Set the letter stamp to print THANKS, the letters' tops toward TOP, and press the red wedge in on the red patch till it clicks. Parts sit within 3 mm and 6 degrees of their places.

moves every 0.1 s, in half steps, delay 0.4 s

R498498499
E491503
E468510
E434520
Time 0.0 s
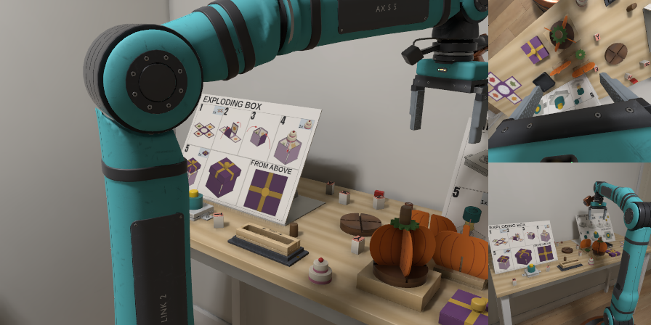C517 R587550447500600500448500585110

E399530
E371538
E356542
E355543
E370538
E399530
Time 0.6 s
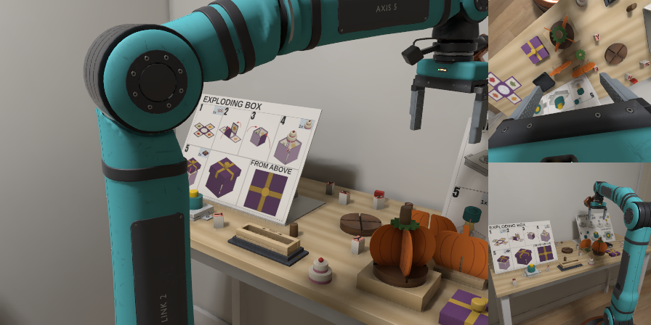C517 R587550447500600500448500585110

E437519
hold
hold
hold
hold
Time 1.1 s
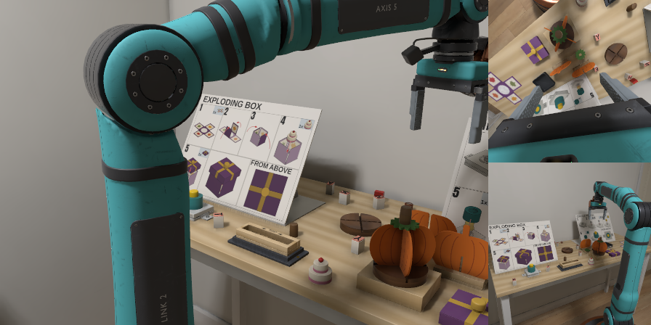C517 R587550447500600500448500585110

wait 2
R484494526504490500460
R468490556507480500460
R448486595513466501460
R433484623518456502460
R420480645522446504471
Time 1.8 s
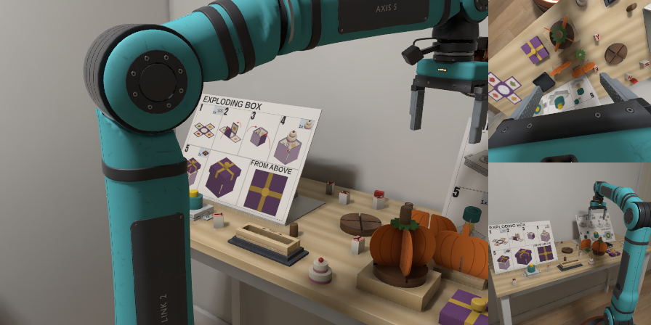C517 R587550447500600500448500585110

R414480657525442505500
R408478663524438506500
R406478667525436510500
R404478667524436512500
R404476669523436514500
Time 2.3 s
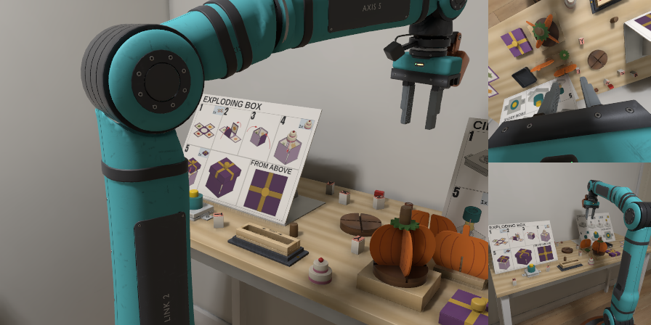C517 R579548463498600507432494573040

R403476667522436516500
R403476665520436517500
R402476664519434519500
R402476662517434521500
R401476661515434522500
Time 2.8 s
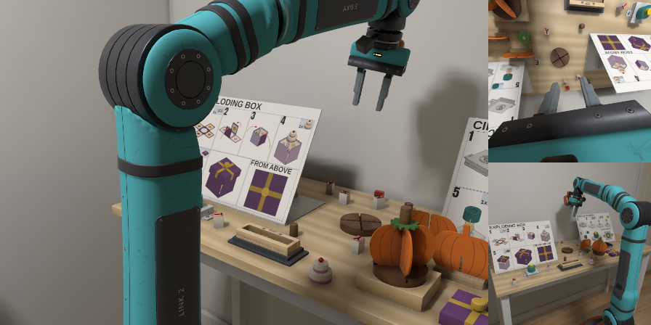C517 R562544493488597519409482538040

R402476661515434523500
R401478658513434525500
R398482656511432526500
R393496646509432525500
R384514632506432525500
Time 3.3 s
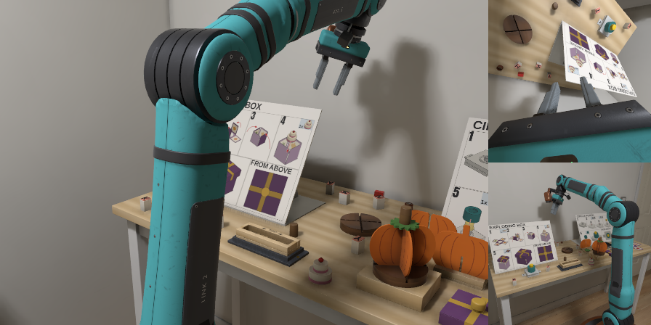C517 R544540524469593520405469496040

R384540604505438524500
R391558572503444523500
R408566538502456518500
R429560514501466514500
R455544501
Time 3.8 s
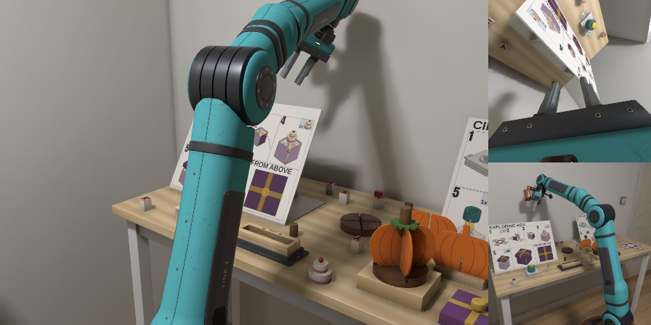C517 R527537550451587510419459459040

hold
hold
hold
hold
hold
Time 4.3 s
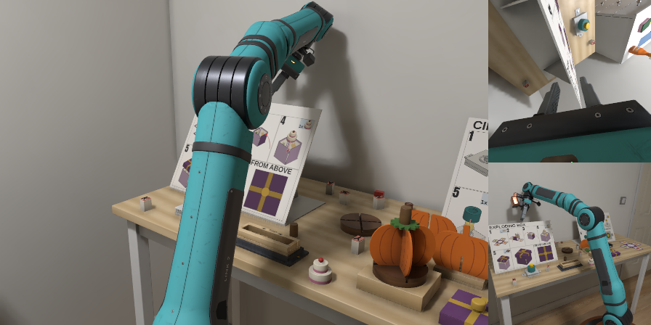C517 R508549562441580493442451435040

hold
R499496496
R499494496
hold
R499494496
hold
R499496496
hold
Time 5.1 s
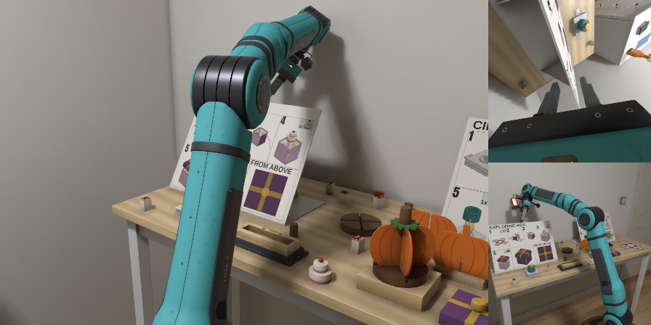C517 R507550562440580492443451434040

hold
R489510496
R479524497
R469538495
R466542495
R469540495
R472532495
R480520496
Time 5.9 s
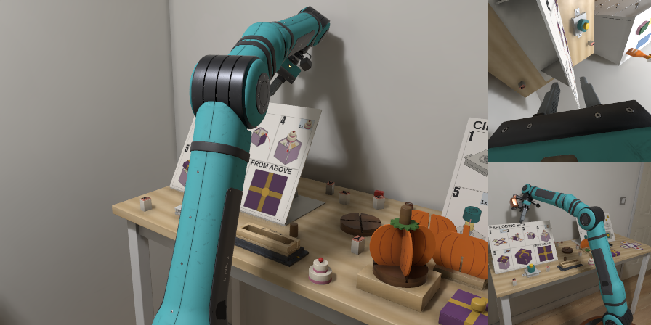C517 R506551562440580492443451434040

hold
hold
hold
hold
R500498497500500500460
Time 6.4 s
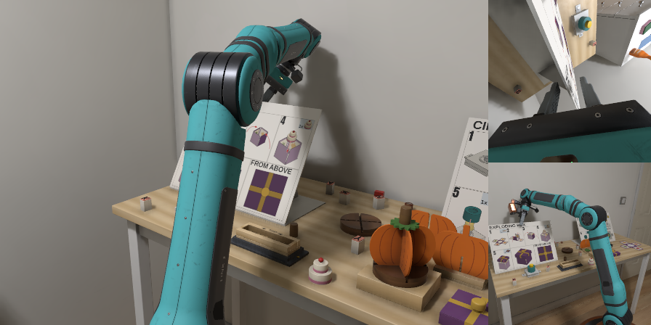C517 R501558561440580492443451434040

hold
hold
hold
hold
hold
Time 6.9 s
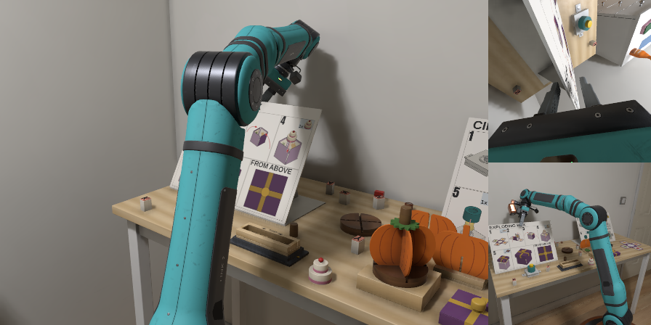C517 R500559561440580492443451434027

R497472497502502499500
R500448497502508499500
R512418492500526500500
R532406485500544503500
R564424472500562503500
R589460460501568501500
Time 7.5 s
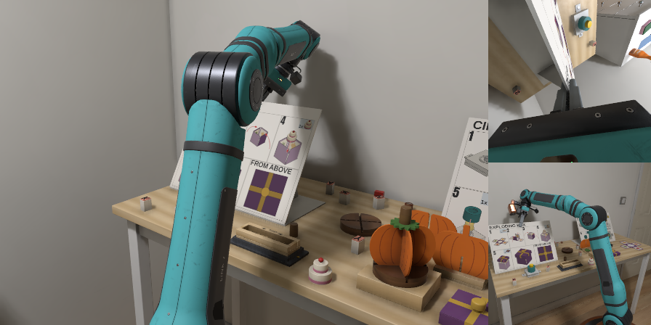C517 R500559561440579492444450434003

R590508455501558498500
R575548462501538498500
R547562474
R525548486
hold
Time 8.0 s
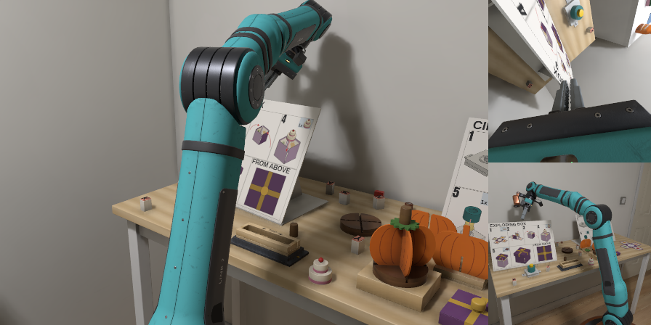C517 R507546559439579508429450451000

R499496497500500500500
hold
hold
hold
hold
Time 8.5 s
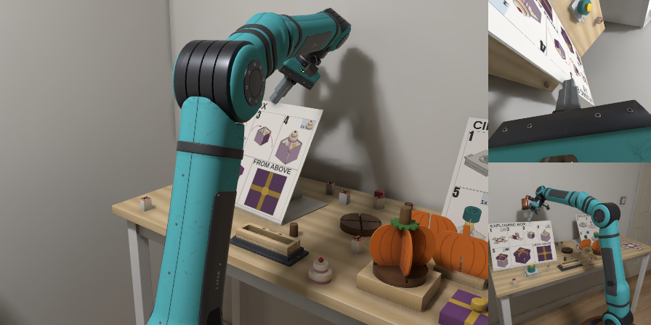C517 R516552554441579518422450463000

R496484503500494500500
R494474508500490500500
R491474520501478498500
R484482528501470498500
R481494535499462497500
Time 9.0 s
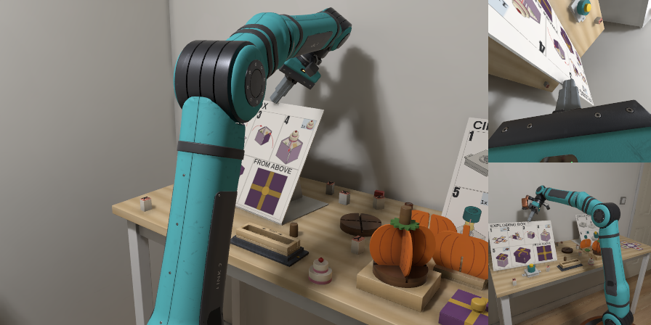C517 R517551554441579518422450463000

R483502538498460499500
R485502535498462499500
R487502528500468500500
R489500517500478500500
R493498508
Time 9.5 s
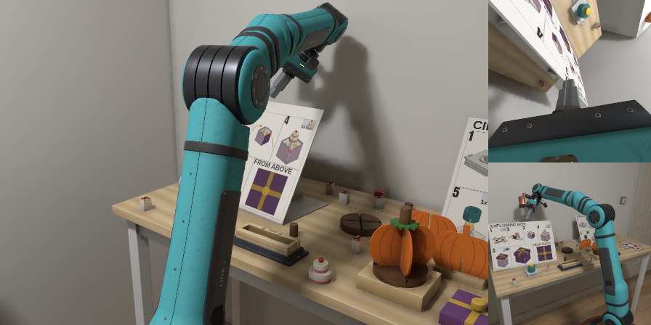C517 R515549558440579510427451453000

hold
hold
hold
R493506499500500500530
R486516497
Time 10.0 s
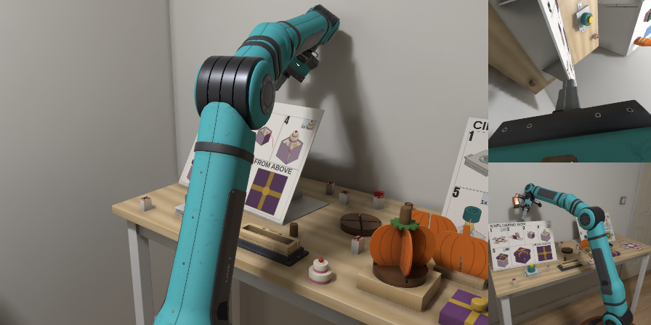C517 R513550564440580498437451440000

R476528499
R469536498
R466538498
R466540498
R470536496
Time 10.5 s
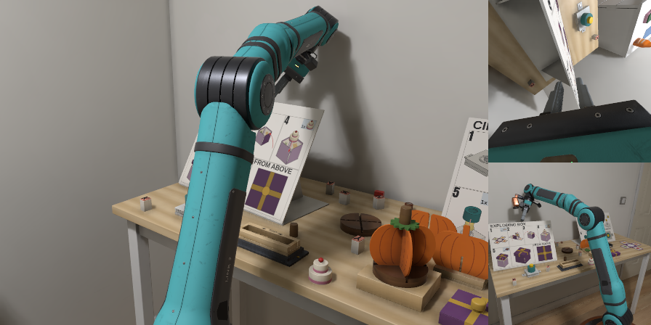C517 R512550564440580498437451440025

R476530496
R484518496
hold
hold
R497498497
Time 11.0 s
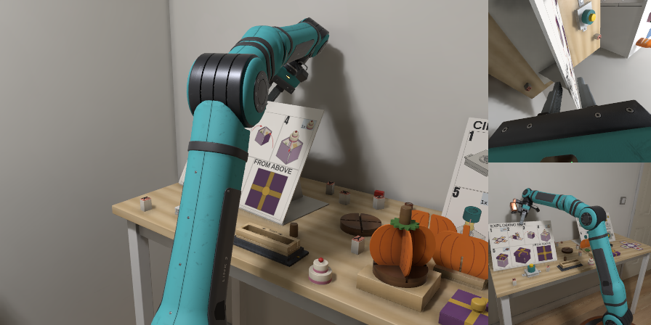C517 R506558564440580497437451440030

hold
R497496497500498500500
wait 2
R500498497
R500498497500500500470
hold
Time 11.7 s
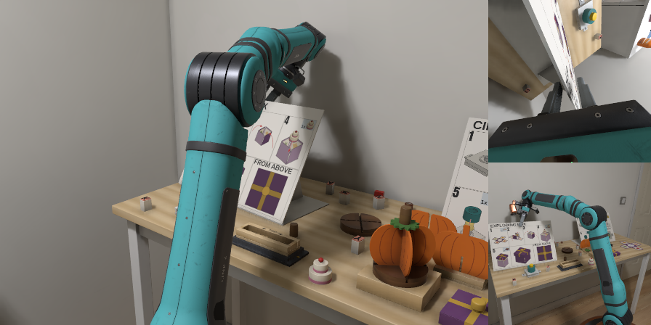C517 R504560564440580497437451440030

hold
hold
hold
hold
hold
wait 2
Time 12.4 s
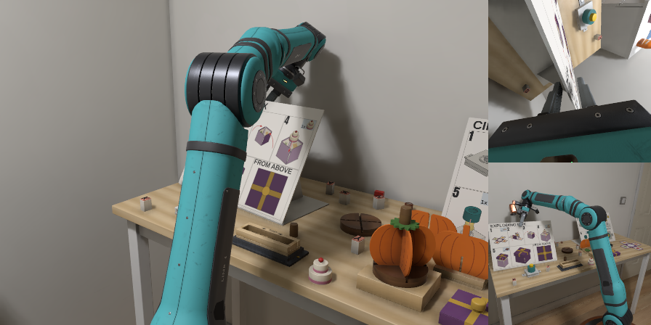C517 R504560564440580497438451439030

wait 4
R497496497
hold
hold
R500486494
R503476491503502500500
R512470479503508500500
R524470464501514501500
R536476451499522501500
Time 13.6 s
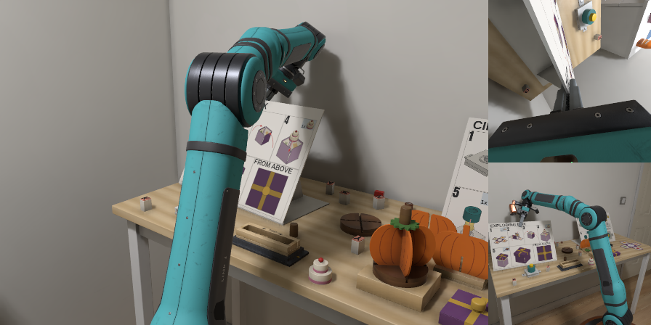C517 R504560564440580497438450439003

R543484445499526501500
R545490449497530500500
R541494459498532499500
R536498475498532499500
R530500489500530500500
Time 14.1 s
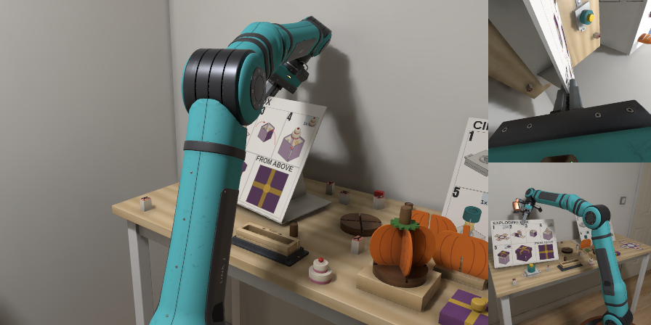C517 R508557560440580502434451444003

R524508496500524500500
R515512497500518500500
R508510497
R504506497
hold
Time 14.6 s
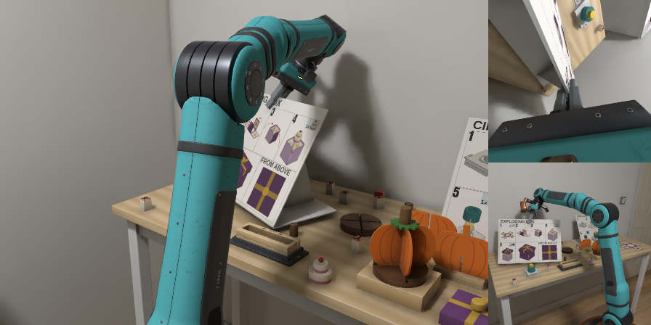C517 R515557554441580514423451458003

R501498498499500502500
hold
hold
hold
R500500496
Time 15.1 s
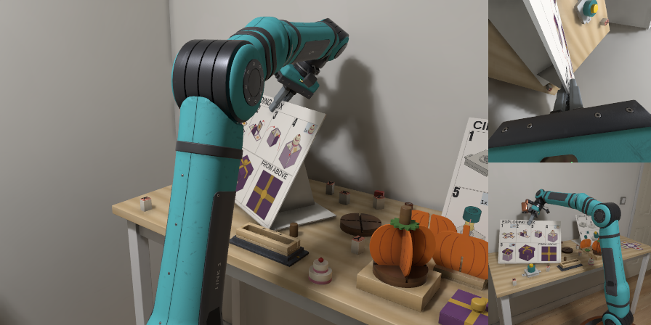C517 R516559554443580518421452463003

R500504496
R500508496
hold
hold
hold
R499500497502500501534
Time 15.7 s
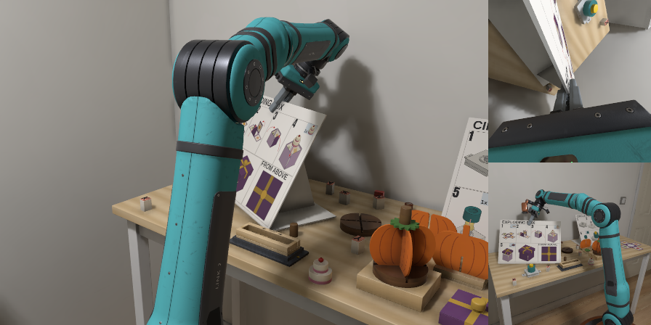C517 R517559554442580517421451463003

hold
hold
R499498497
hold
hold
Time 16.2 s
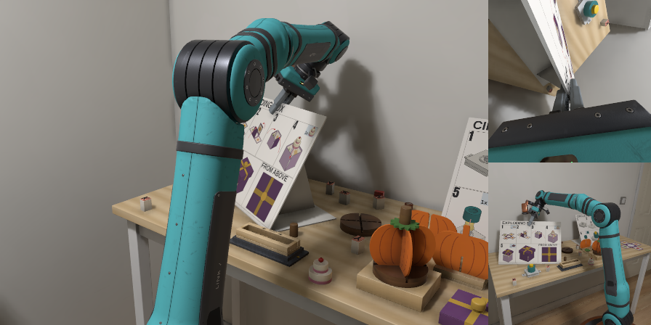C517 R517560554442580517421451463005

R512474494495502491500
R520452494491504482500
R513426495488502470500
R491416505485496460500
R447432532487488458500
R412458563489480459500
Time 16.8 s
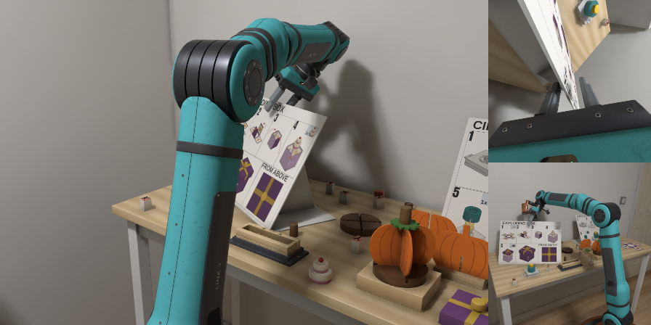C517 R517560554442580517421451463037

R392488597489474463500
R388508618491472466500
R396520631490472467500
R400524639491472467500
R409528642492472467500
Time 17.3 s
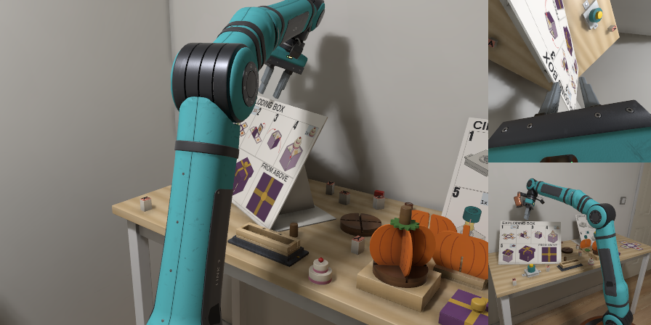C517 R511548559464593507413469462037

R418536644492470466500
R446564631488468462500
R478596609479466458500
R507628585474462453500
R525648566471460453500
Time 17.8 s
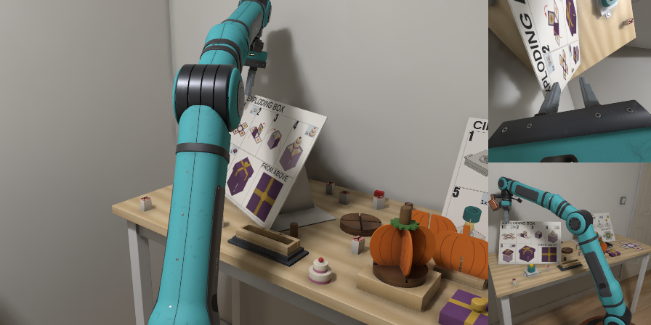C517 R494551581482598497415483450037

R534656556470456452500
R538658551471452452500
R536650543473450456500
R535638534477450464500
R532614519485454477500
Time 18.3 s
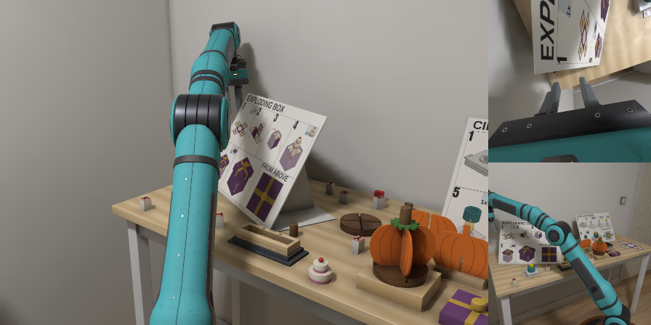C517 R490572604514597482428498431037

R526590507489462488500
R518556499495474496500
R510528497
hold
hold
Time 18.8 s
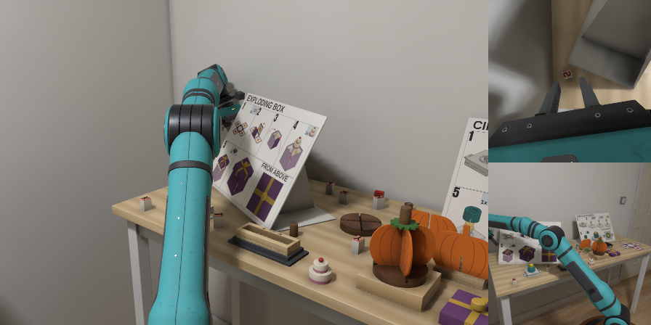C517 R496599611543587477452500412037

hold
hold
R507508495
R514522492502502499500
R521534489
R522538486
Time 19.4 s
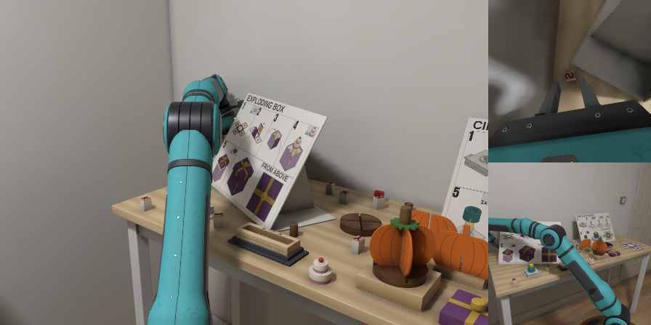C517 R498605611546586480460500408037

R520534487500502500500
R517530488
hold
R506510495
hold
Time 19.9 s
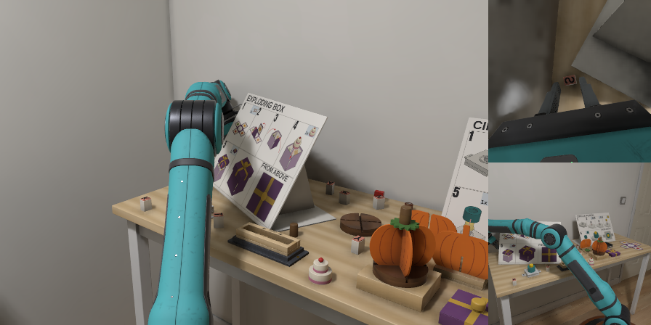C517 R501609610546586480459500409037

hold
hold
R499496498500500500463
hold
hold
hold
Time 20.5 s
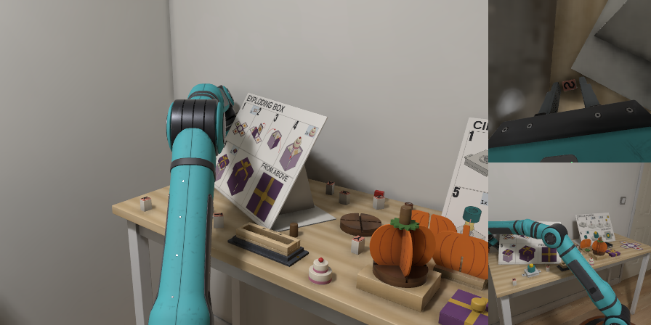C517 R503613609546586479459500409037

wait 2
R486472502
R471442509
R451404518502502499500
R435380521500504500500
R416366508500508500500
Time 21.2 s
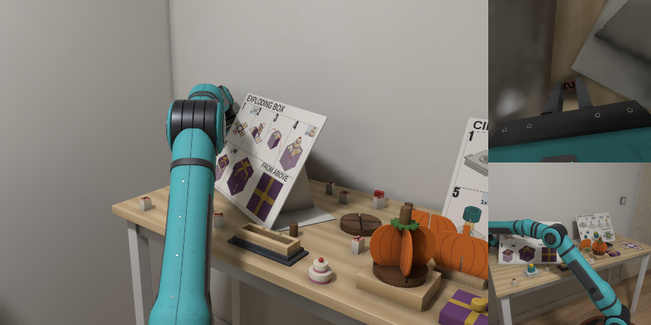C517 R503613609546586479459500409023

R398370485500508500500
R384392446500508500500
R378418408500508500500
R382450375500508500500
R394474354500510500500
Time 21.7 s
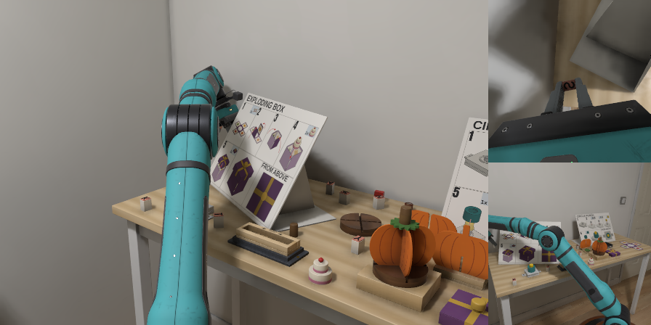C517 R495598612545587479458500409023

R419488337
R449494323500508500500
R481496316499508503500
R510496313499510503500
R534496317499510503500
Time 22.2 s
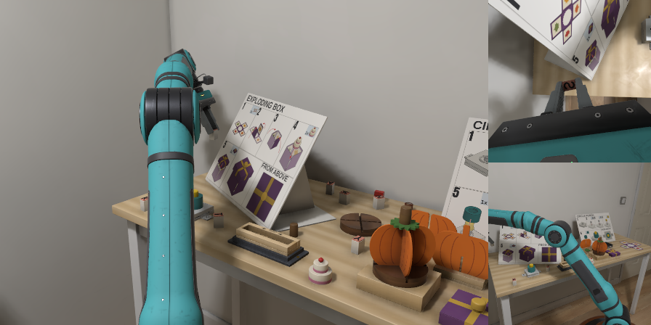C517 R472583594545586476452501412023

R550498320500510500500
R560496321500508500500
R563498322500508500500
R566496321500508500500
R565496322500508500500
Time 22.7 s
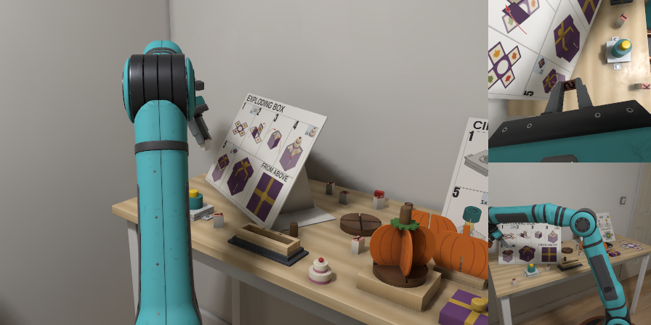C517 R470583561543586474448500415023

R565496323500508500500
R566496323498508501500
R564498322500508500500
R563504323500510500500
R562518327500510500500
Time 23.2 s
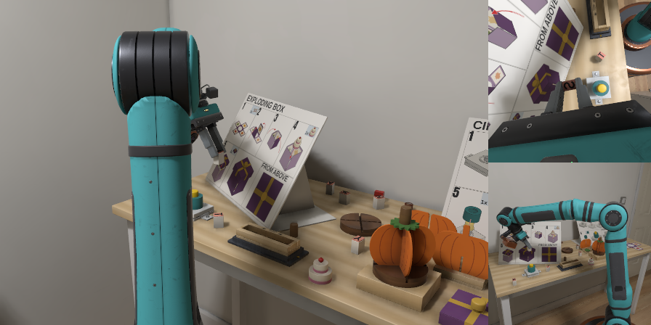C517 R482583528542586472444500417023

R560538336
R550566364500508500500
R537588395
R522594434499506498500
R511586463
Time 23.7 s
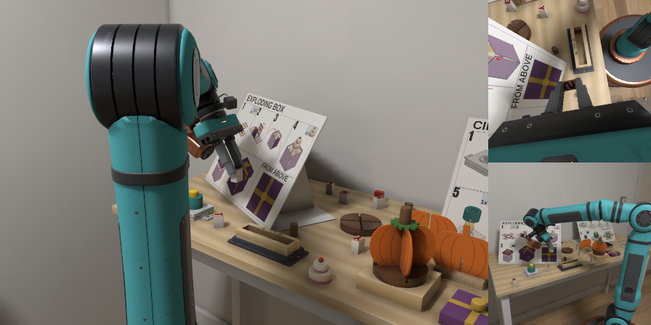C517 R494584496540587470439500421023

R504560483
hold
hold
R500502497501500502500
hold
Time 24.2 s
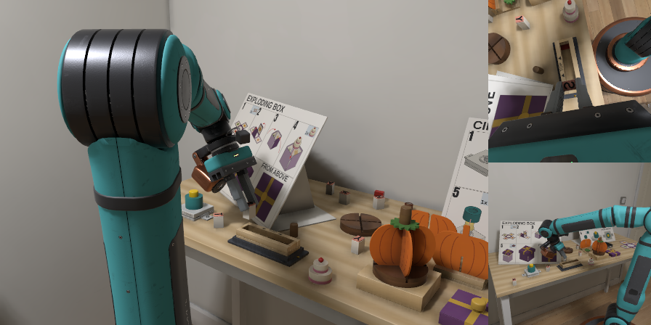C517 R501600479539586467436500423023

hold
R499498498
R497502500499500498500
R494506502
R494510502
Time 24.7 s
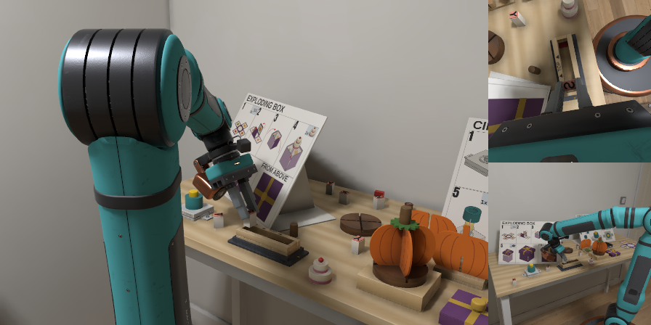C517 R501603479539586468436500423023

R496512501499502498500
R497512500
R497514500
R496514501500500500500
R496514501
R496512501
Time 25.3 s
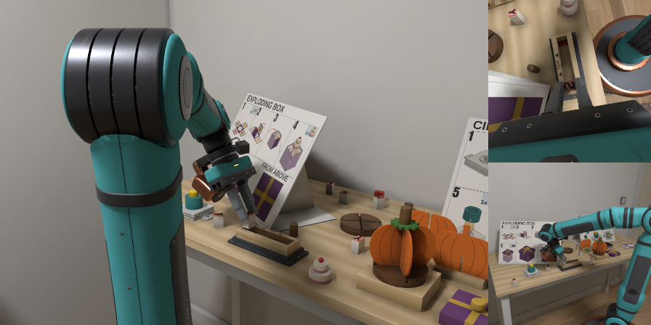C517 R500604480539586467436500423023

R497510500
R497508500
hold
hold
hold
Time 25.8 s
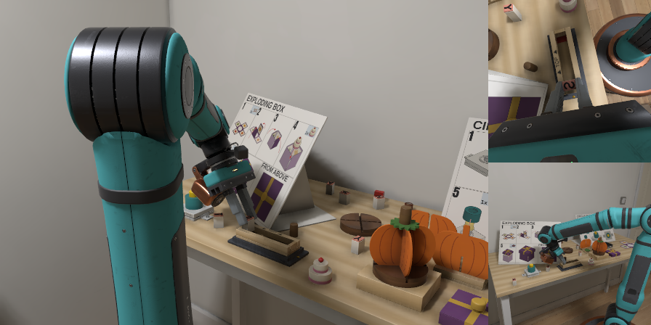C517 R500607480539586466435500424023

R499500498500500500514
hold
hold
hold
hold
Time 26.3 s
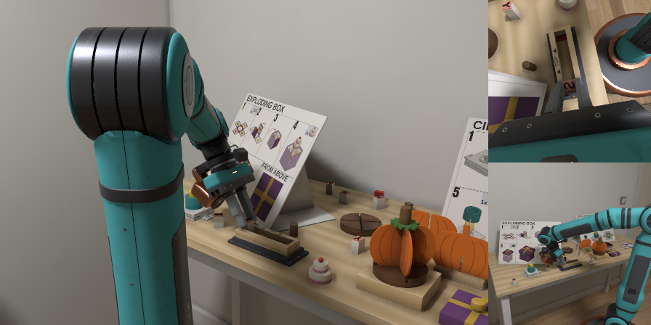C517 R500608480539586466436500424023

hold
hold
hold
hold
R500498500
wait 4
R499470498501500502500
R493444501504500505500
R461428522508502509500
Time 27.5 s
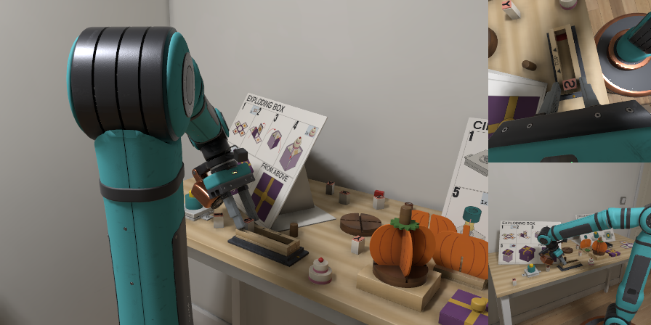C517 R500609480539585466436499424037

R425434548513502515500
R386454576517502520500
R361472593521502524500
R347486602522504526500
R342494604523504527500
R339496605524504527500
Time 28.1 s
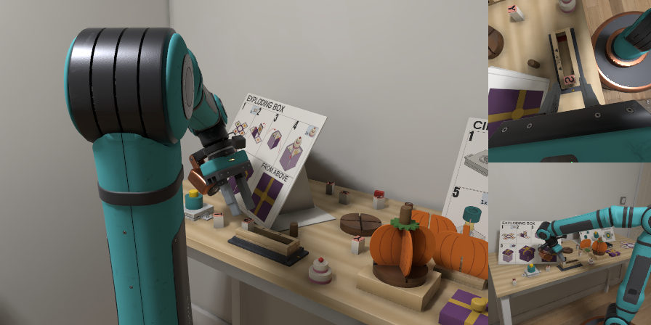C517 R496601483536588469435499424037

R339498604524504527500
R339498605524504527500
R341502604524504527500
R352508598523504525500
R367514588520504522500
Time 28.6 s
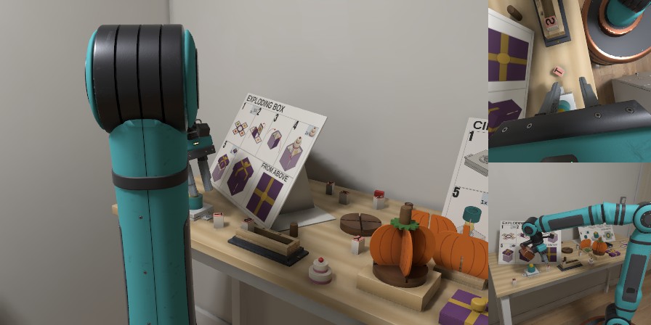C517 R472597499523595479434500425037

R395526569516504518500
R425534548512502513500
R454530527
R478520512505500506500
R490508504
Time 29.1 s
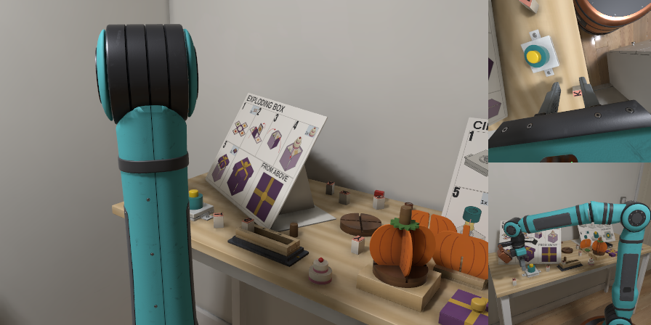C517 R441598520506600494432500427037

hold
hold
hold
R500514497501502499500
R500530497
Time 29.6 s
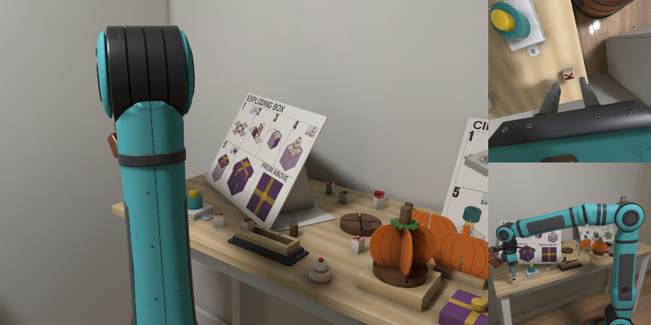C517 R431603527501600499432500427037

R501546499501504499500
R501554499
R501550499501502501500
R500542497
R499526496
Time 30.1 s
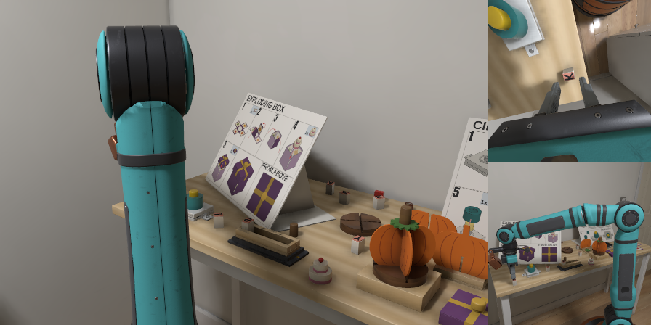C517 R431606527501600500431500428037

hold
R499504499
hold
hold
hold
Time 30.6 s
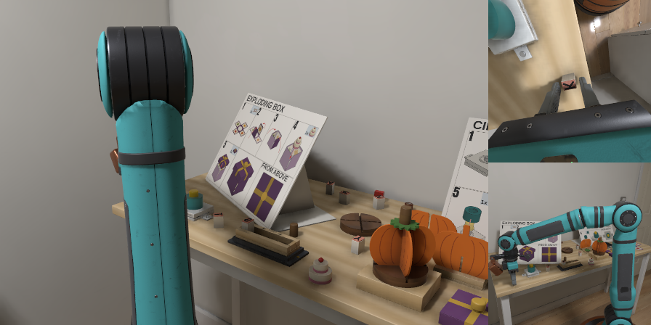C517 R431614527500600500430500428037

R500496497500500500463
hold
hold
hold
hold
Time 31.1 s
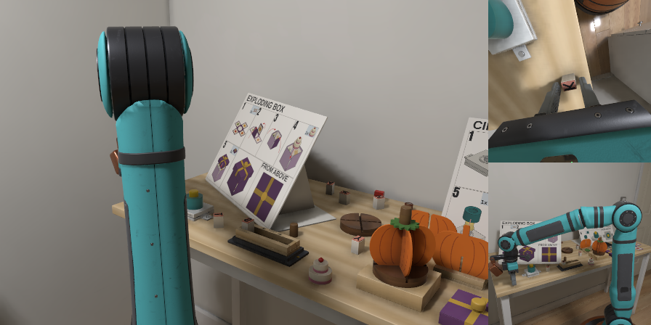C517 R431615527500600500430500428036

hold
R499472499500506500500
R499446499500514500500
R500418497500536500500
R504406493500558500500
R523408481500578500500
R543418468500588500500
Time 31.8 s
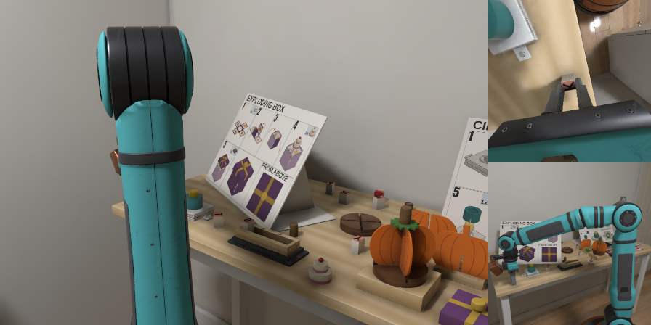C517 R431613527500600500429500429023

R566436451500594500500
R580454443501596498500
R586472436499596497500
R590484434498596498500
R591490432498596498500
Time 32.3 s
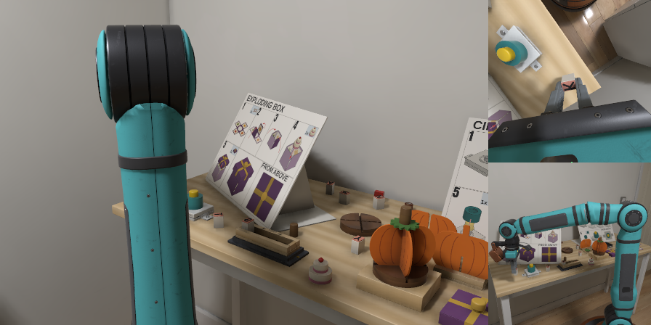C517 R434599526500600500410500457023

R592494430500598498500
R593496430500598498500
R594498432499598498500
R594498431500596500500
R595498432500596500500
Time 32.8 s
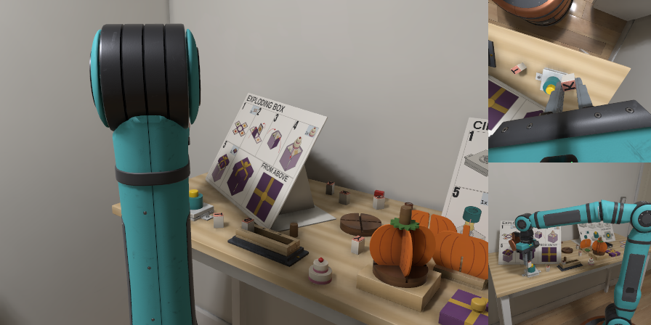C517 R451593513500600499403500524023

R594498432499596498500
R594498432500596497500
R594500432500596497500
R594500433499596497500
R594502432498598499500
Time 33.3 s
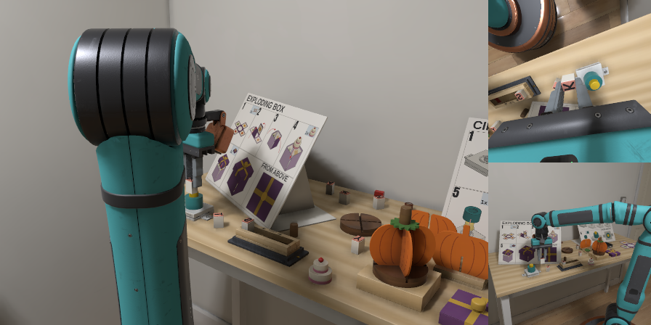C517 R467593502499600500432500573023

R593504433498598500500
R593512433498598498500
R590520435500594498500
R579530443500590498500
R566542452499580498500
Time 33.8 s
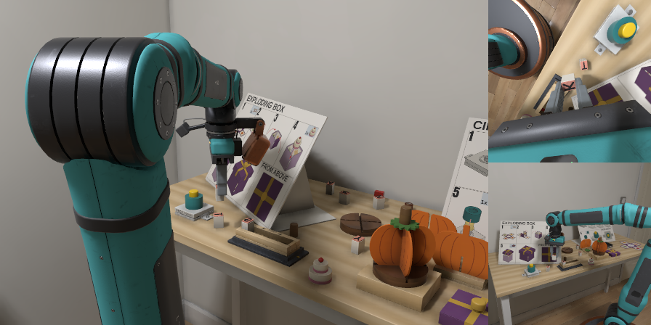C517 R486593489499600500494500600023

R546548465499564498500
R529552478499546498500
R514538489499528498500
R505524494
hold
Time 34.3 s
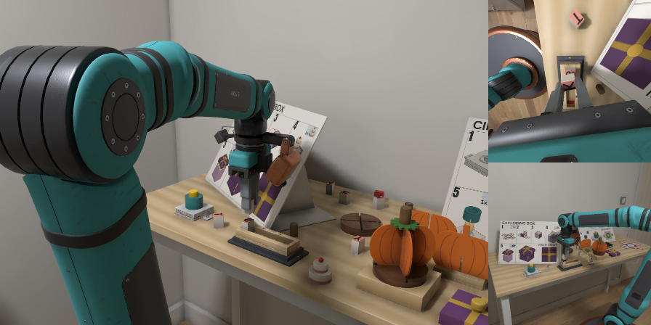C517 R501598478499600501551500586023

hold
hold
hold
hold
hold
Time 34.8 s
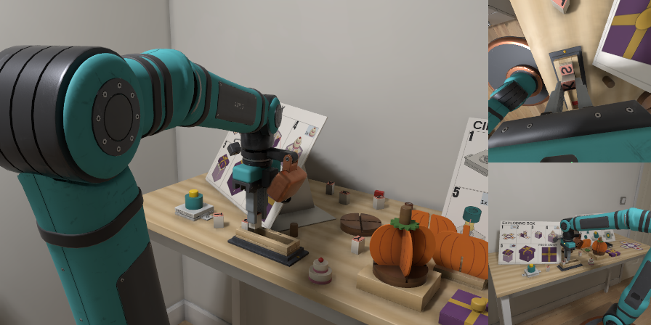C517 R504604476499600500564500577023

R498498501
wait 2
R499500498
R499504498500502500500
R499510498
R499512498
R497514500
R497514500
R496514501
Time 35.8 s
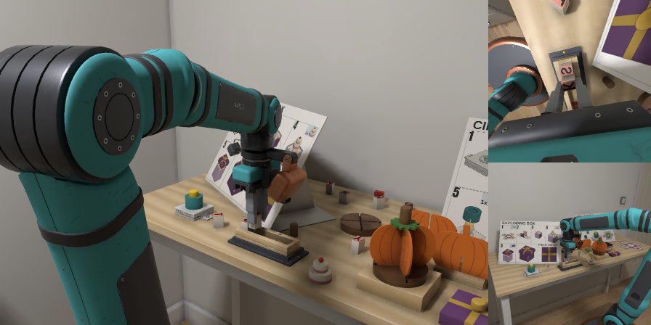C517 R504604476500600500564500577023

R496514501
R496514501
R496512501
hold
hold
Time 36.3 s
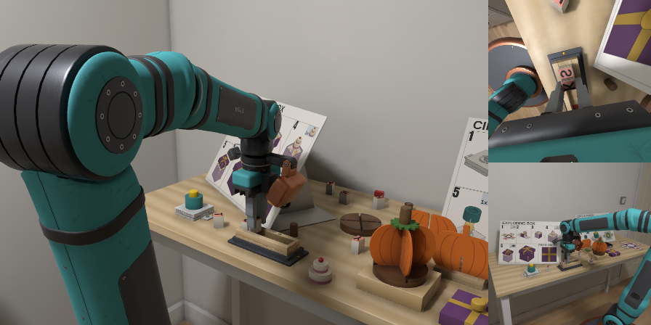C517 R504607477499600500565501576023

hold
R497500500
hold
hold
R499498498500500500500
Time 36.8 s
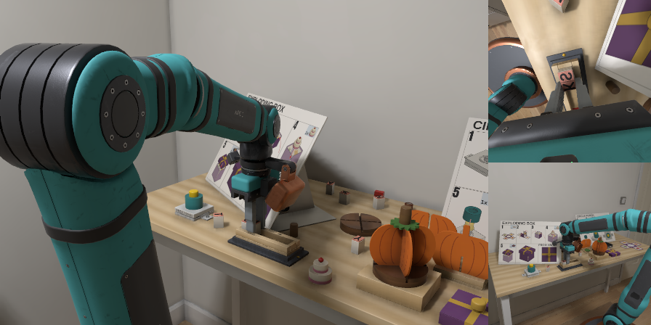C517 R504610477500600500565500576023

hold
hold
hold
R499498498500500500514
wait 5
R497472500502496499503
R498440501502488499500
R498398501505470493500
R501368502507450489500
R501344502511432484500
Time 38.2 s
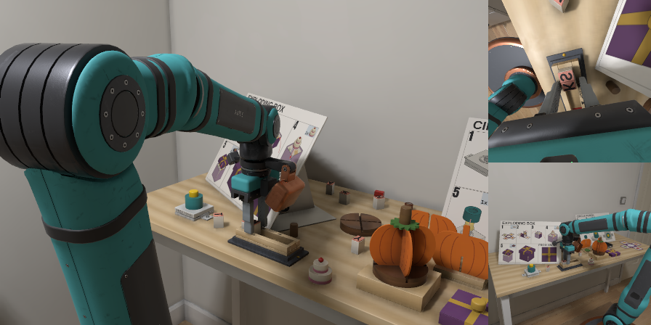C517 R504610477500600499565501576037

R502330503512420482500
R502322504513414482500
R502318506515412483500
R503318510518412484500
R505318517520410487500
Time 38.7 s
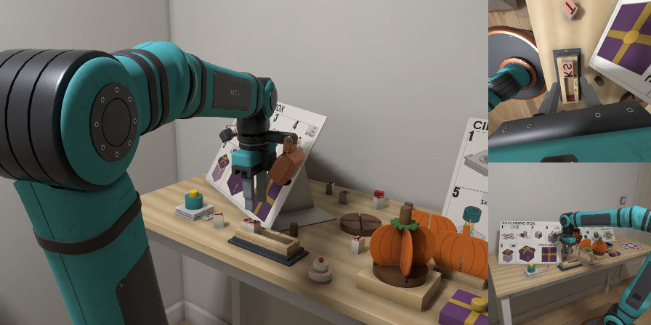C517 R504593477504600503548496588040

R514328539521410489500
R525342566523410492500
R544374600524410494500
R558406628524410497500
R568442648524408500500
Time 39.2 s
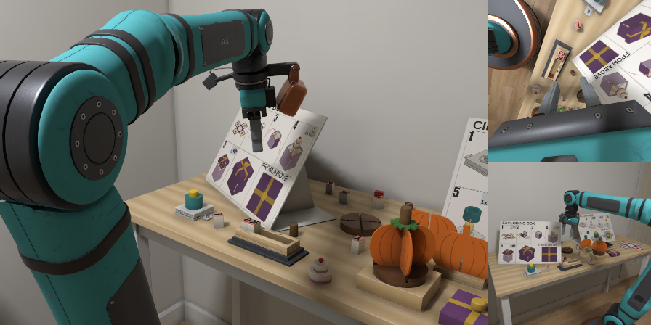C517 R504563479509598515499485599040

R574468658524408503500
R576486661525408504500
R575494661524408507500
R575498659523408510500
R571502660521408513500
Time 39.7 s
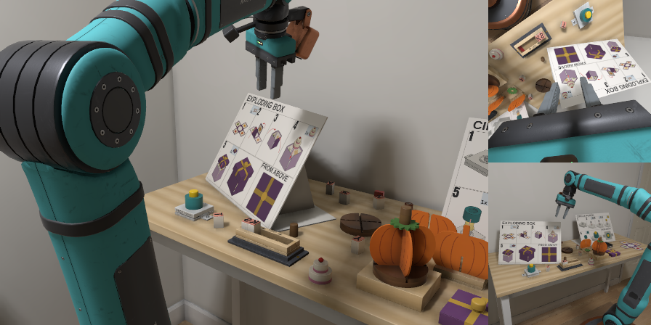C517 R512536496497594533440472575040

R560516659520408516500
R544534654519410518500
R515558631517416518500
R487574602512424518500
R467576567508440515500
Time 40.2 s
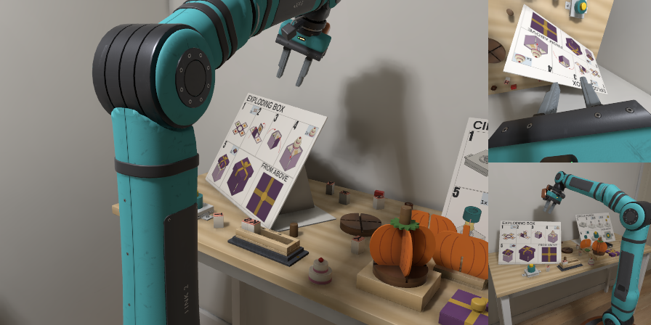C517 R524534523475589537412463530040

R461568538506456511500
R469546517504474508500
hold
hold
hold
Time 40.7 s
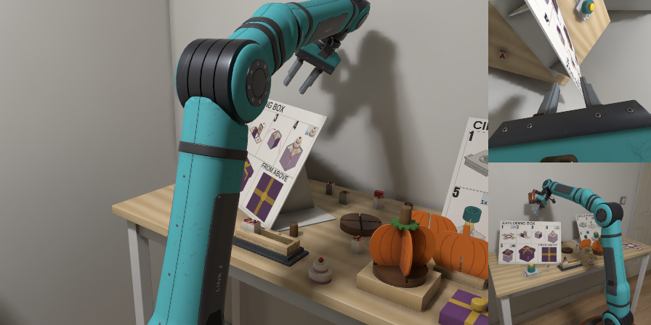C517 R529544550447582522416453473040

hold
hold
hold
hold
hold
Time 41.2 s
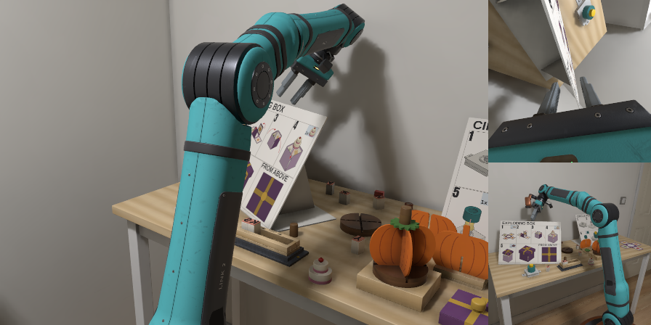C517 R525550552442580517421451463040

R500496496
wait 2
R494504499500498500490
R487514500
R476526504
R471536506
R466538506
R469538505501502498500
R471534504
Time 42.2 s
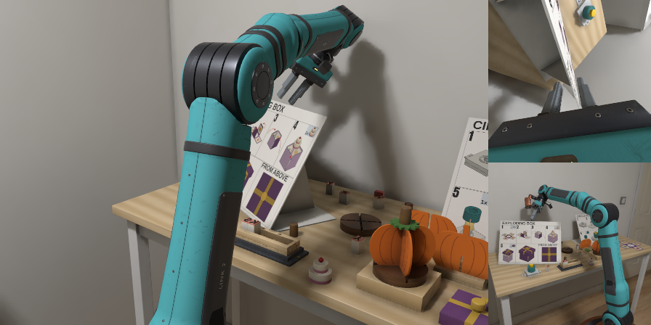C517 R524551552442580517421451463030

R477526502
R484518501
hold
hold
hold
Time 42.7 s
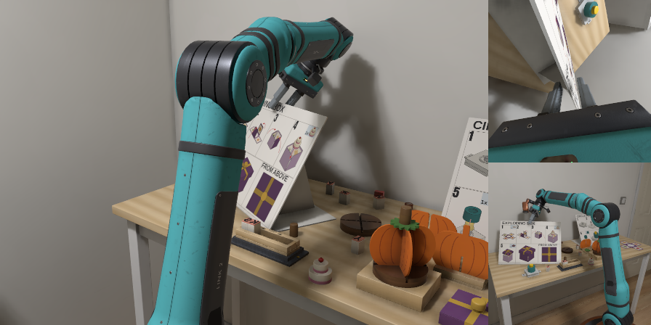C517 R518559554442580517421451463030

hold
R499496497500500500470
hold
hold
hold
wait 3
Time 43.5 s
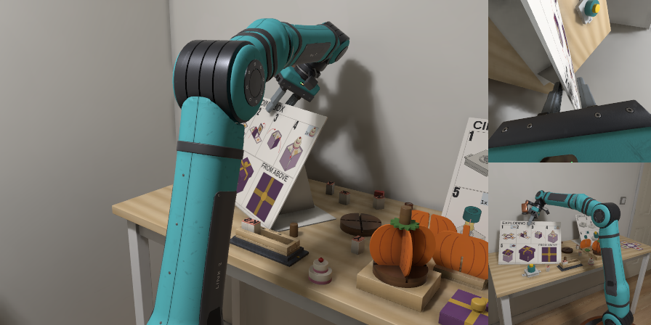C517 R517560555443580517421451463030

R499498497
hold
hold
R496486498501498498500
R491474500501494498500
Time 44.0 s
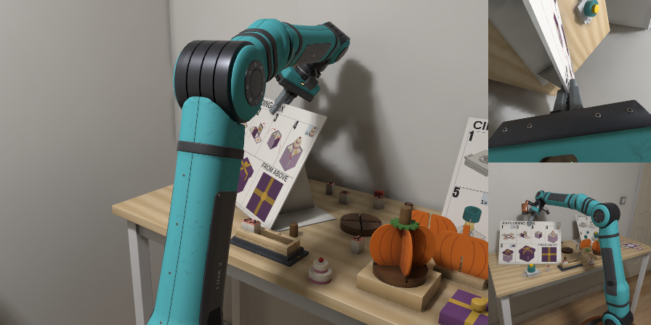C517 R517560555442580517421450463003

R479468503501486498500
R464470510502478501500
R453478514501470503500
R446486516501464503500
R443492518499462502500
R443496518499460502500
R445498517499464502500
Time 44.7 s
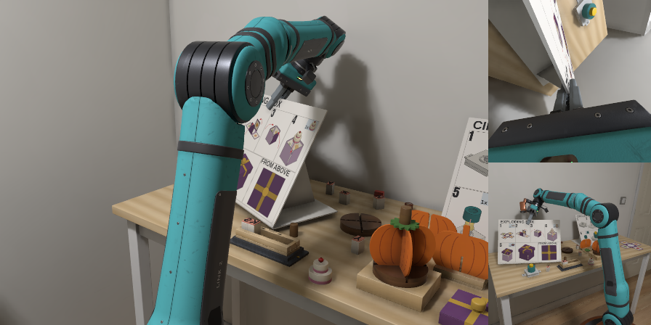C517 R514557556442580513424452457003

R452500515500466503500
R462506512501474501500
R470510507501480501500
R481510504500488500500
R490506501499494501500
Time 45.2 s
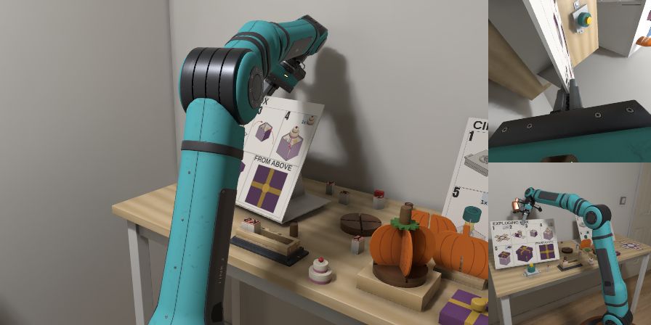C517 R503556559440580498437451440003

hold
hold
hold
R499496496
R499500496
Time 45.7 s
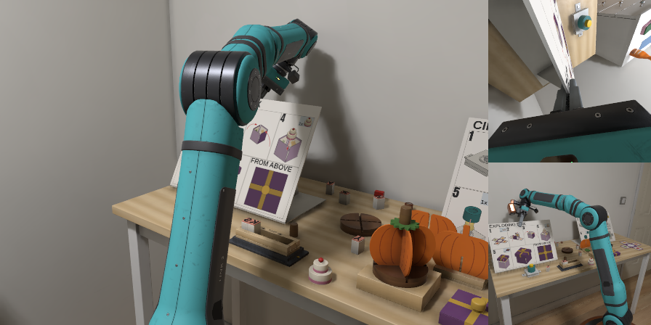C517 R499559561441580492444451433003

R500506497
R500508497
R500506497
hold
hold
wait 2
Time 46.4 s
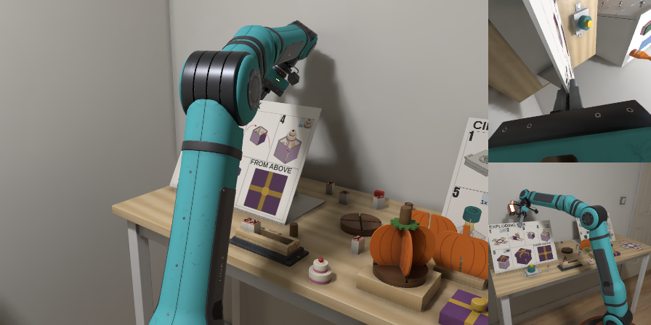C517 R499559561440580492444451433003

R500496497500500500500
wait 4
R499496496500500500534
hold
hold
R499498498
hold
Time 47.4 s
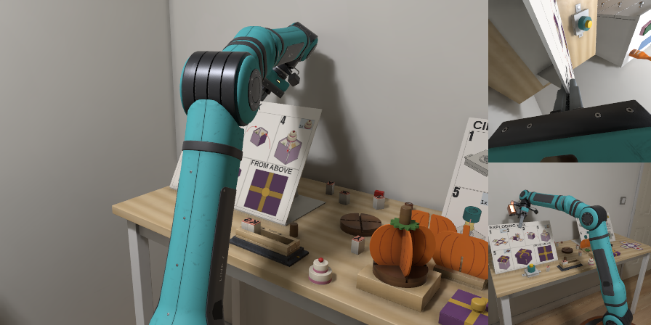C517 R499560561440580491444450433003

hold
hold
R520478499502510496503
R543460501504522492500
R577442501503544485500
R602440497501564477500
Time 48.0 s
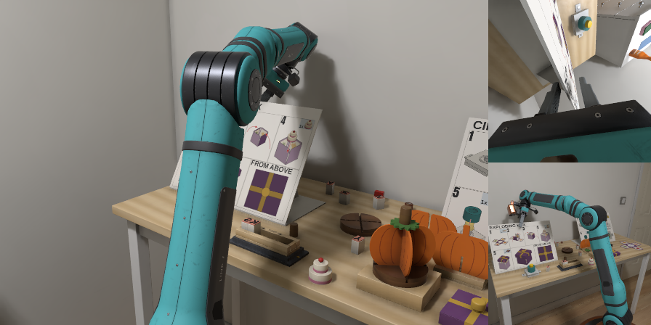C517 R499560561440579491444450433037

R622462488496582473500
R631490475492590472500
R634528457486594474500
R633562441481596475500
R632588426476594478500
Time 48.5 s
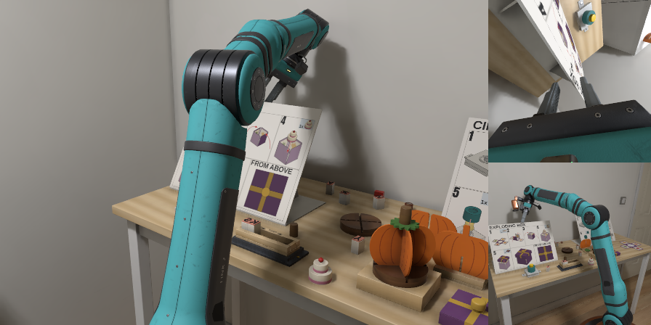C517 R508554562444583501431454444040

R628604416471592481500
R627612410470590485500
R621618409471586489500
R614626416475576489500
R603634426476564487500
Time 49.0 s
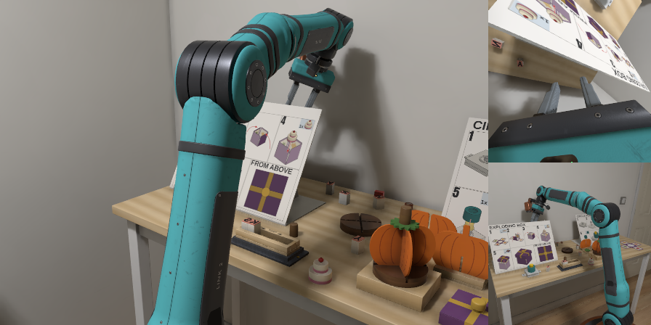C517 R532559555465592520406465497040

R586640444477548485500
R569636460475536482500
R549620475477524485500
R533598484482518486500
R518564490
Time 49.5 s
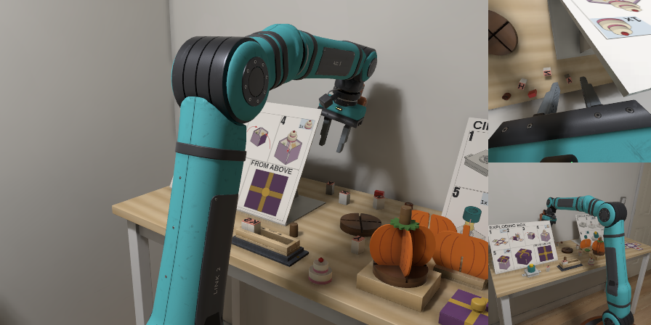C517 R556584538483597516419477554040

hold
hold
hold
hold
hold
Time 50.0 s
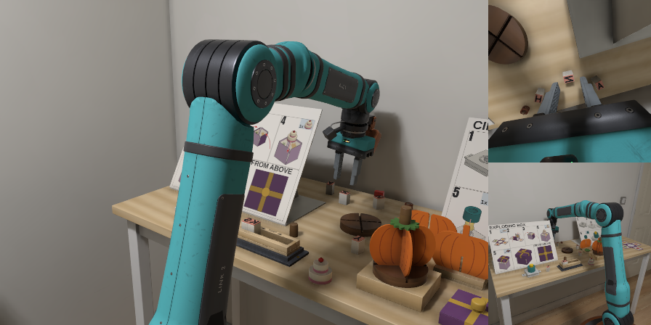C517 R564603535493600506427491568040

R500512500500502500500
R499526501
R497540503
R496546501500502500500
R496542498
R496534498
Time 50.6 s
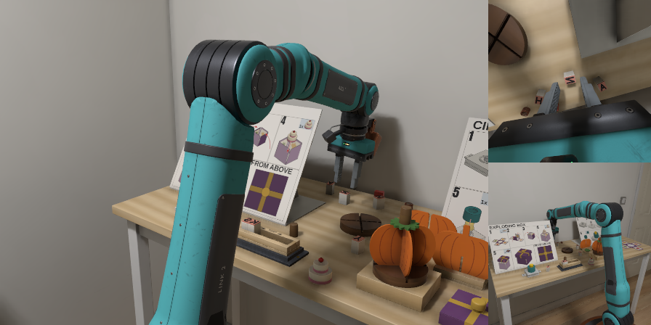C517 R565605535494600506427491568040

R499522499
R499512499
hold
hold
hold
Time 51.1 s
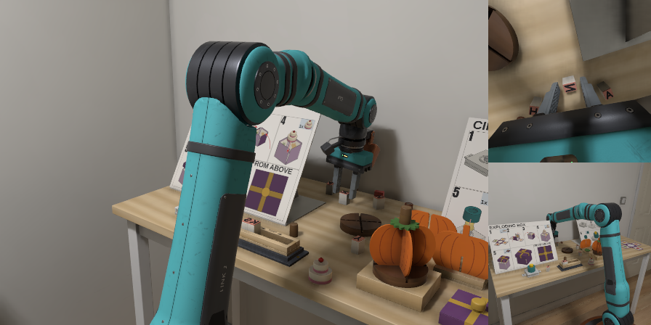C517 R564613535494600506428492569040

R499496499500500500460
hold
hold
hold
hold
hold
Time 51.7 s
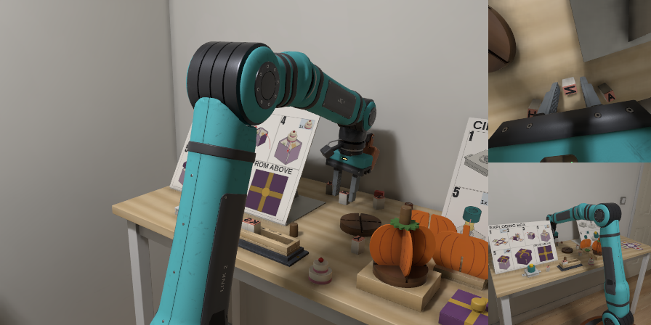C517 R564615535494600506428492569039

R499476482501492501500
R494454462504484504500
R482426429508466509500
R465410399509450513500
R451404374509436516500
R440400361507426517500
R431402352506420517500
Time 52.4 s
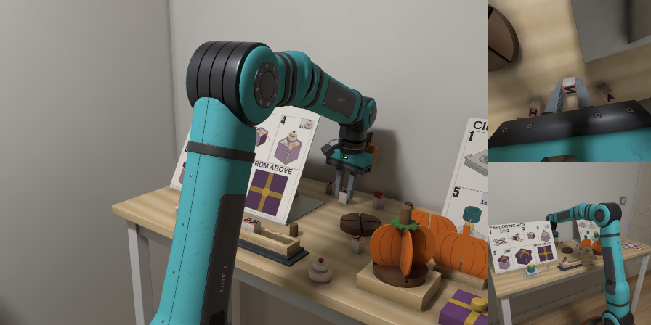C517 R564613534493600506426491567023

R423408351503418516500
R407432357500414511500
R394460370499412502500
R376496386499408492500
R366520401502408484500
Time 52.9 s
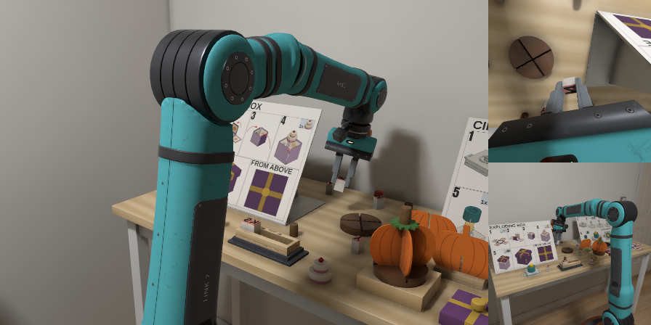C517 R556596512482598506408481534023

R358540410506406480500
R359550417509408479500
R367556425510412482500
R381556434512422486500
R409556450509440489500
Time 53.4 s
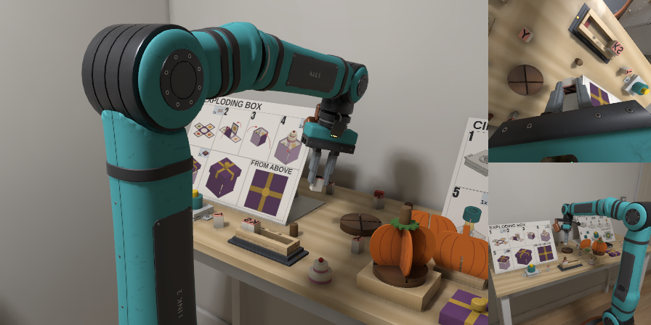C517 R536589489481598495404480479023

R435552465508458494500
R463538481
R482522489
R492508494500496500500
hold
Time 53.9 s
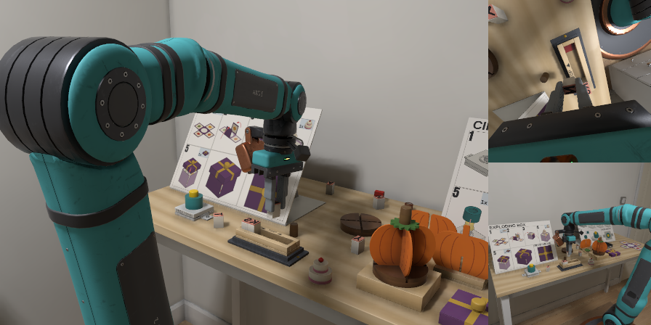C517 R512599476496600495428493431023

hold
hold
hold
hold
R497498500
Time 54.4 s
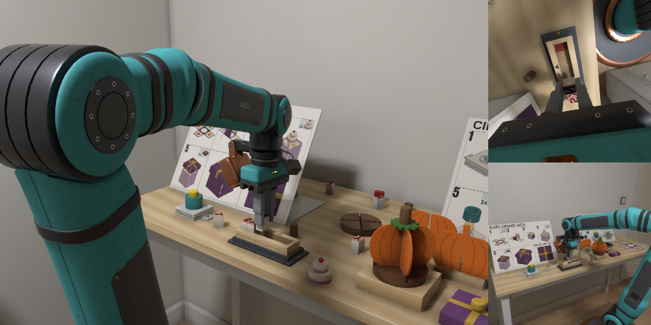C517 R508604473498600496436496424023

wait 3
R497500500
R498504501503500497500
R497508503505498496500
R496510501
R496512501
R497514500
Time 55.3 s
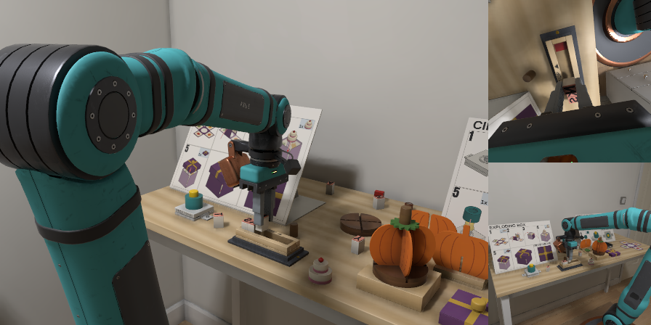C517 R507604473498600496436495424023

R497516500
R496516501
R496514501
R496512501
R496510501
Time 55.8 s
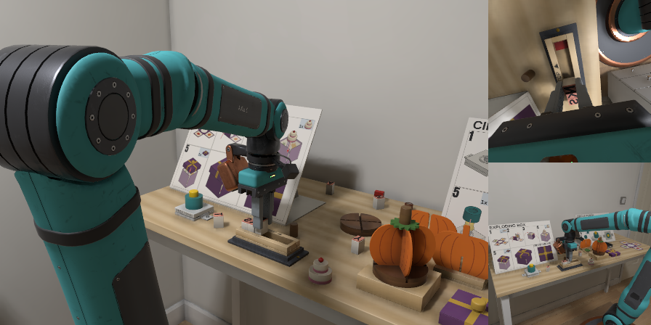C517 R507607474499600498436498423023

hold
R497504500
hold
hold
R499498498
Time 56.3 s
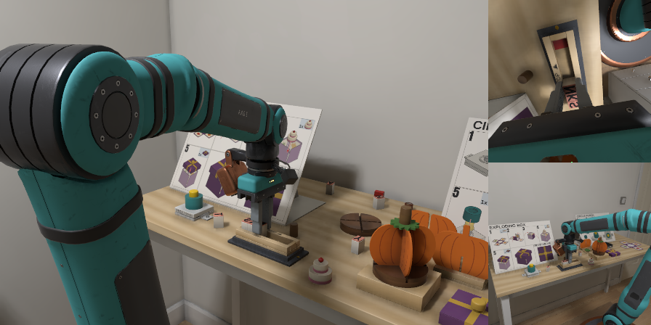C517 R507609474499600498436498423023

hold
hold
hold
R499498498500500500514
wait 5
R512480505501498502500
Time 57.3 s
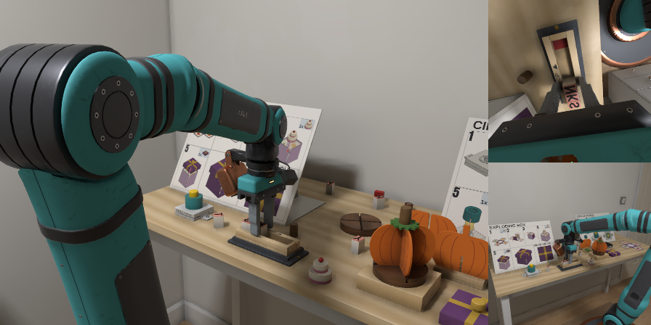C517 R507610474499600498436498423037

R530462514502496506500
R564444530503492510500
R595438547505488516500
R624444562506484521500
R642452575507482522500
R651462583507482522500
R656470586508484521500
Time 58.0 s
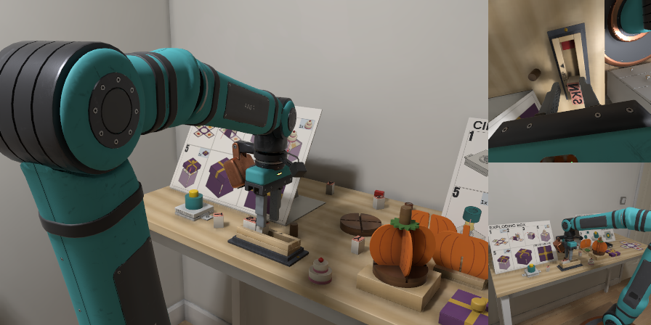C517 R512604477496600499438497421037

R653474590507484522500
R651478597508486521500
R635484613507486519500
R615492633508488518500
R591500651507490517500
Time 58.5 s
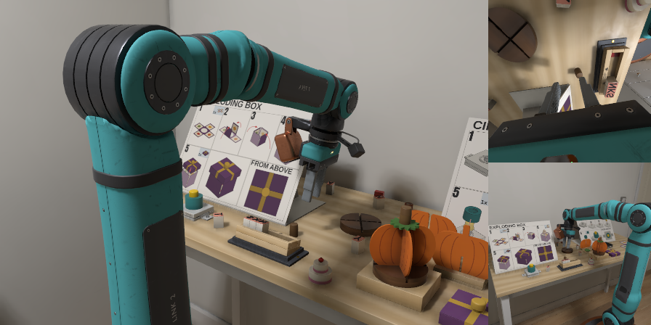C517 R538596491482598502448492415037

R570508664508492512500
R532518672512496505500
R495528673514500497500
R471534662517504494500
R462538649516504492500
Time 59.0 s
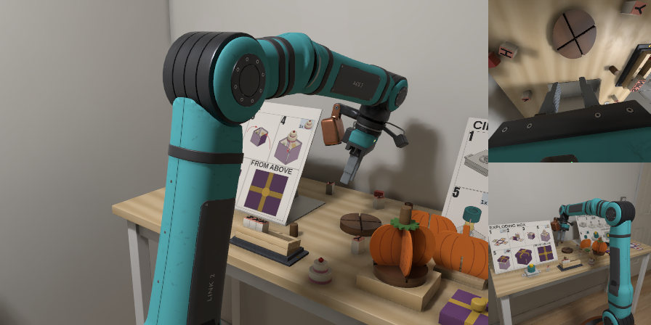C517 R560594511470595504456490411037

R469540621513504496500
R480538592
R488528557
hold
hold
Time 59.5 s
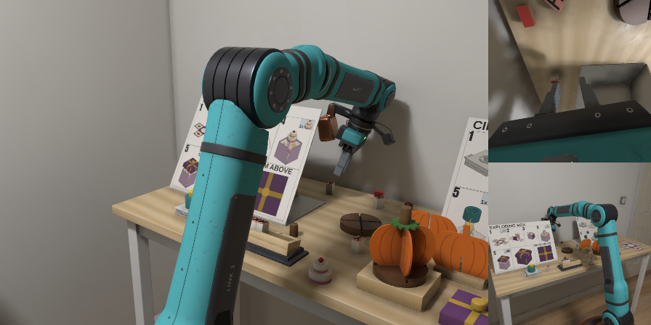C517 R561600544470595512456497410037

hold
hold
hold
R496510500501500502500
R492524502
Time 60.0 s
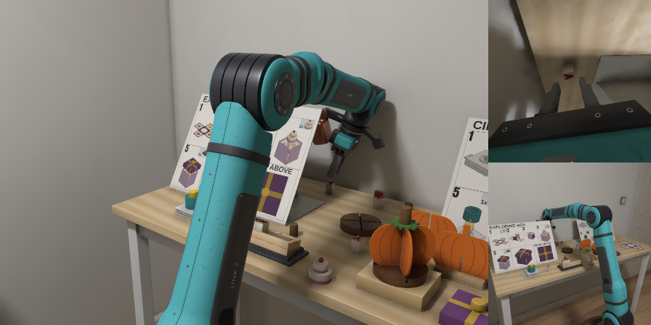C517 R559604554470594515455500411037

R488538504
R485542505
R485540505
R487534502
R492522502
hold
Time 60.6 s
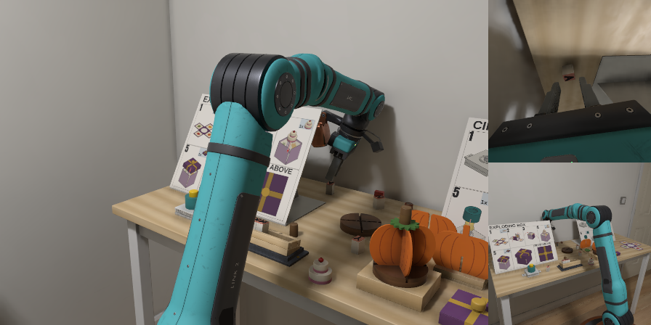C517 R559606554470594515455500411037

hold
hold
hold
hold
hold
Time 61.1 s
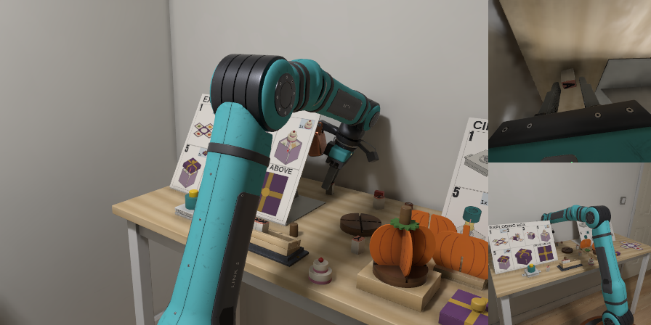C517 R556613556470594515455500411037

R500496496
hold
hold
R501496497500500500463
hold
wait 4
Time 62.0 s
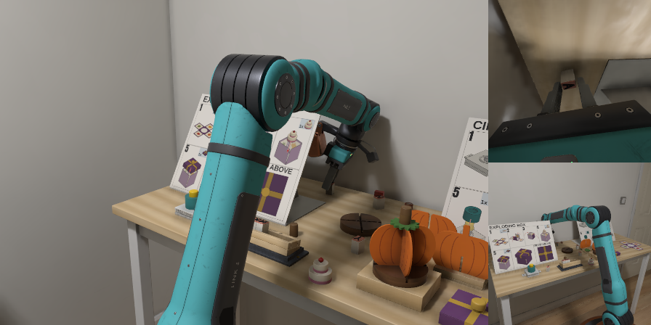C517 R556614555470594515455500411023

R500474482498510501500
R501452466496520502500
R502426443494542505500
R505410425492558507500
R504402414490574511500
R504400406489582513500
R502402402491588514500
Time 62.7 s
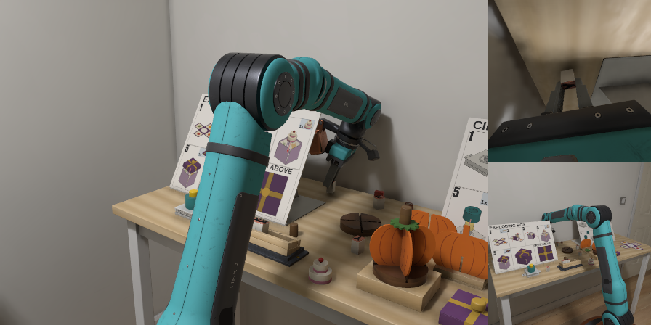C517 R557611553470594516451499413023

R500406405492590515500
R496416406495592514500
R491432410496592511500
R480456416498594506500
R470478421499596502500
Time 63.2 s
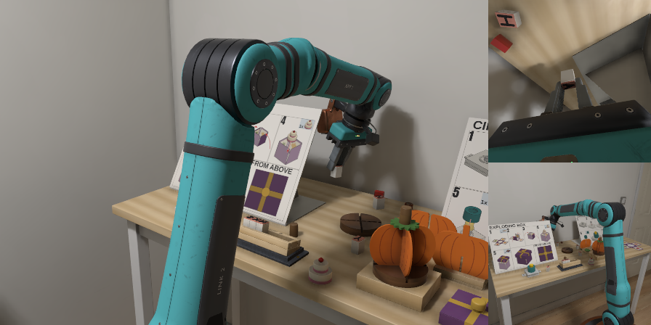C517 R557595539472593523419490442023

R457498423498598498500
R450510423498600496500
R445516421497602494500
R441518419496602493500
R438520419497602493500
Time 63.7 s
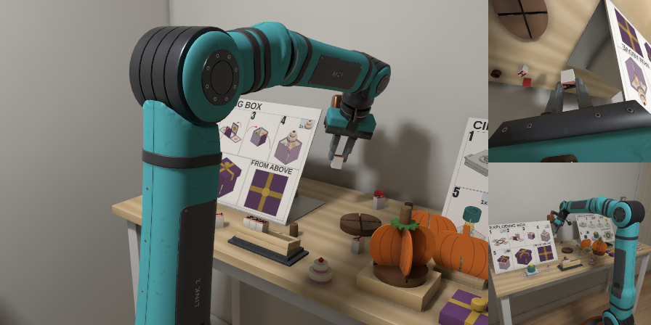C517 R556583523483592534401483498023

R434520418495602491500
R433522415495602494500
R432522415493602496500
R431522414492602497500
R431522414490602497500
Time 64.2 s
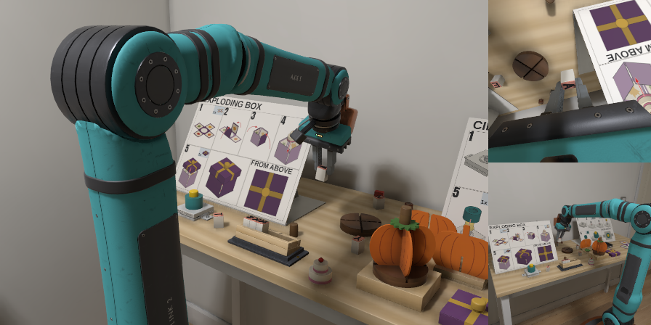C517 R546587509510593535420487559023

R429522412490602498500
R427524412490602499500
R424526412490602500500
R424530413490602504500
R426532418491596505500
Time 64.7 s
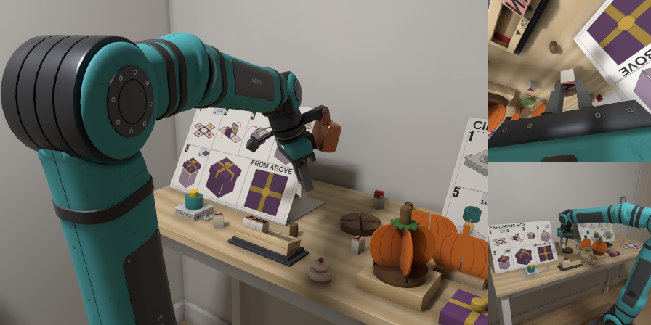C517 R532592492532594514479492597023

R432532426493586504500
R445538442493568505500
R461538460495548503500
R475532476
hold
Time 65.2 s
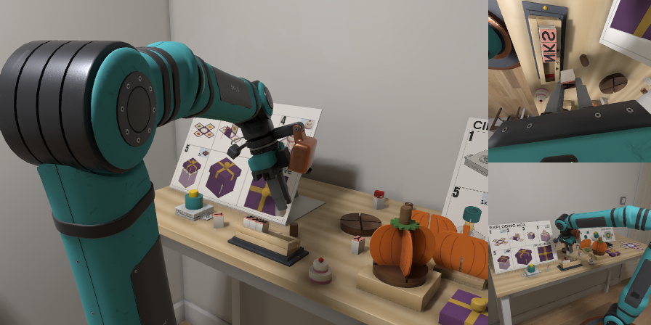C517 R520597477533594491536497593023

hold
hold
R499498498501502502500
hold
hold
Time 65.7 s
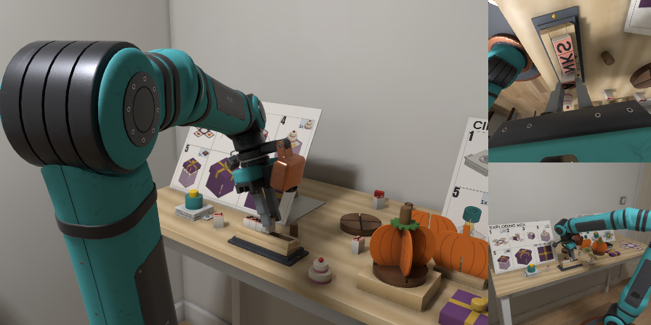C517 R512603469527594478564500577023

hold
R501502502
R503506503500500503500
R503510503
R501512502
R500514500
R497516500
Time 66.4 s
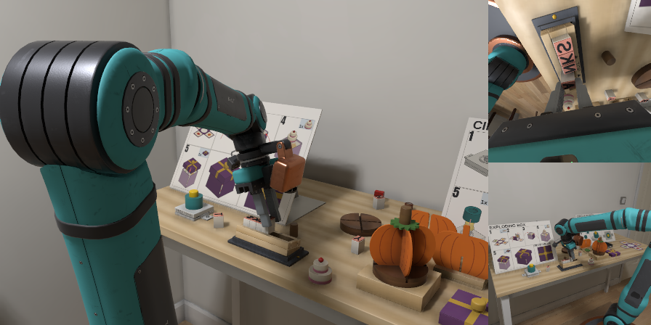C517 R512603469526594478564500577023

R497514500
R496514501
R496514501
R496516501
hold
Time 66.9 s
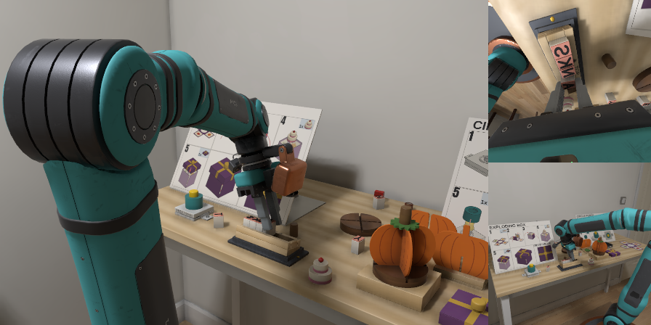C517 R512606470524594478564501577023

R500498497
hold
hold
hold
hold
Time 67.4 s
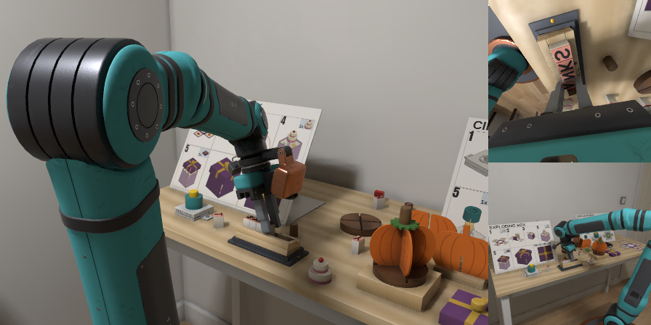C517 R512607470525594478564502577023

hold
R500500497
R500506497
R500510497
R500514497
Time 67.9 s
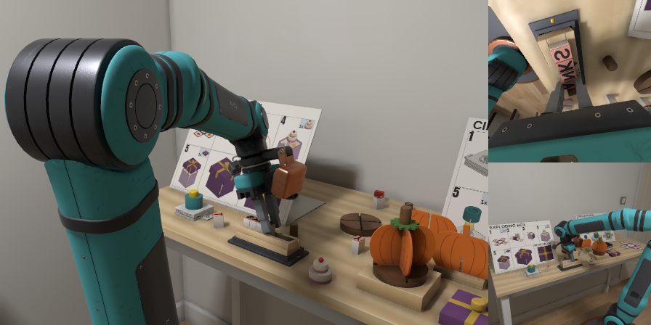C517 R512607470524595478564501577023

hold
R499498498500500500500
R500498497
hold
R500498497502500499500
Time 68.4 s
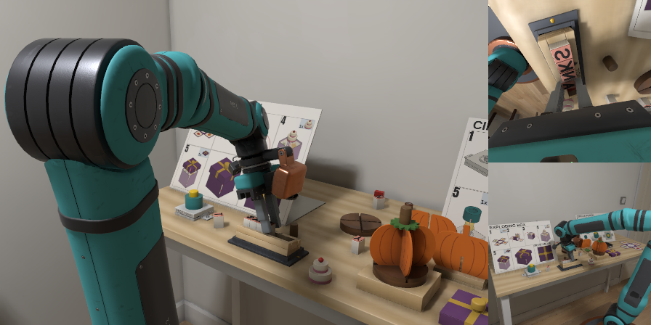C517 R512607470524595478564501577023

hold
hold
hold
R502498499
R504498502
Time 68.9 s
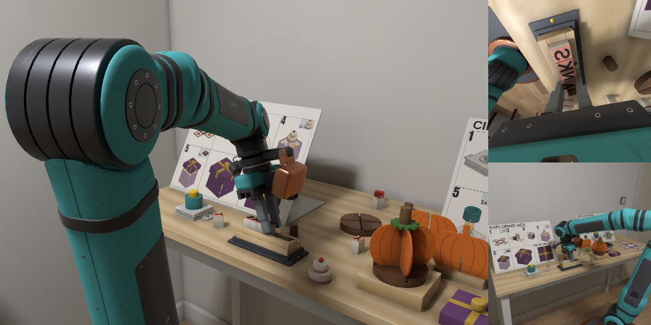C517 R512607470524595478564502577023

hold
hold
hold
R502500499
R502502499
R500506497
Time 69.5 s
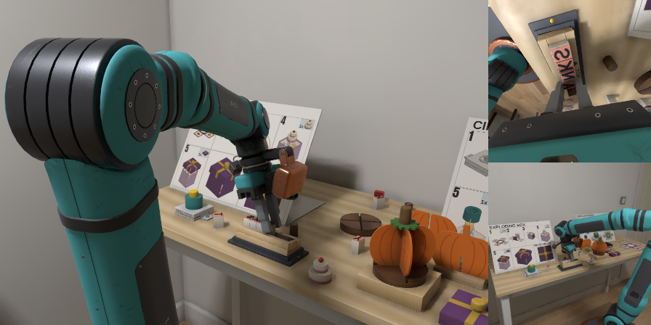C517 R513607470524595478564502576023

R500508497
R499510498
R499508498
R497508500
hold
hold
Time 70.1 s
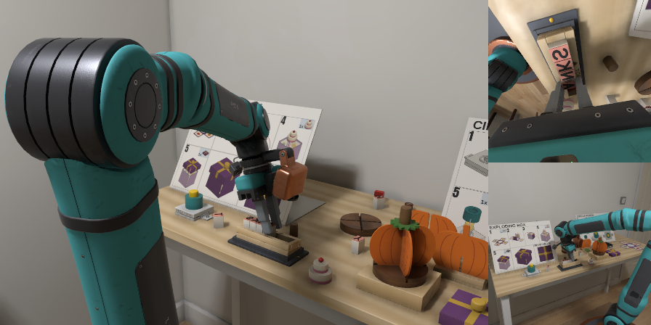C517 R513608470524595478564502577023

R498502501502500499500
hold
hold
R499498498500500500500
hold
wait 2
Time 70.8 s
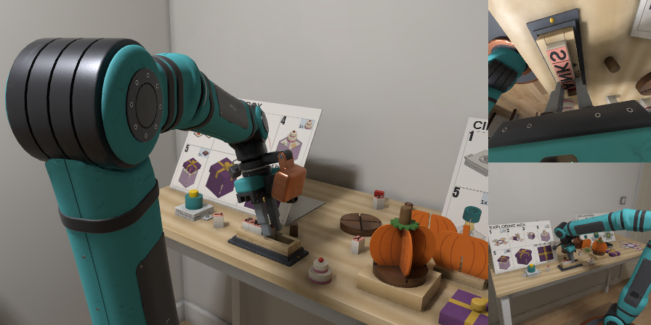C517 R512609470525594478564501577023

hold
R499498498
hold
hold
hold
R499498498500500500514
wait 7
R497498500
hold
hold
hold
R500472500
R502444499503502500500
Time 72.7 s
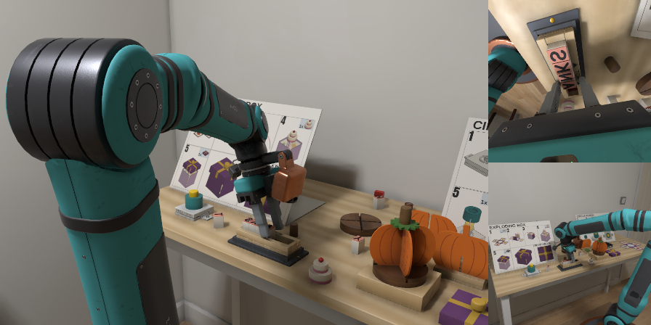C517 R512609470525594478564501577037

R513422478505508503500
R533420459508518506500
R571446457512526511500
R606478478513534512500
R630498525515538513500
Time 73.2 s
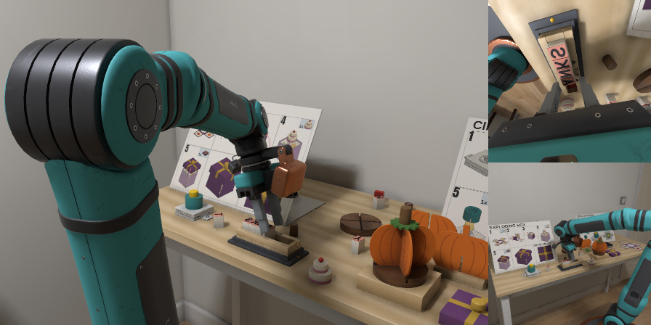C517 R512606470525594478564501577037

R636506572517540514500
R634506608519542511500
R633504626520542510500
R631502634521542508500
R629500638521540508500
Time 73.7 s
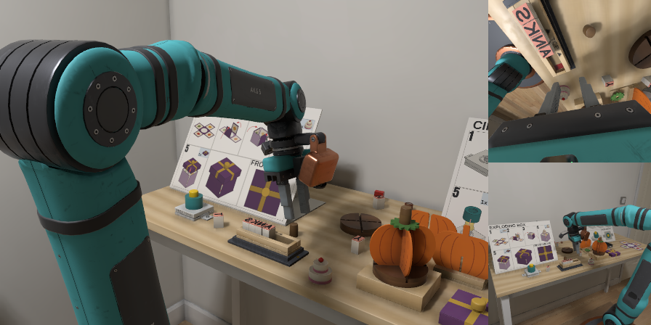C517 R528597467514597482577501563037

R630500639519538506500
R631500640518532504500
R631502639514524504500
R627504636
R621512626
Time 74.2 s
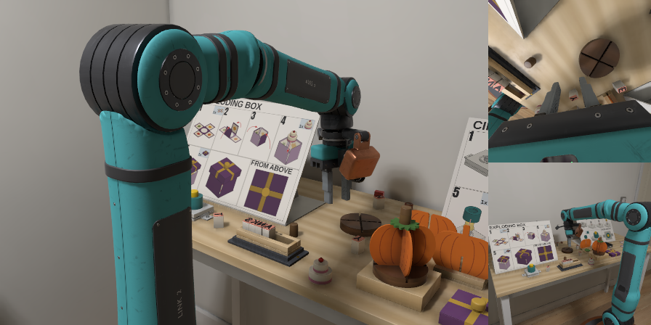C517 R552598490503600493591500541037

R608520611502502499500
R584532588
R560538564
R535532537
hold
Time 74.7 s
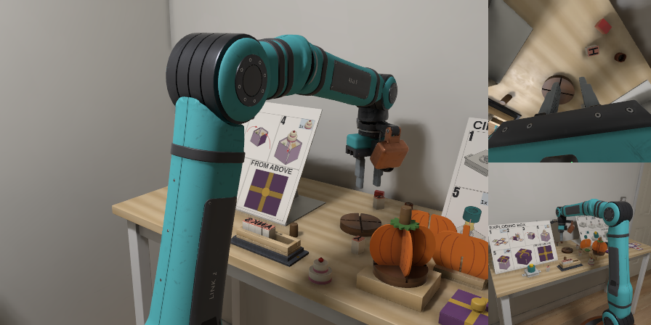C517 R576599516500600499596500529037

hold
R502500501
hold
hold
R498510499
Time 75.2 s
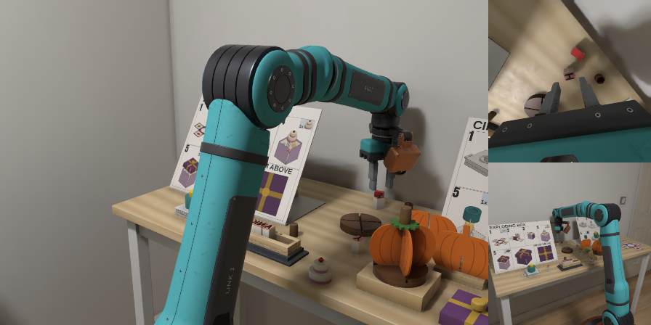C517 R586605526501600499596500529037

R498524499
R498538499
R499546498
R499542498
R499536498
hold
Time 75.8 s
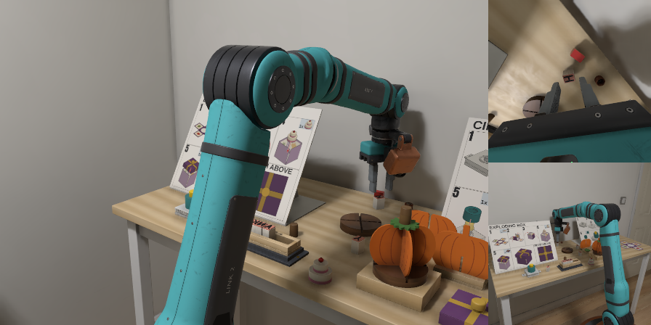C517 R586606527501600500596499529037

R501512498
hold
hold
hold
hold
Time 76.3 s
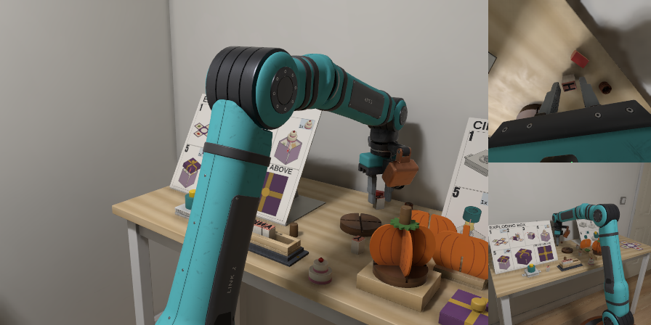C517 R586614527501600499596499529037

R499496498502498501463
hold
hold
R499498498500500500500
hold
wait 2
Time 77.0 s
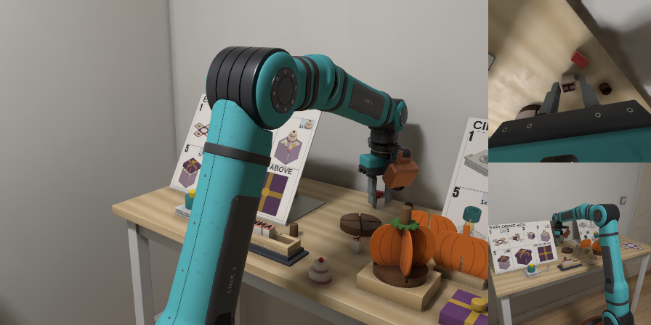C517 R586615527501600500596499529037

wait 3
R494472492
R488444484500496500500
R478406470500490500500
R463386455500484500500
R438394432500480500500
R412414411500476500500
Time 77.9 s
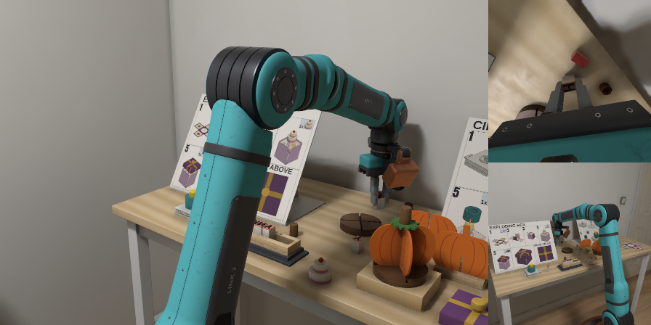C517 R586615527501600500596499529023

R391444391500474500500
R380464380500472500500
R377482374500472500500
R375490374499472502500
R374496375499472502500
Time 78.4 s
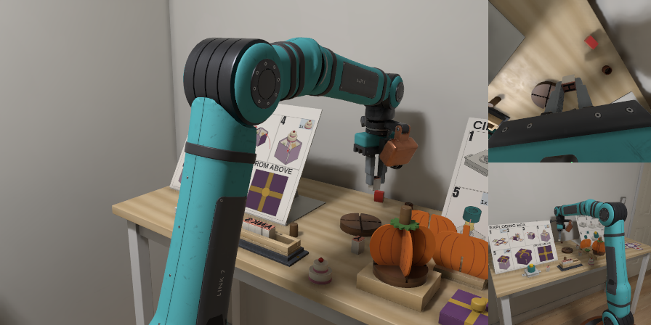C517 R578597518501600500593499538023

R373498377499472502500
R368498380500472500500
R364498384500472500500
R360498393500474500500
R359504404499474502500
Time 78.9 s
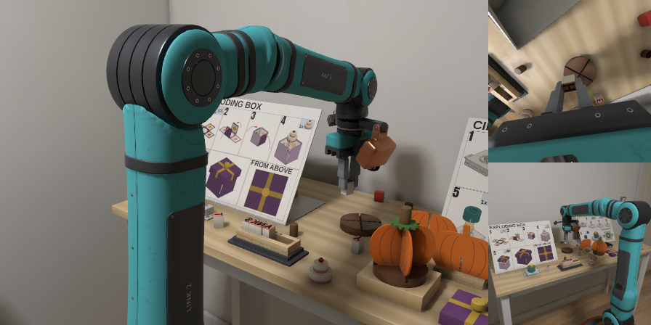C517 R556593496501600500584499554023

R371522423499476502500
R390544439499478501500
R423560461500482500500
R454564478500486500500
R478548491
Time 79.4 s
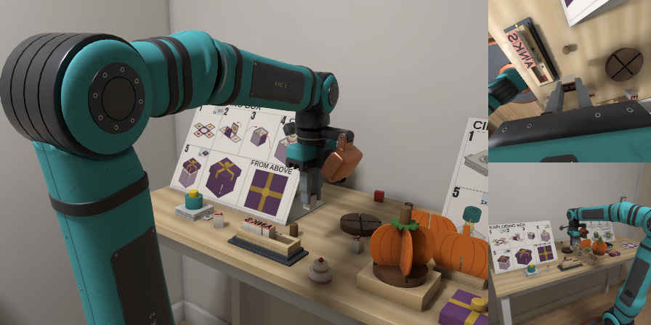C517 R531593475502600501573498568023

hold
hold
hold
hold
R499498498
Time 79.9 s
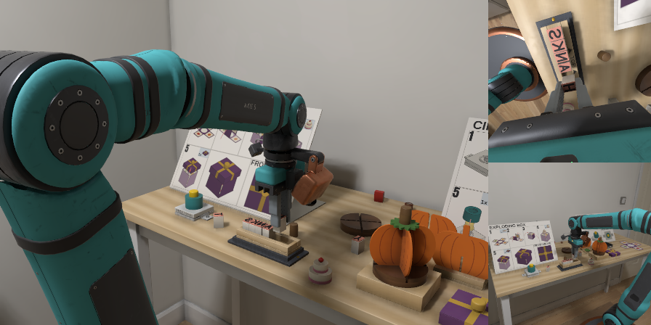C517 R516603467501600500565499576023

hold
R497502500
R496506501498500501500
R496510501
R496514501
R496514501
R494514502
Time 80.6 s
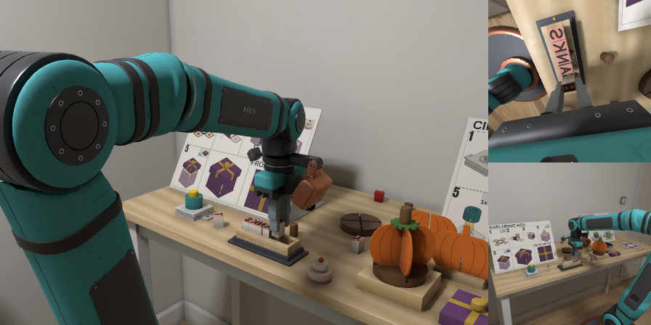C517 R516605467501600500565499576023

R494514502
R494514502
R494512502
R494510502
hold
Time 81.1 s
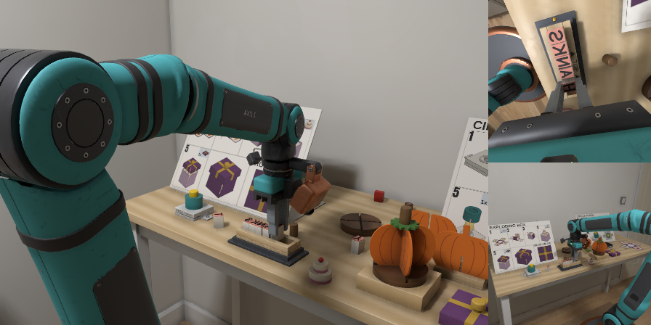C517 R515607468501600500565500576023

R496504501
hold
hold
hold
R499500498500500500514
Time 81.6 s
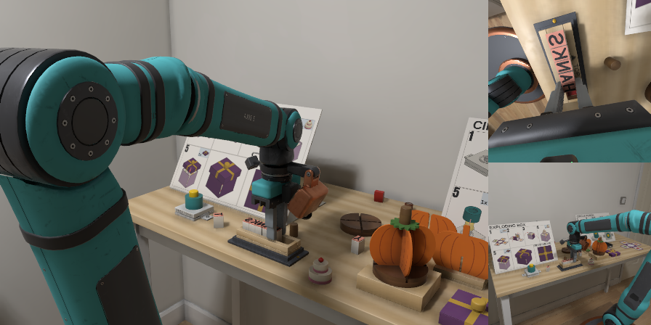C517 R514610468501600499565500576023

hold
hold
hold
hold
hold
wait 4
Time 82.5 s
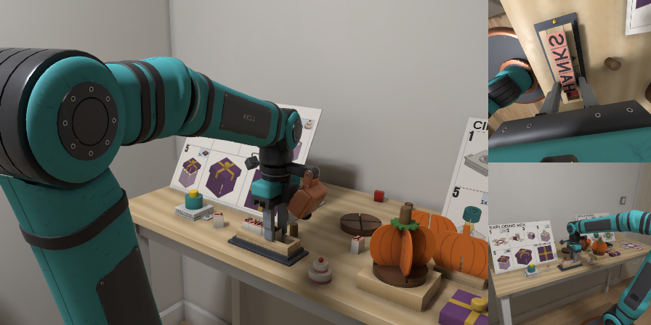C517 R514610468501600500565500576037

R500472500500500500503
R497444503500502500500
R483418514500516500500
R462412532498532501500
R433432564497552505500
R407460591496568507500
R389490609495578509500
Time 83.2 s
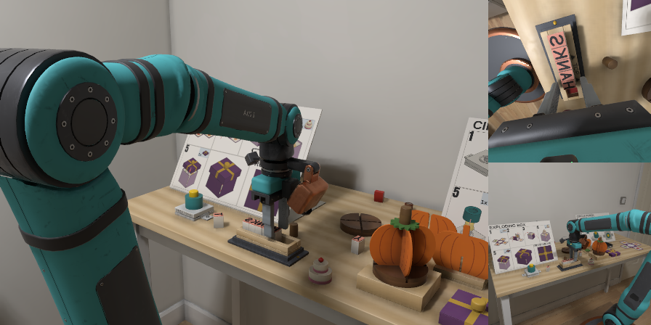C517 R514606469501600500565500576040

R380508617497582508500
R383520609498578508500
R395530596498570508500
R418540575499556508500
R442546551500540506500
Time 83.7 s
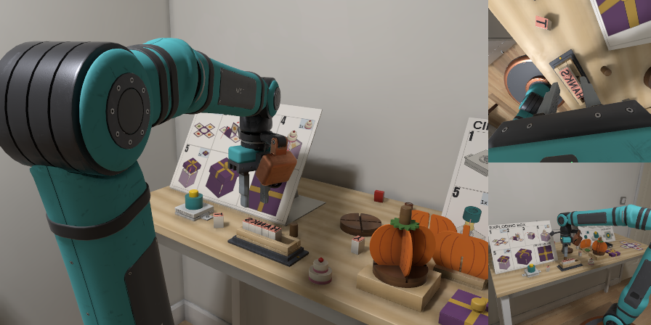C517 R501596482498600498588503548040

R465536528501524504500
hold
R492508503
hold
hold
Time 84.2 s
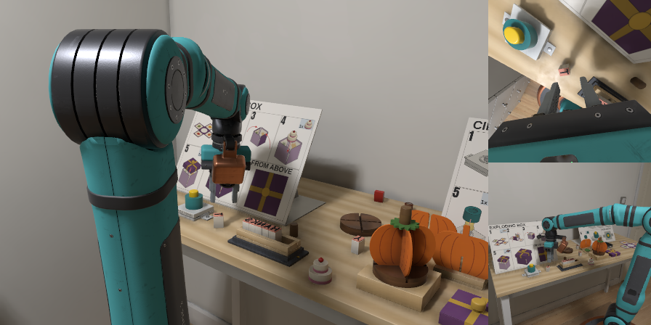C517 R485602497494600498599507512040

hold
R498512498
R496526498500498500500
R496540498
R494546498
R496544498
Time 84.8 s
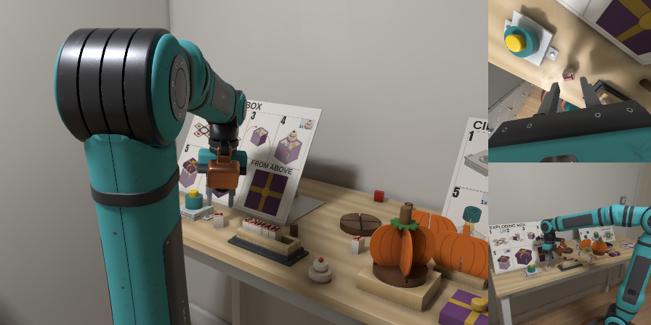C517 R483605499492600499599508507040

R496536498
R496524498
hold
hold
hold
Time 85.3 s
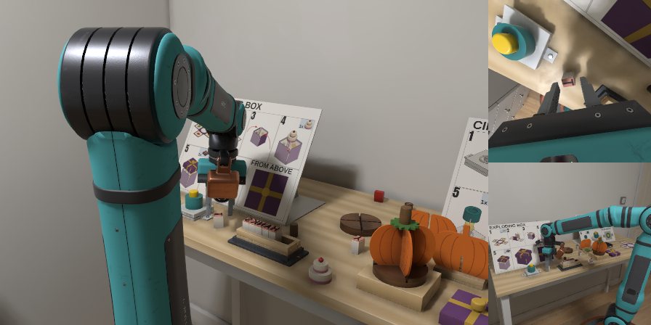C517 R482611499492600499599508508040

hold
R500498498500500502460
hold
hold
hold
hold
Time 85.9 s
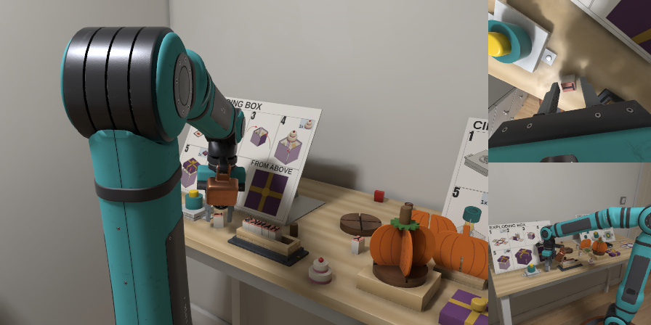C517 R482615499492600499599508508040

hold
R502472498500498498500
R504444496500492498500
R515406491502480498500
R528388478502466498500
R556394452502452498500
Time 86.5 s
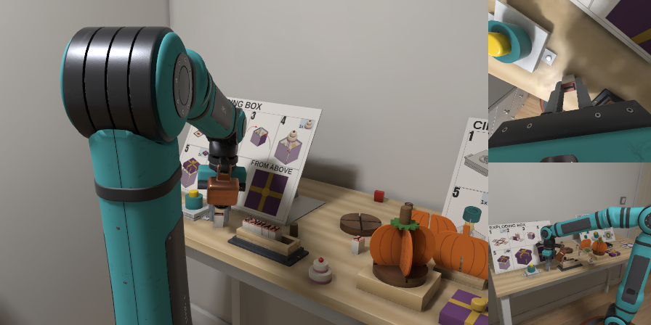C517 R482615499491600499599509508023

R583414422501446496500
R606446398501442496500
R617468383501440496500
R622490377500440496500
R619508380501440494500
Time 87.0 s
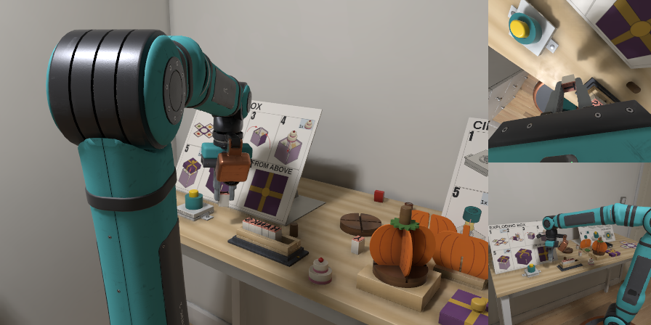C517 R485600497493600498597508522023

R607526391501444494500
R590544407502450494500
R564556433501462496500
R541560456500472497500
R520546478
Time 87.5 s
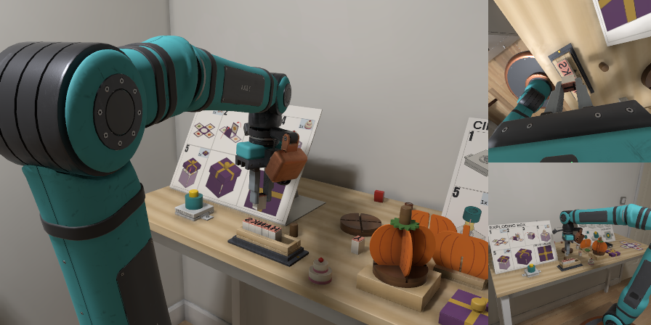C517 R508594475495600497580505560023

hold
hold
hold
R499500498
hold
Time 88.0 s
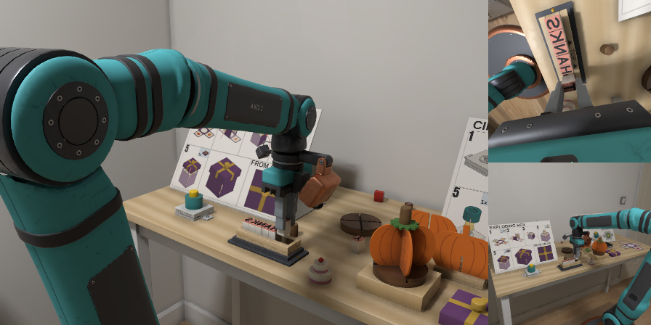C517 R519603465497600497566504575023

R499500498502500499500
R497504500506500495500
R496506501511498491500
R496510501512498490500
R496512501
R497514500
R497516503
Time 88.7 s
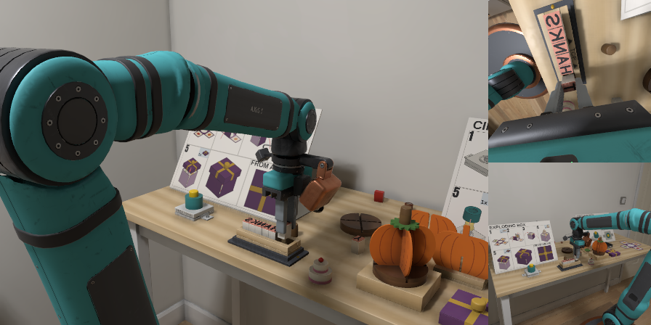C517 R519605464498600497565503576023

R497514503
R496514501
R496512501
R496512501
R496508501
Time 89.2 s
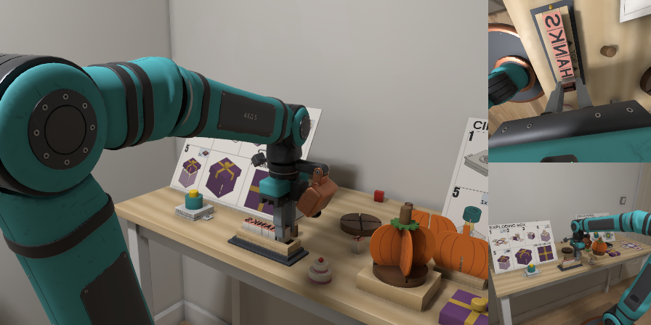C517 R518607465503600503564496577023

hold
hold
R497502500500500500514
hold
hold
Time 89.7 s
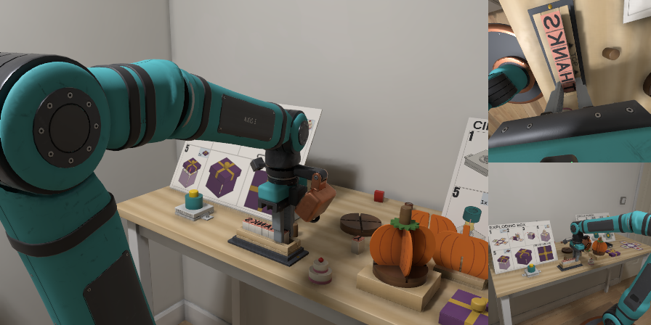C517 R518610465503600503564496577023

hold
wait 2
R499472498
R501444502500498500500
R516418513497484497500
R536410530494468492500
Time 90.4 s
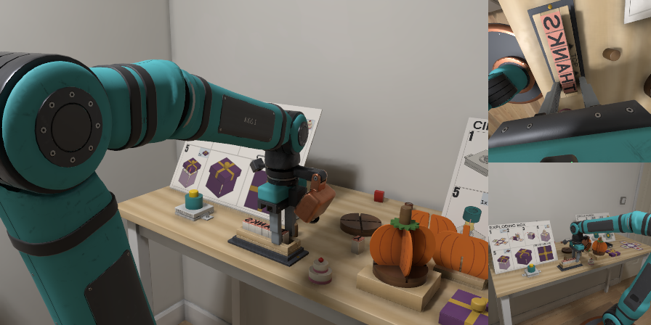C517 R518610465503600502564496577037

R566430559490446485500
R593456585488430481500
R614480603490420478500
R623494612492416475500
R627500616494414474500
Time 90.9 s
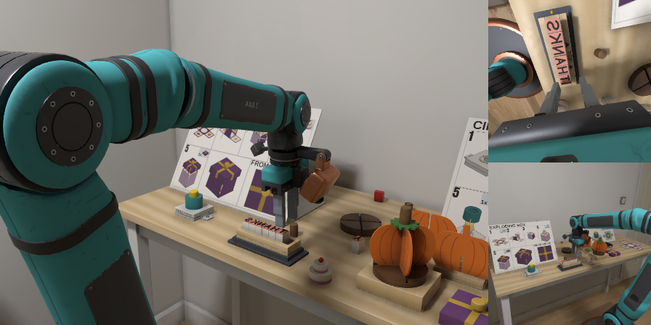C517 R520599468504600501557496582037

R627502619497414472500
R627504620500412472500
R629504623505412472500
R627504624508412473500
R627504624512412472500
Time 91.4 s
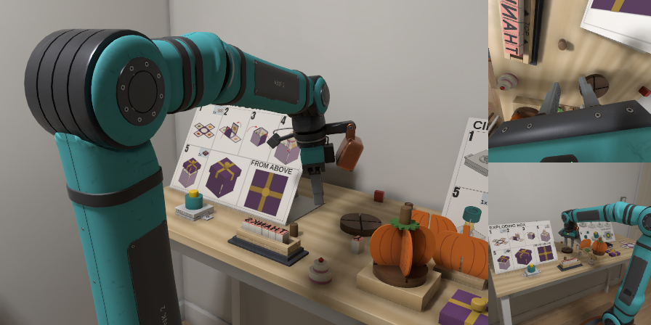C517 R541596487518598501509497600037

R625506623513414473500
R619510621516416474500
R608518613518422478500
R593526602519430482500
R572534581516444485500
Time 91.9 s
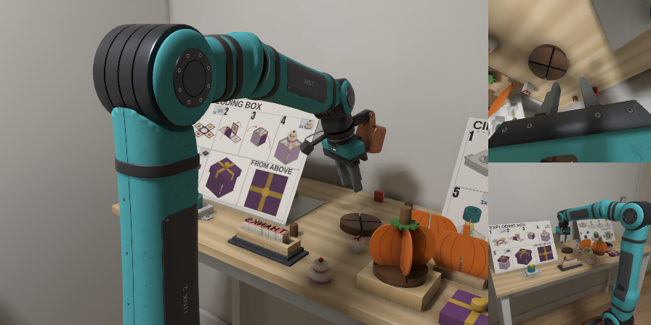C517 R563597508529595515459498591037

R552538561512460489500
R531528537508476494500
R515516519
hold
R500500500502498499500
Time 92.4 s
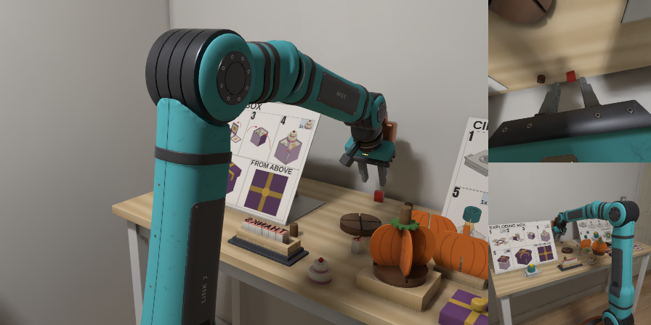C517 R583602530527588539419499558037

hold
hold
R503510505
R506522510
R510534517
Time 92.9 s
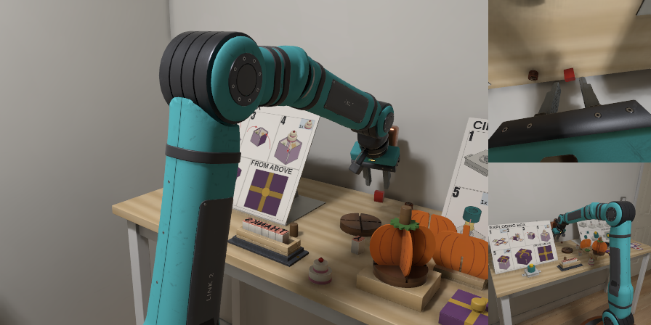C517 R586605534525586543415499552037

R511538519
R510534517
R510528513
R507520508
hold
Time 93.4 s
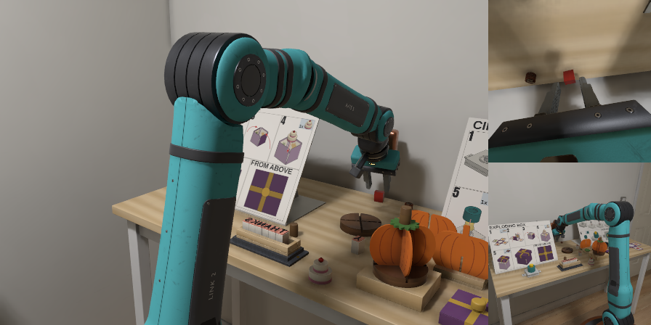C517 R587609535525586543414499552037

R500502500
hold
hold
R499496498500500500463
hold
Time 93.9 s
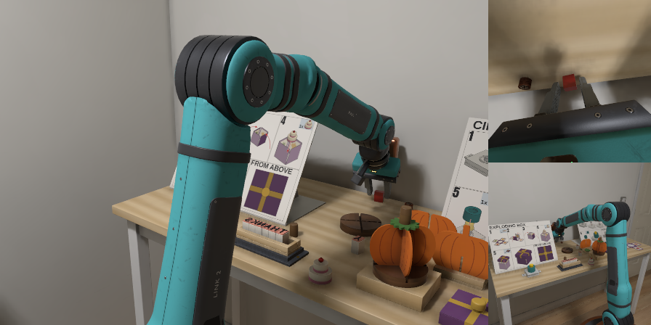C517 R589614538525586543414499552037

hold
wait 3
R492474486500496500500
R483448473500492500500
R470414455500478500500
R455394438500462500500
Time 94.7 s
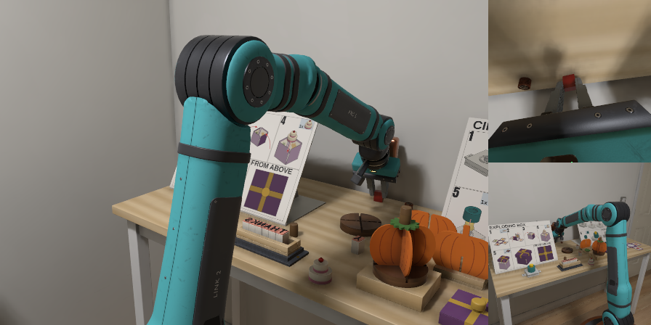C517 R589613538525586543414499552022

R435398417500446500500
R413412396500438500500
R395438381501434502500
R383458371501432502500
R377478366500432502500
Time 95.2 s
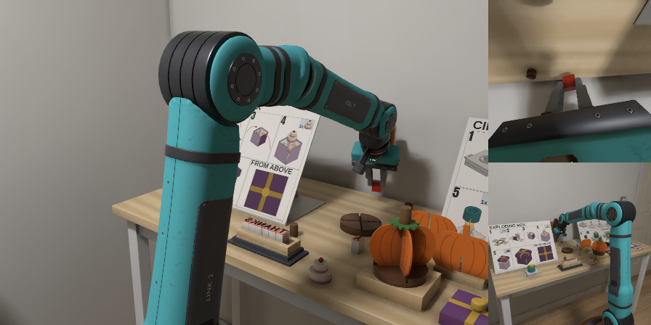C517 R585604533522586545410500544022

R374490364500430502500
R373496362500430502500
R373498361500430502500
R373500361498432502500
R373502359498432502500
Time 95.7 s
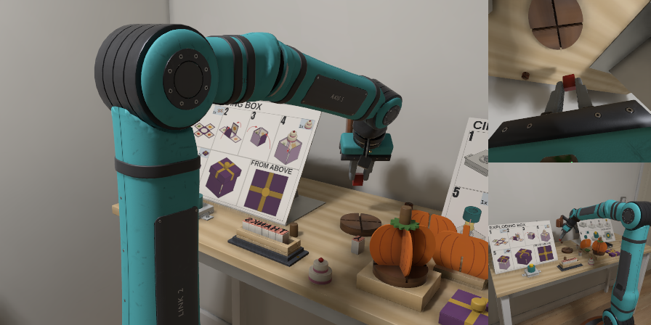C517 R567592512502586550400500505022

R374506362497432501500
R379514364497432501500
R389528375499436502500
R405542392499442502500
R432556421498456503500
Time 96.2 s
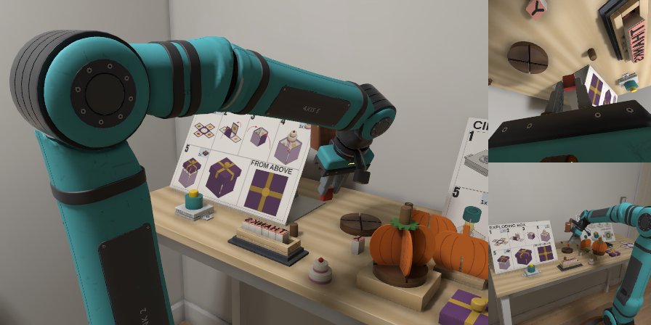C517 R542592485479586546409500458022

R456560450497468503500
R477548475496480501500
R489530488
hold
hold
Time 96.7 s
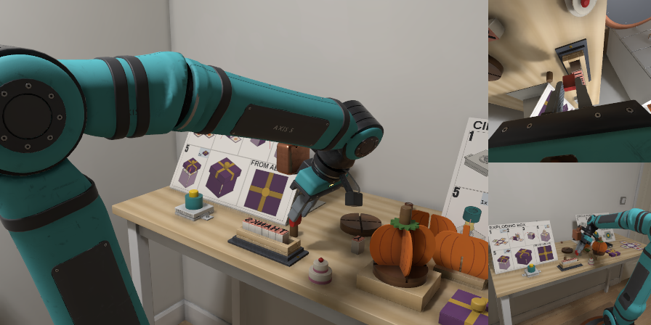C517 R523598464463586535431500428022

hold
hold
R499500498501500502500
R496502501505500503500
R494506502508500506500
R493508504509500508500
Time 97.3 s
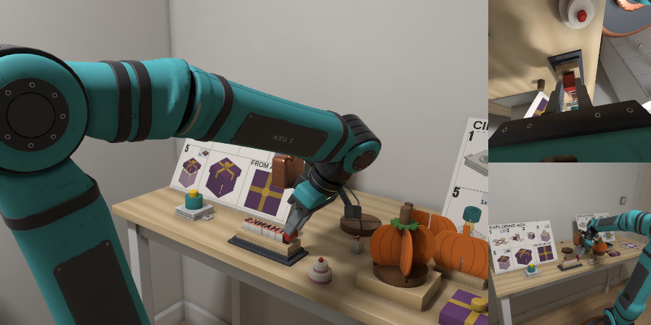C517 R522603462461586531436499423022

R493512504508502509500
R496514501
R496514501503500503500
R497514500
R497514500
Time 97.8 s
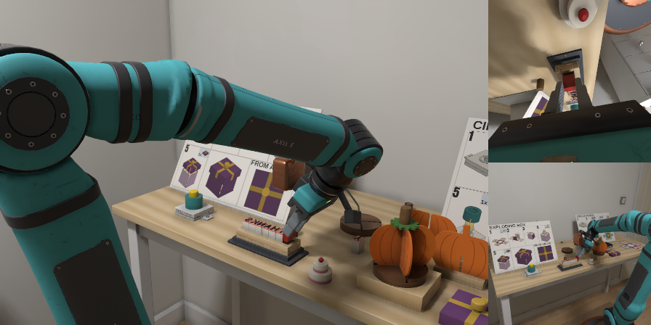C517 R521604462458584534436499423022

R499514498
R499514498
R499514498
R499514498
R499518498
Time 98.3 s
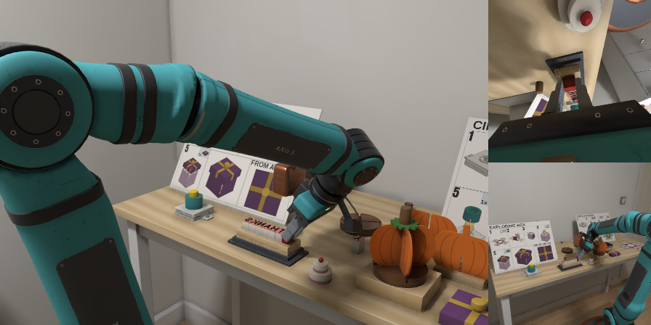C517 R521607463456583536436499423022

hold
hold
hold
R497498500500500500500
R497498500499500498500
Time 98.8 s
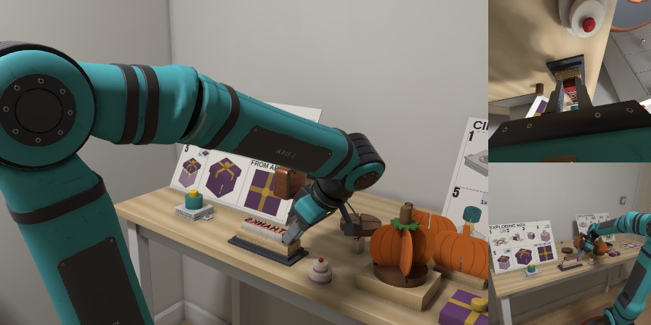C517 R521609462456582536436500423022

hold
hold
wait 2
R496500501
hold
hold
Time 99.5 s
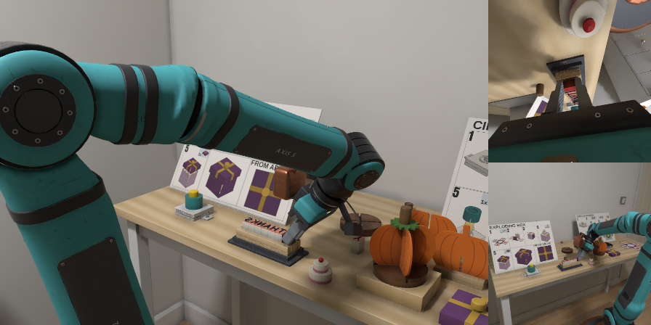C517 R521609462457583536436500423022

hold
R497500500500500500514
hold
hold
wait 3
R499472498500500500540
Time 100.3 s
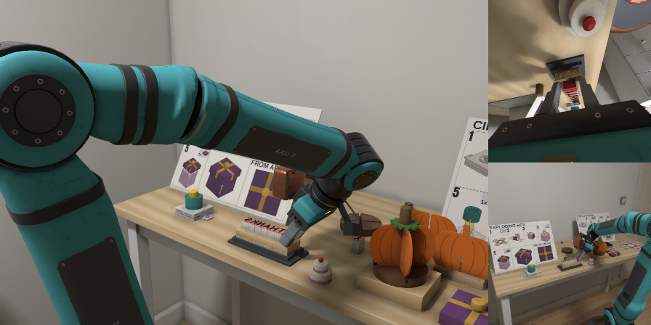C517 R521609463457583536436500423036

R497444500500500500540
R491408505500500500540
R483388511500500500540
R470384523500500500530
R457392533
R454410536
R457430533
R470454523
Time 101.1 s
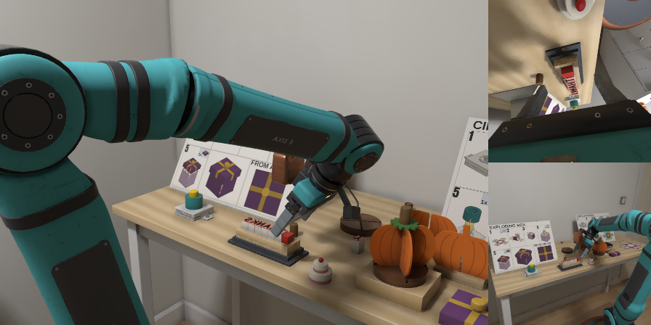C517 R520599463457583536436500423101

hold
hold
hold
hold
hold
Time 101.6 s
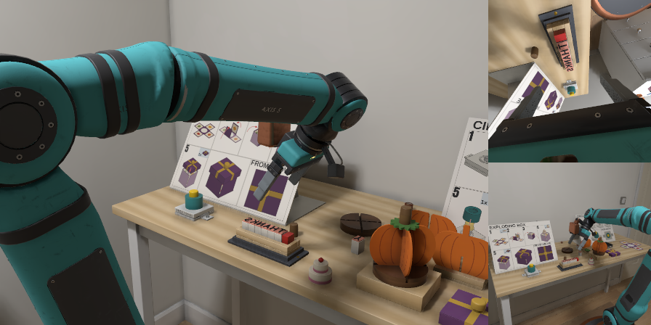C517 R513583469457583535436499423110

hold
hold
hold
hold
hold
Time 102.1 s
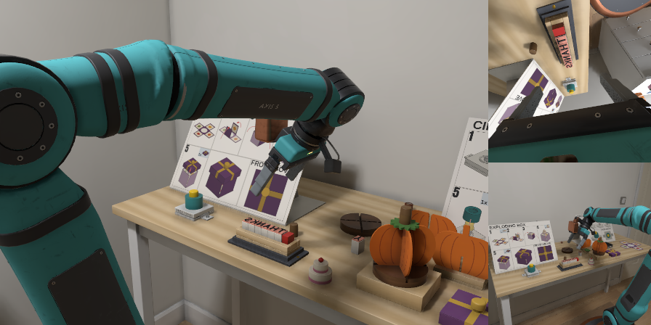C517 R512581470457583536436499423110

hold
hold
hold
hold
hold
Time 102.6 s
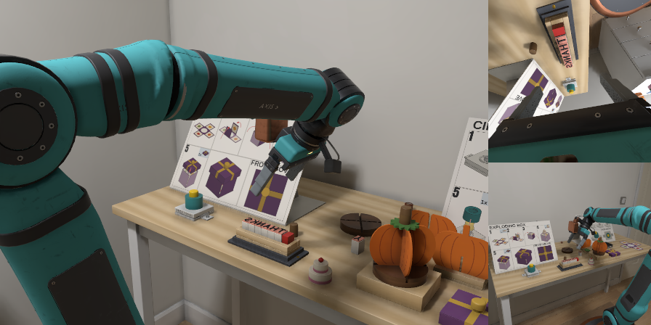C517 R512581470457583536436499423110

done
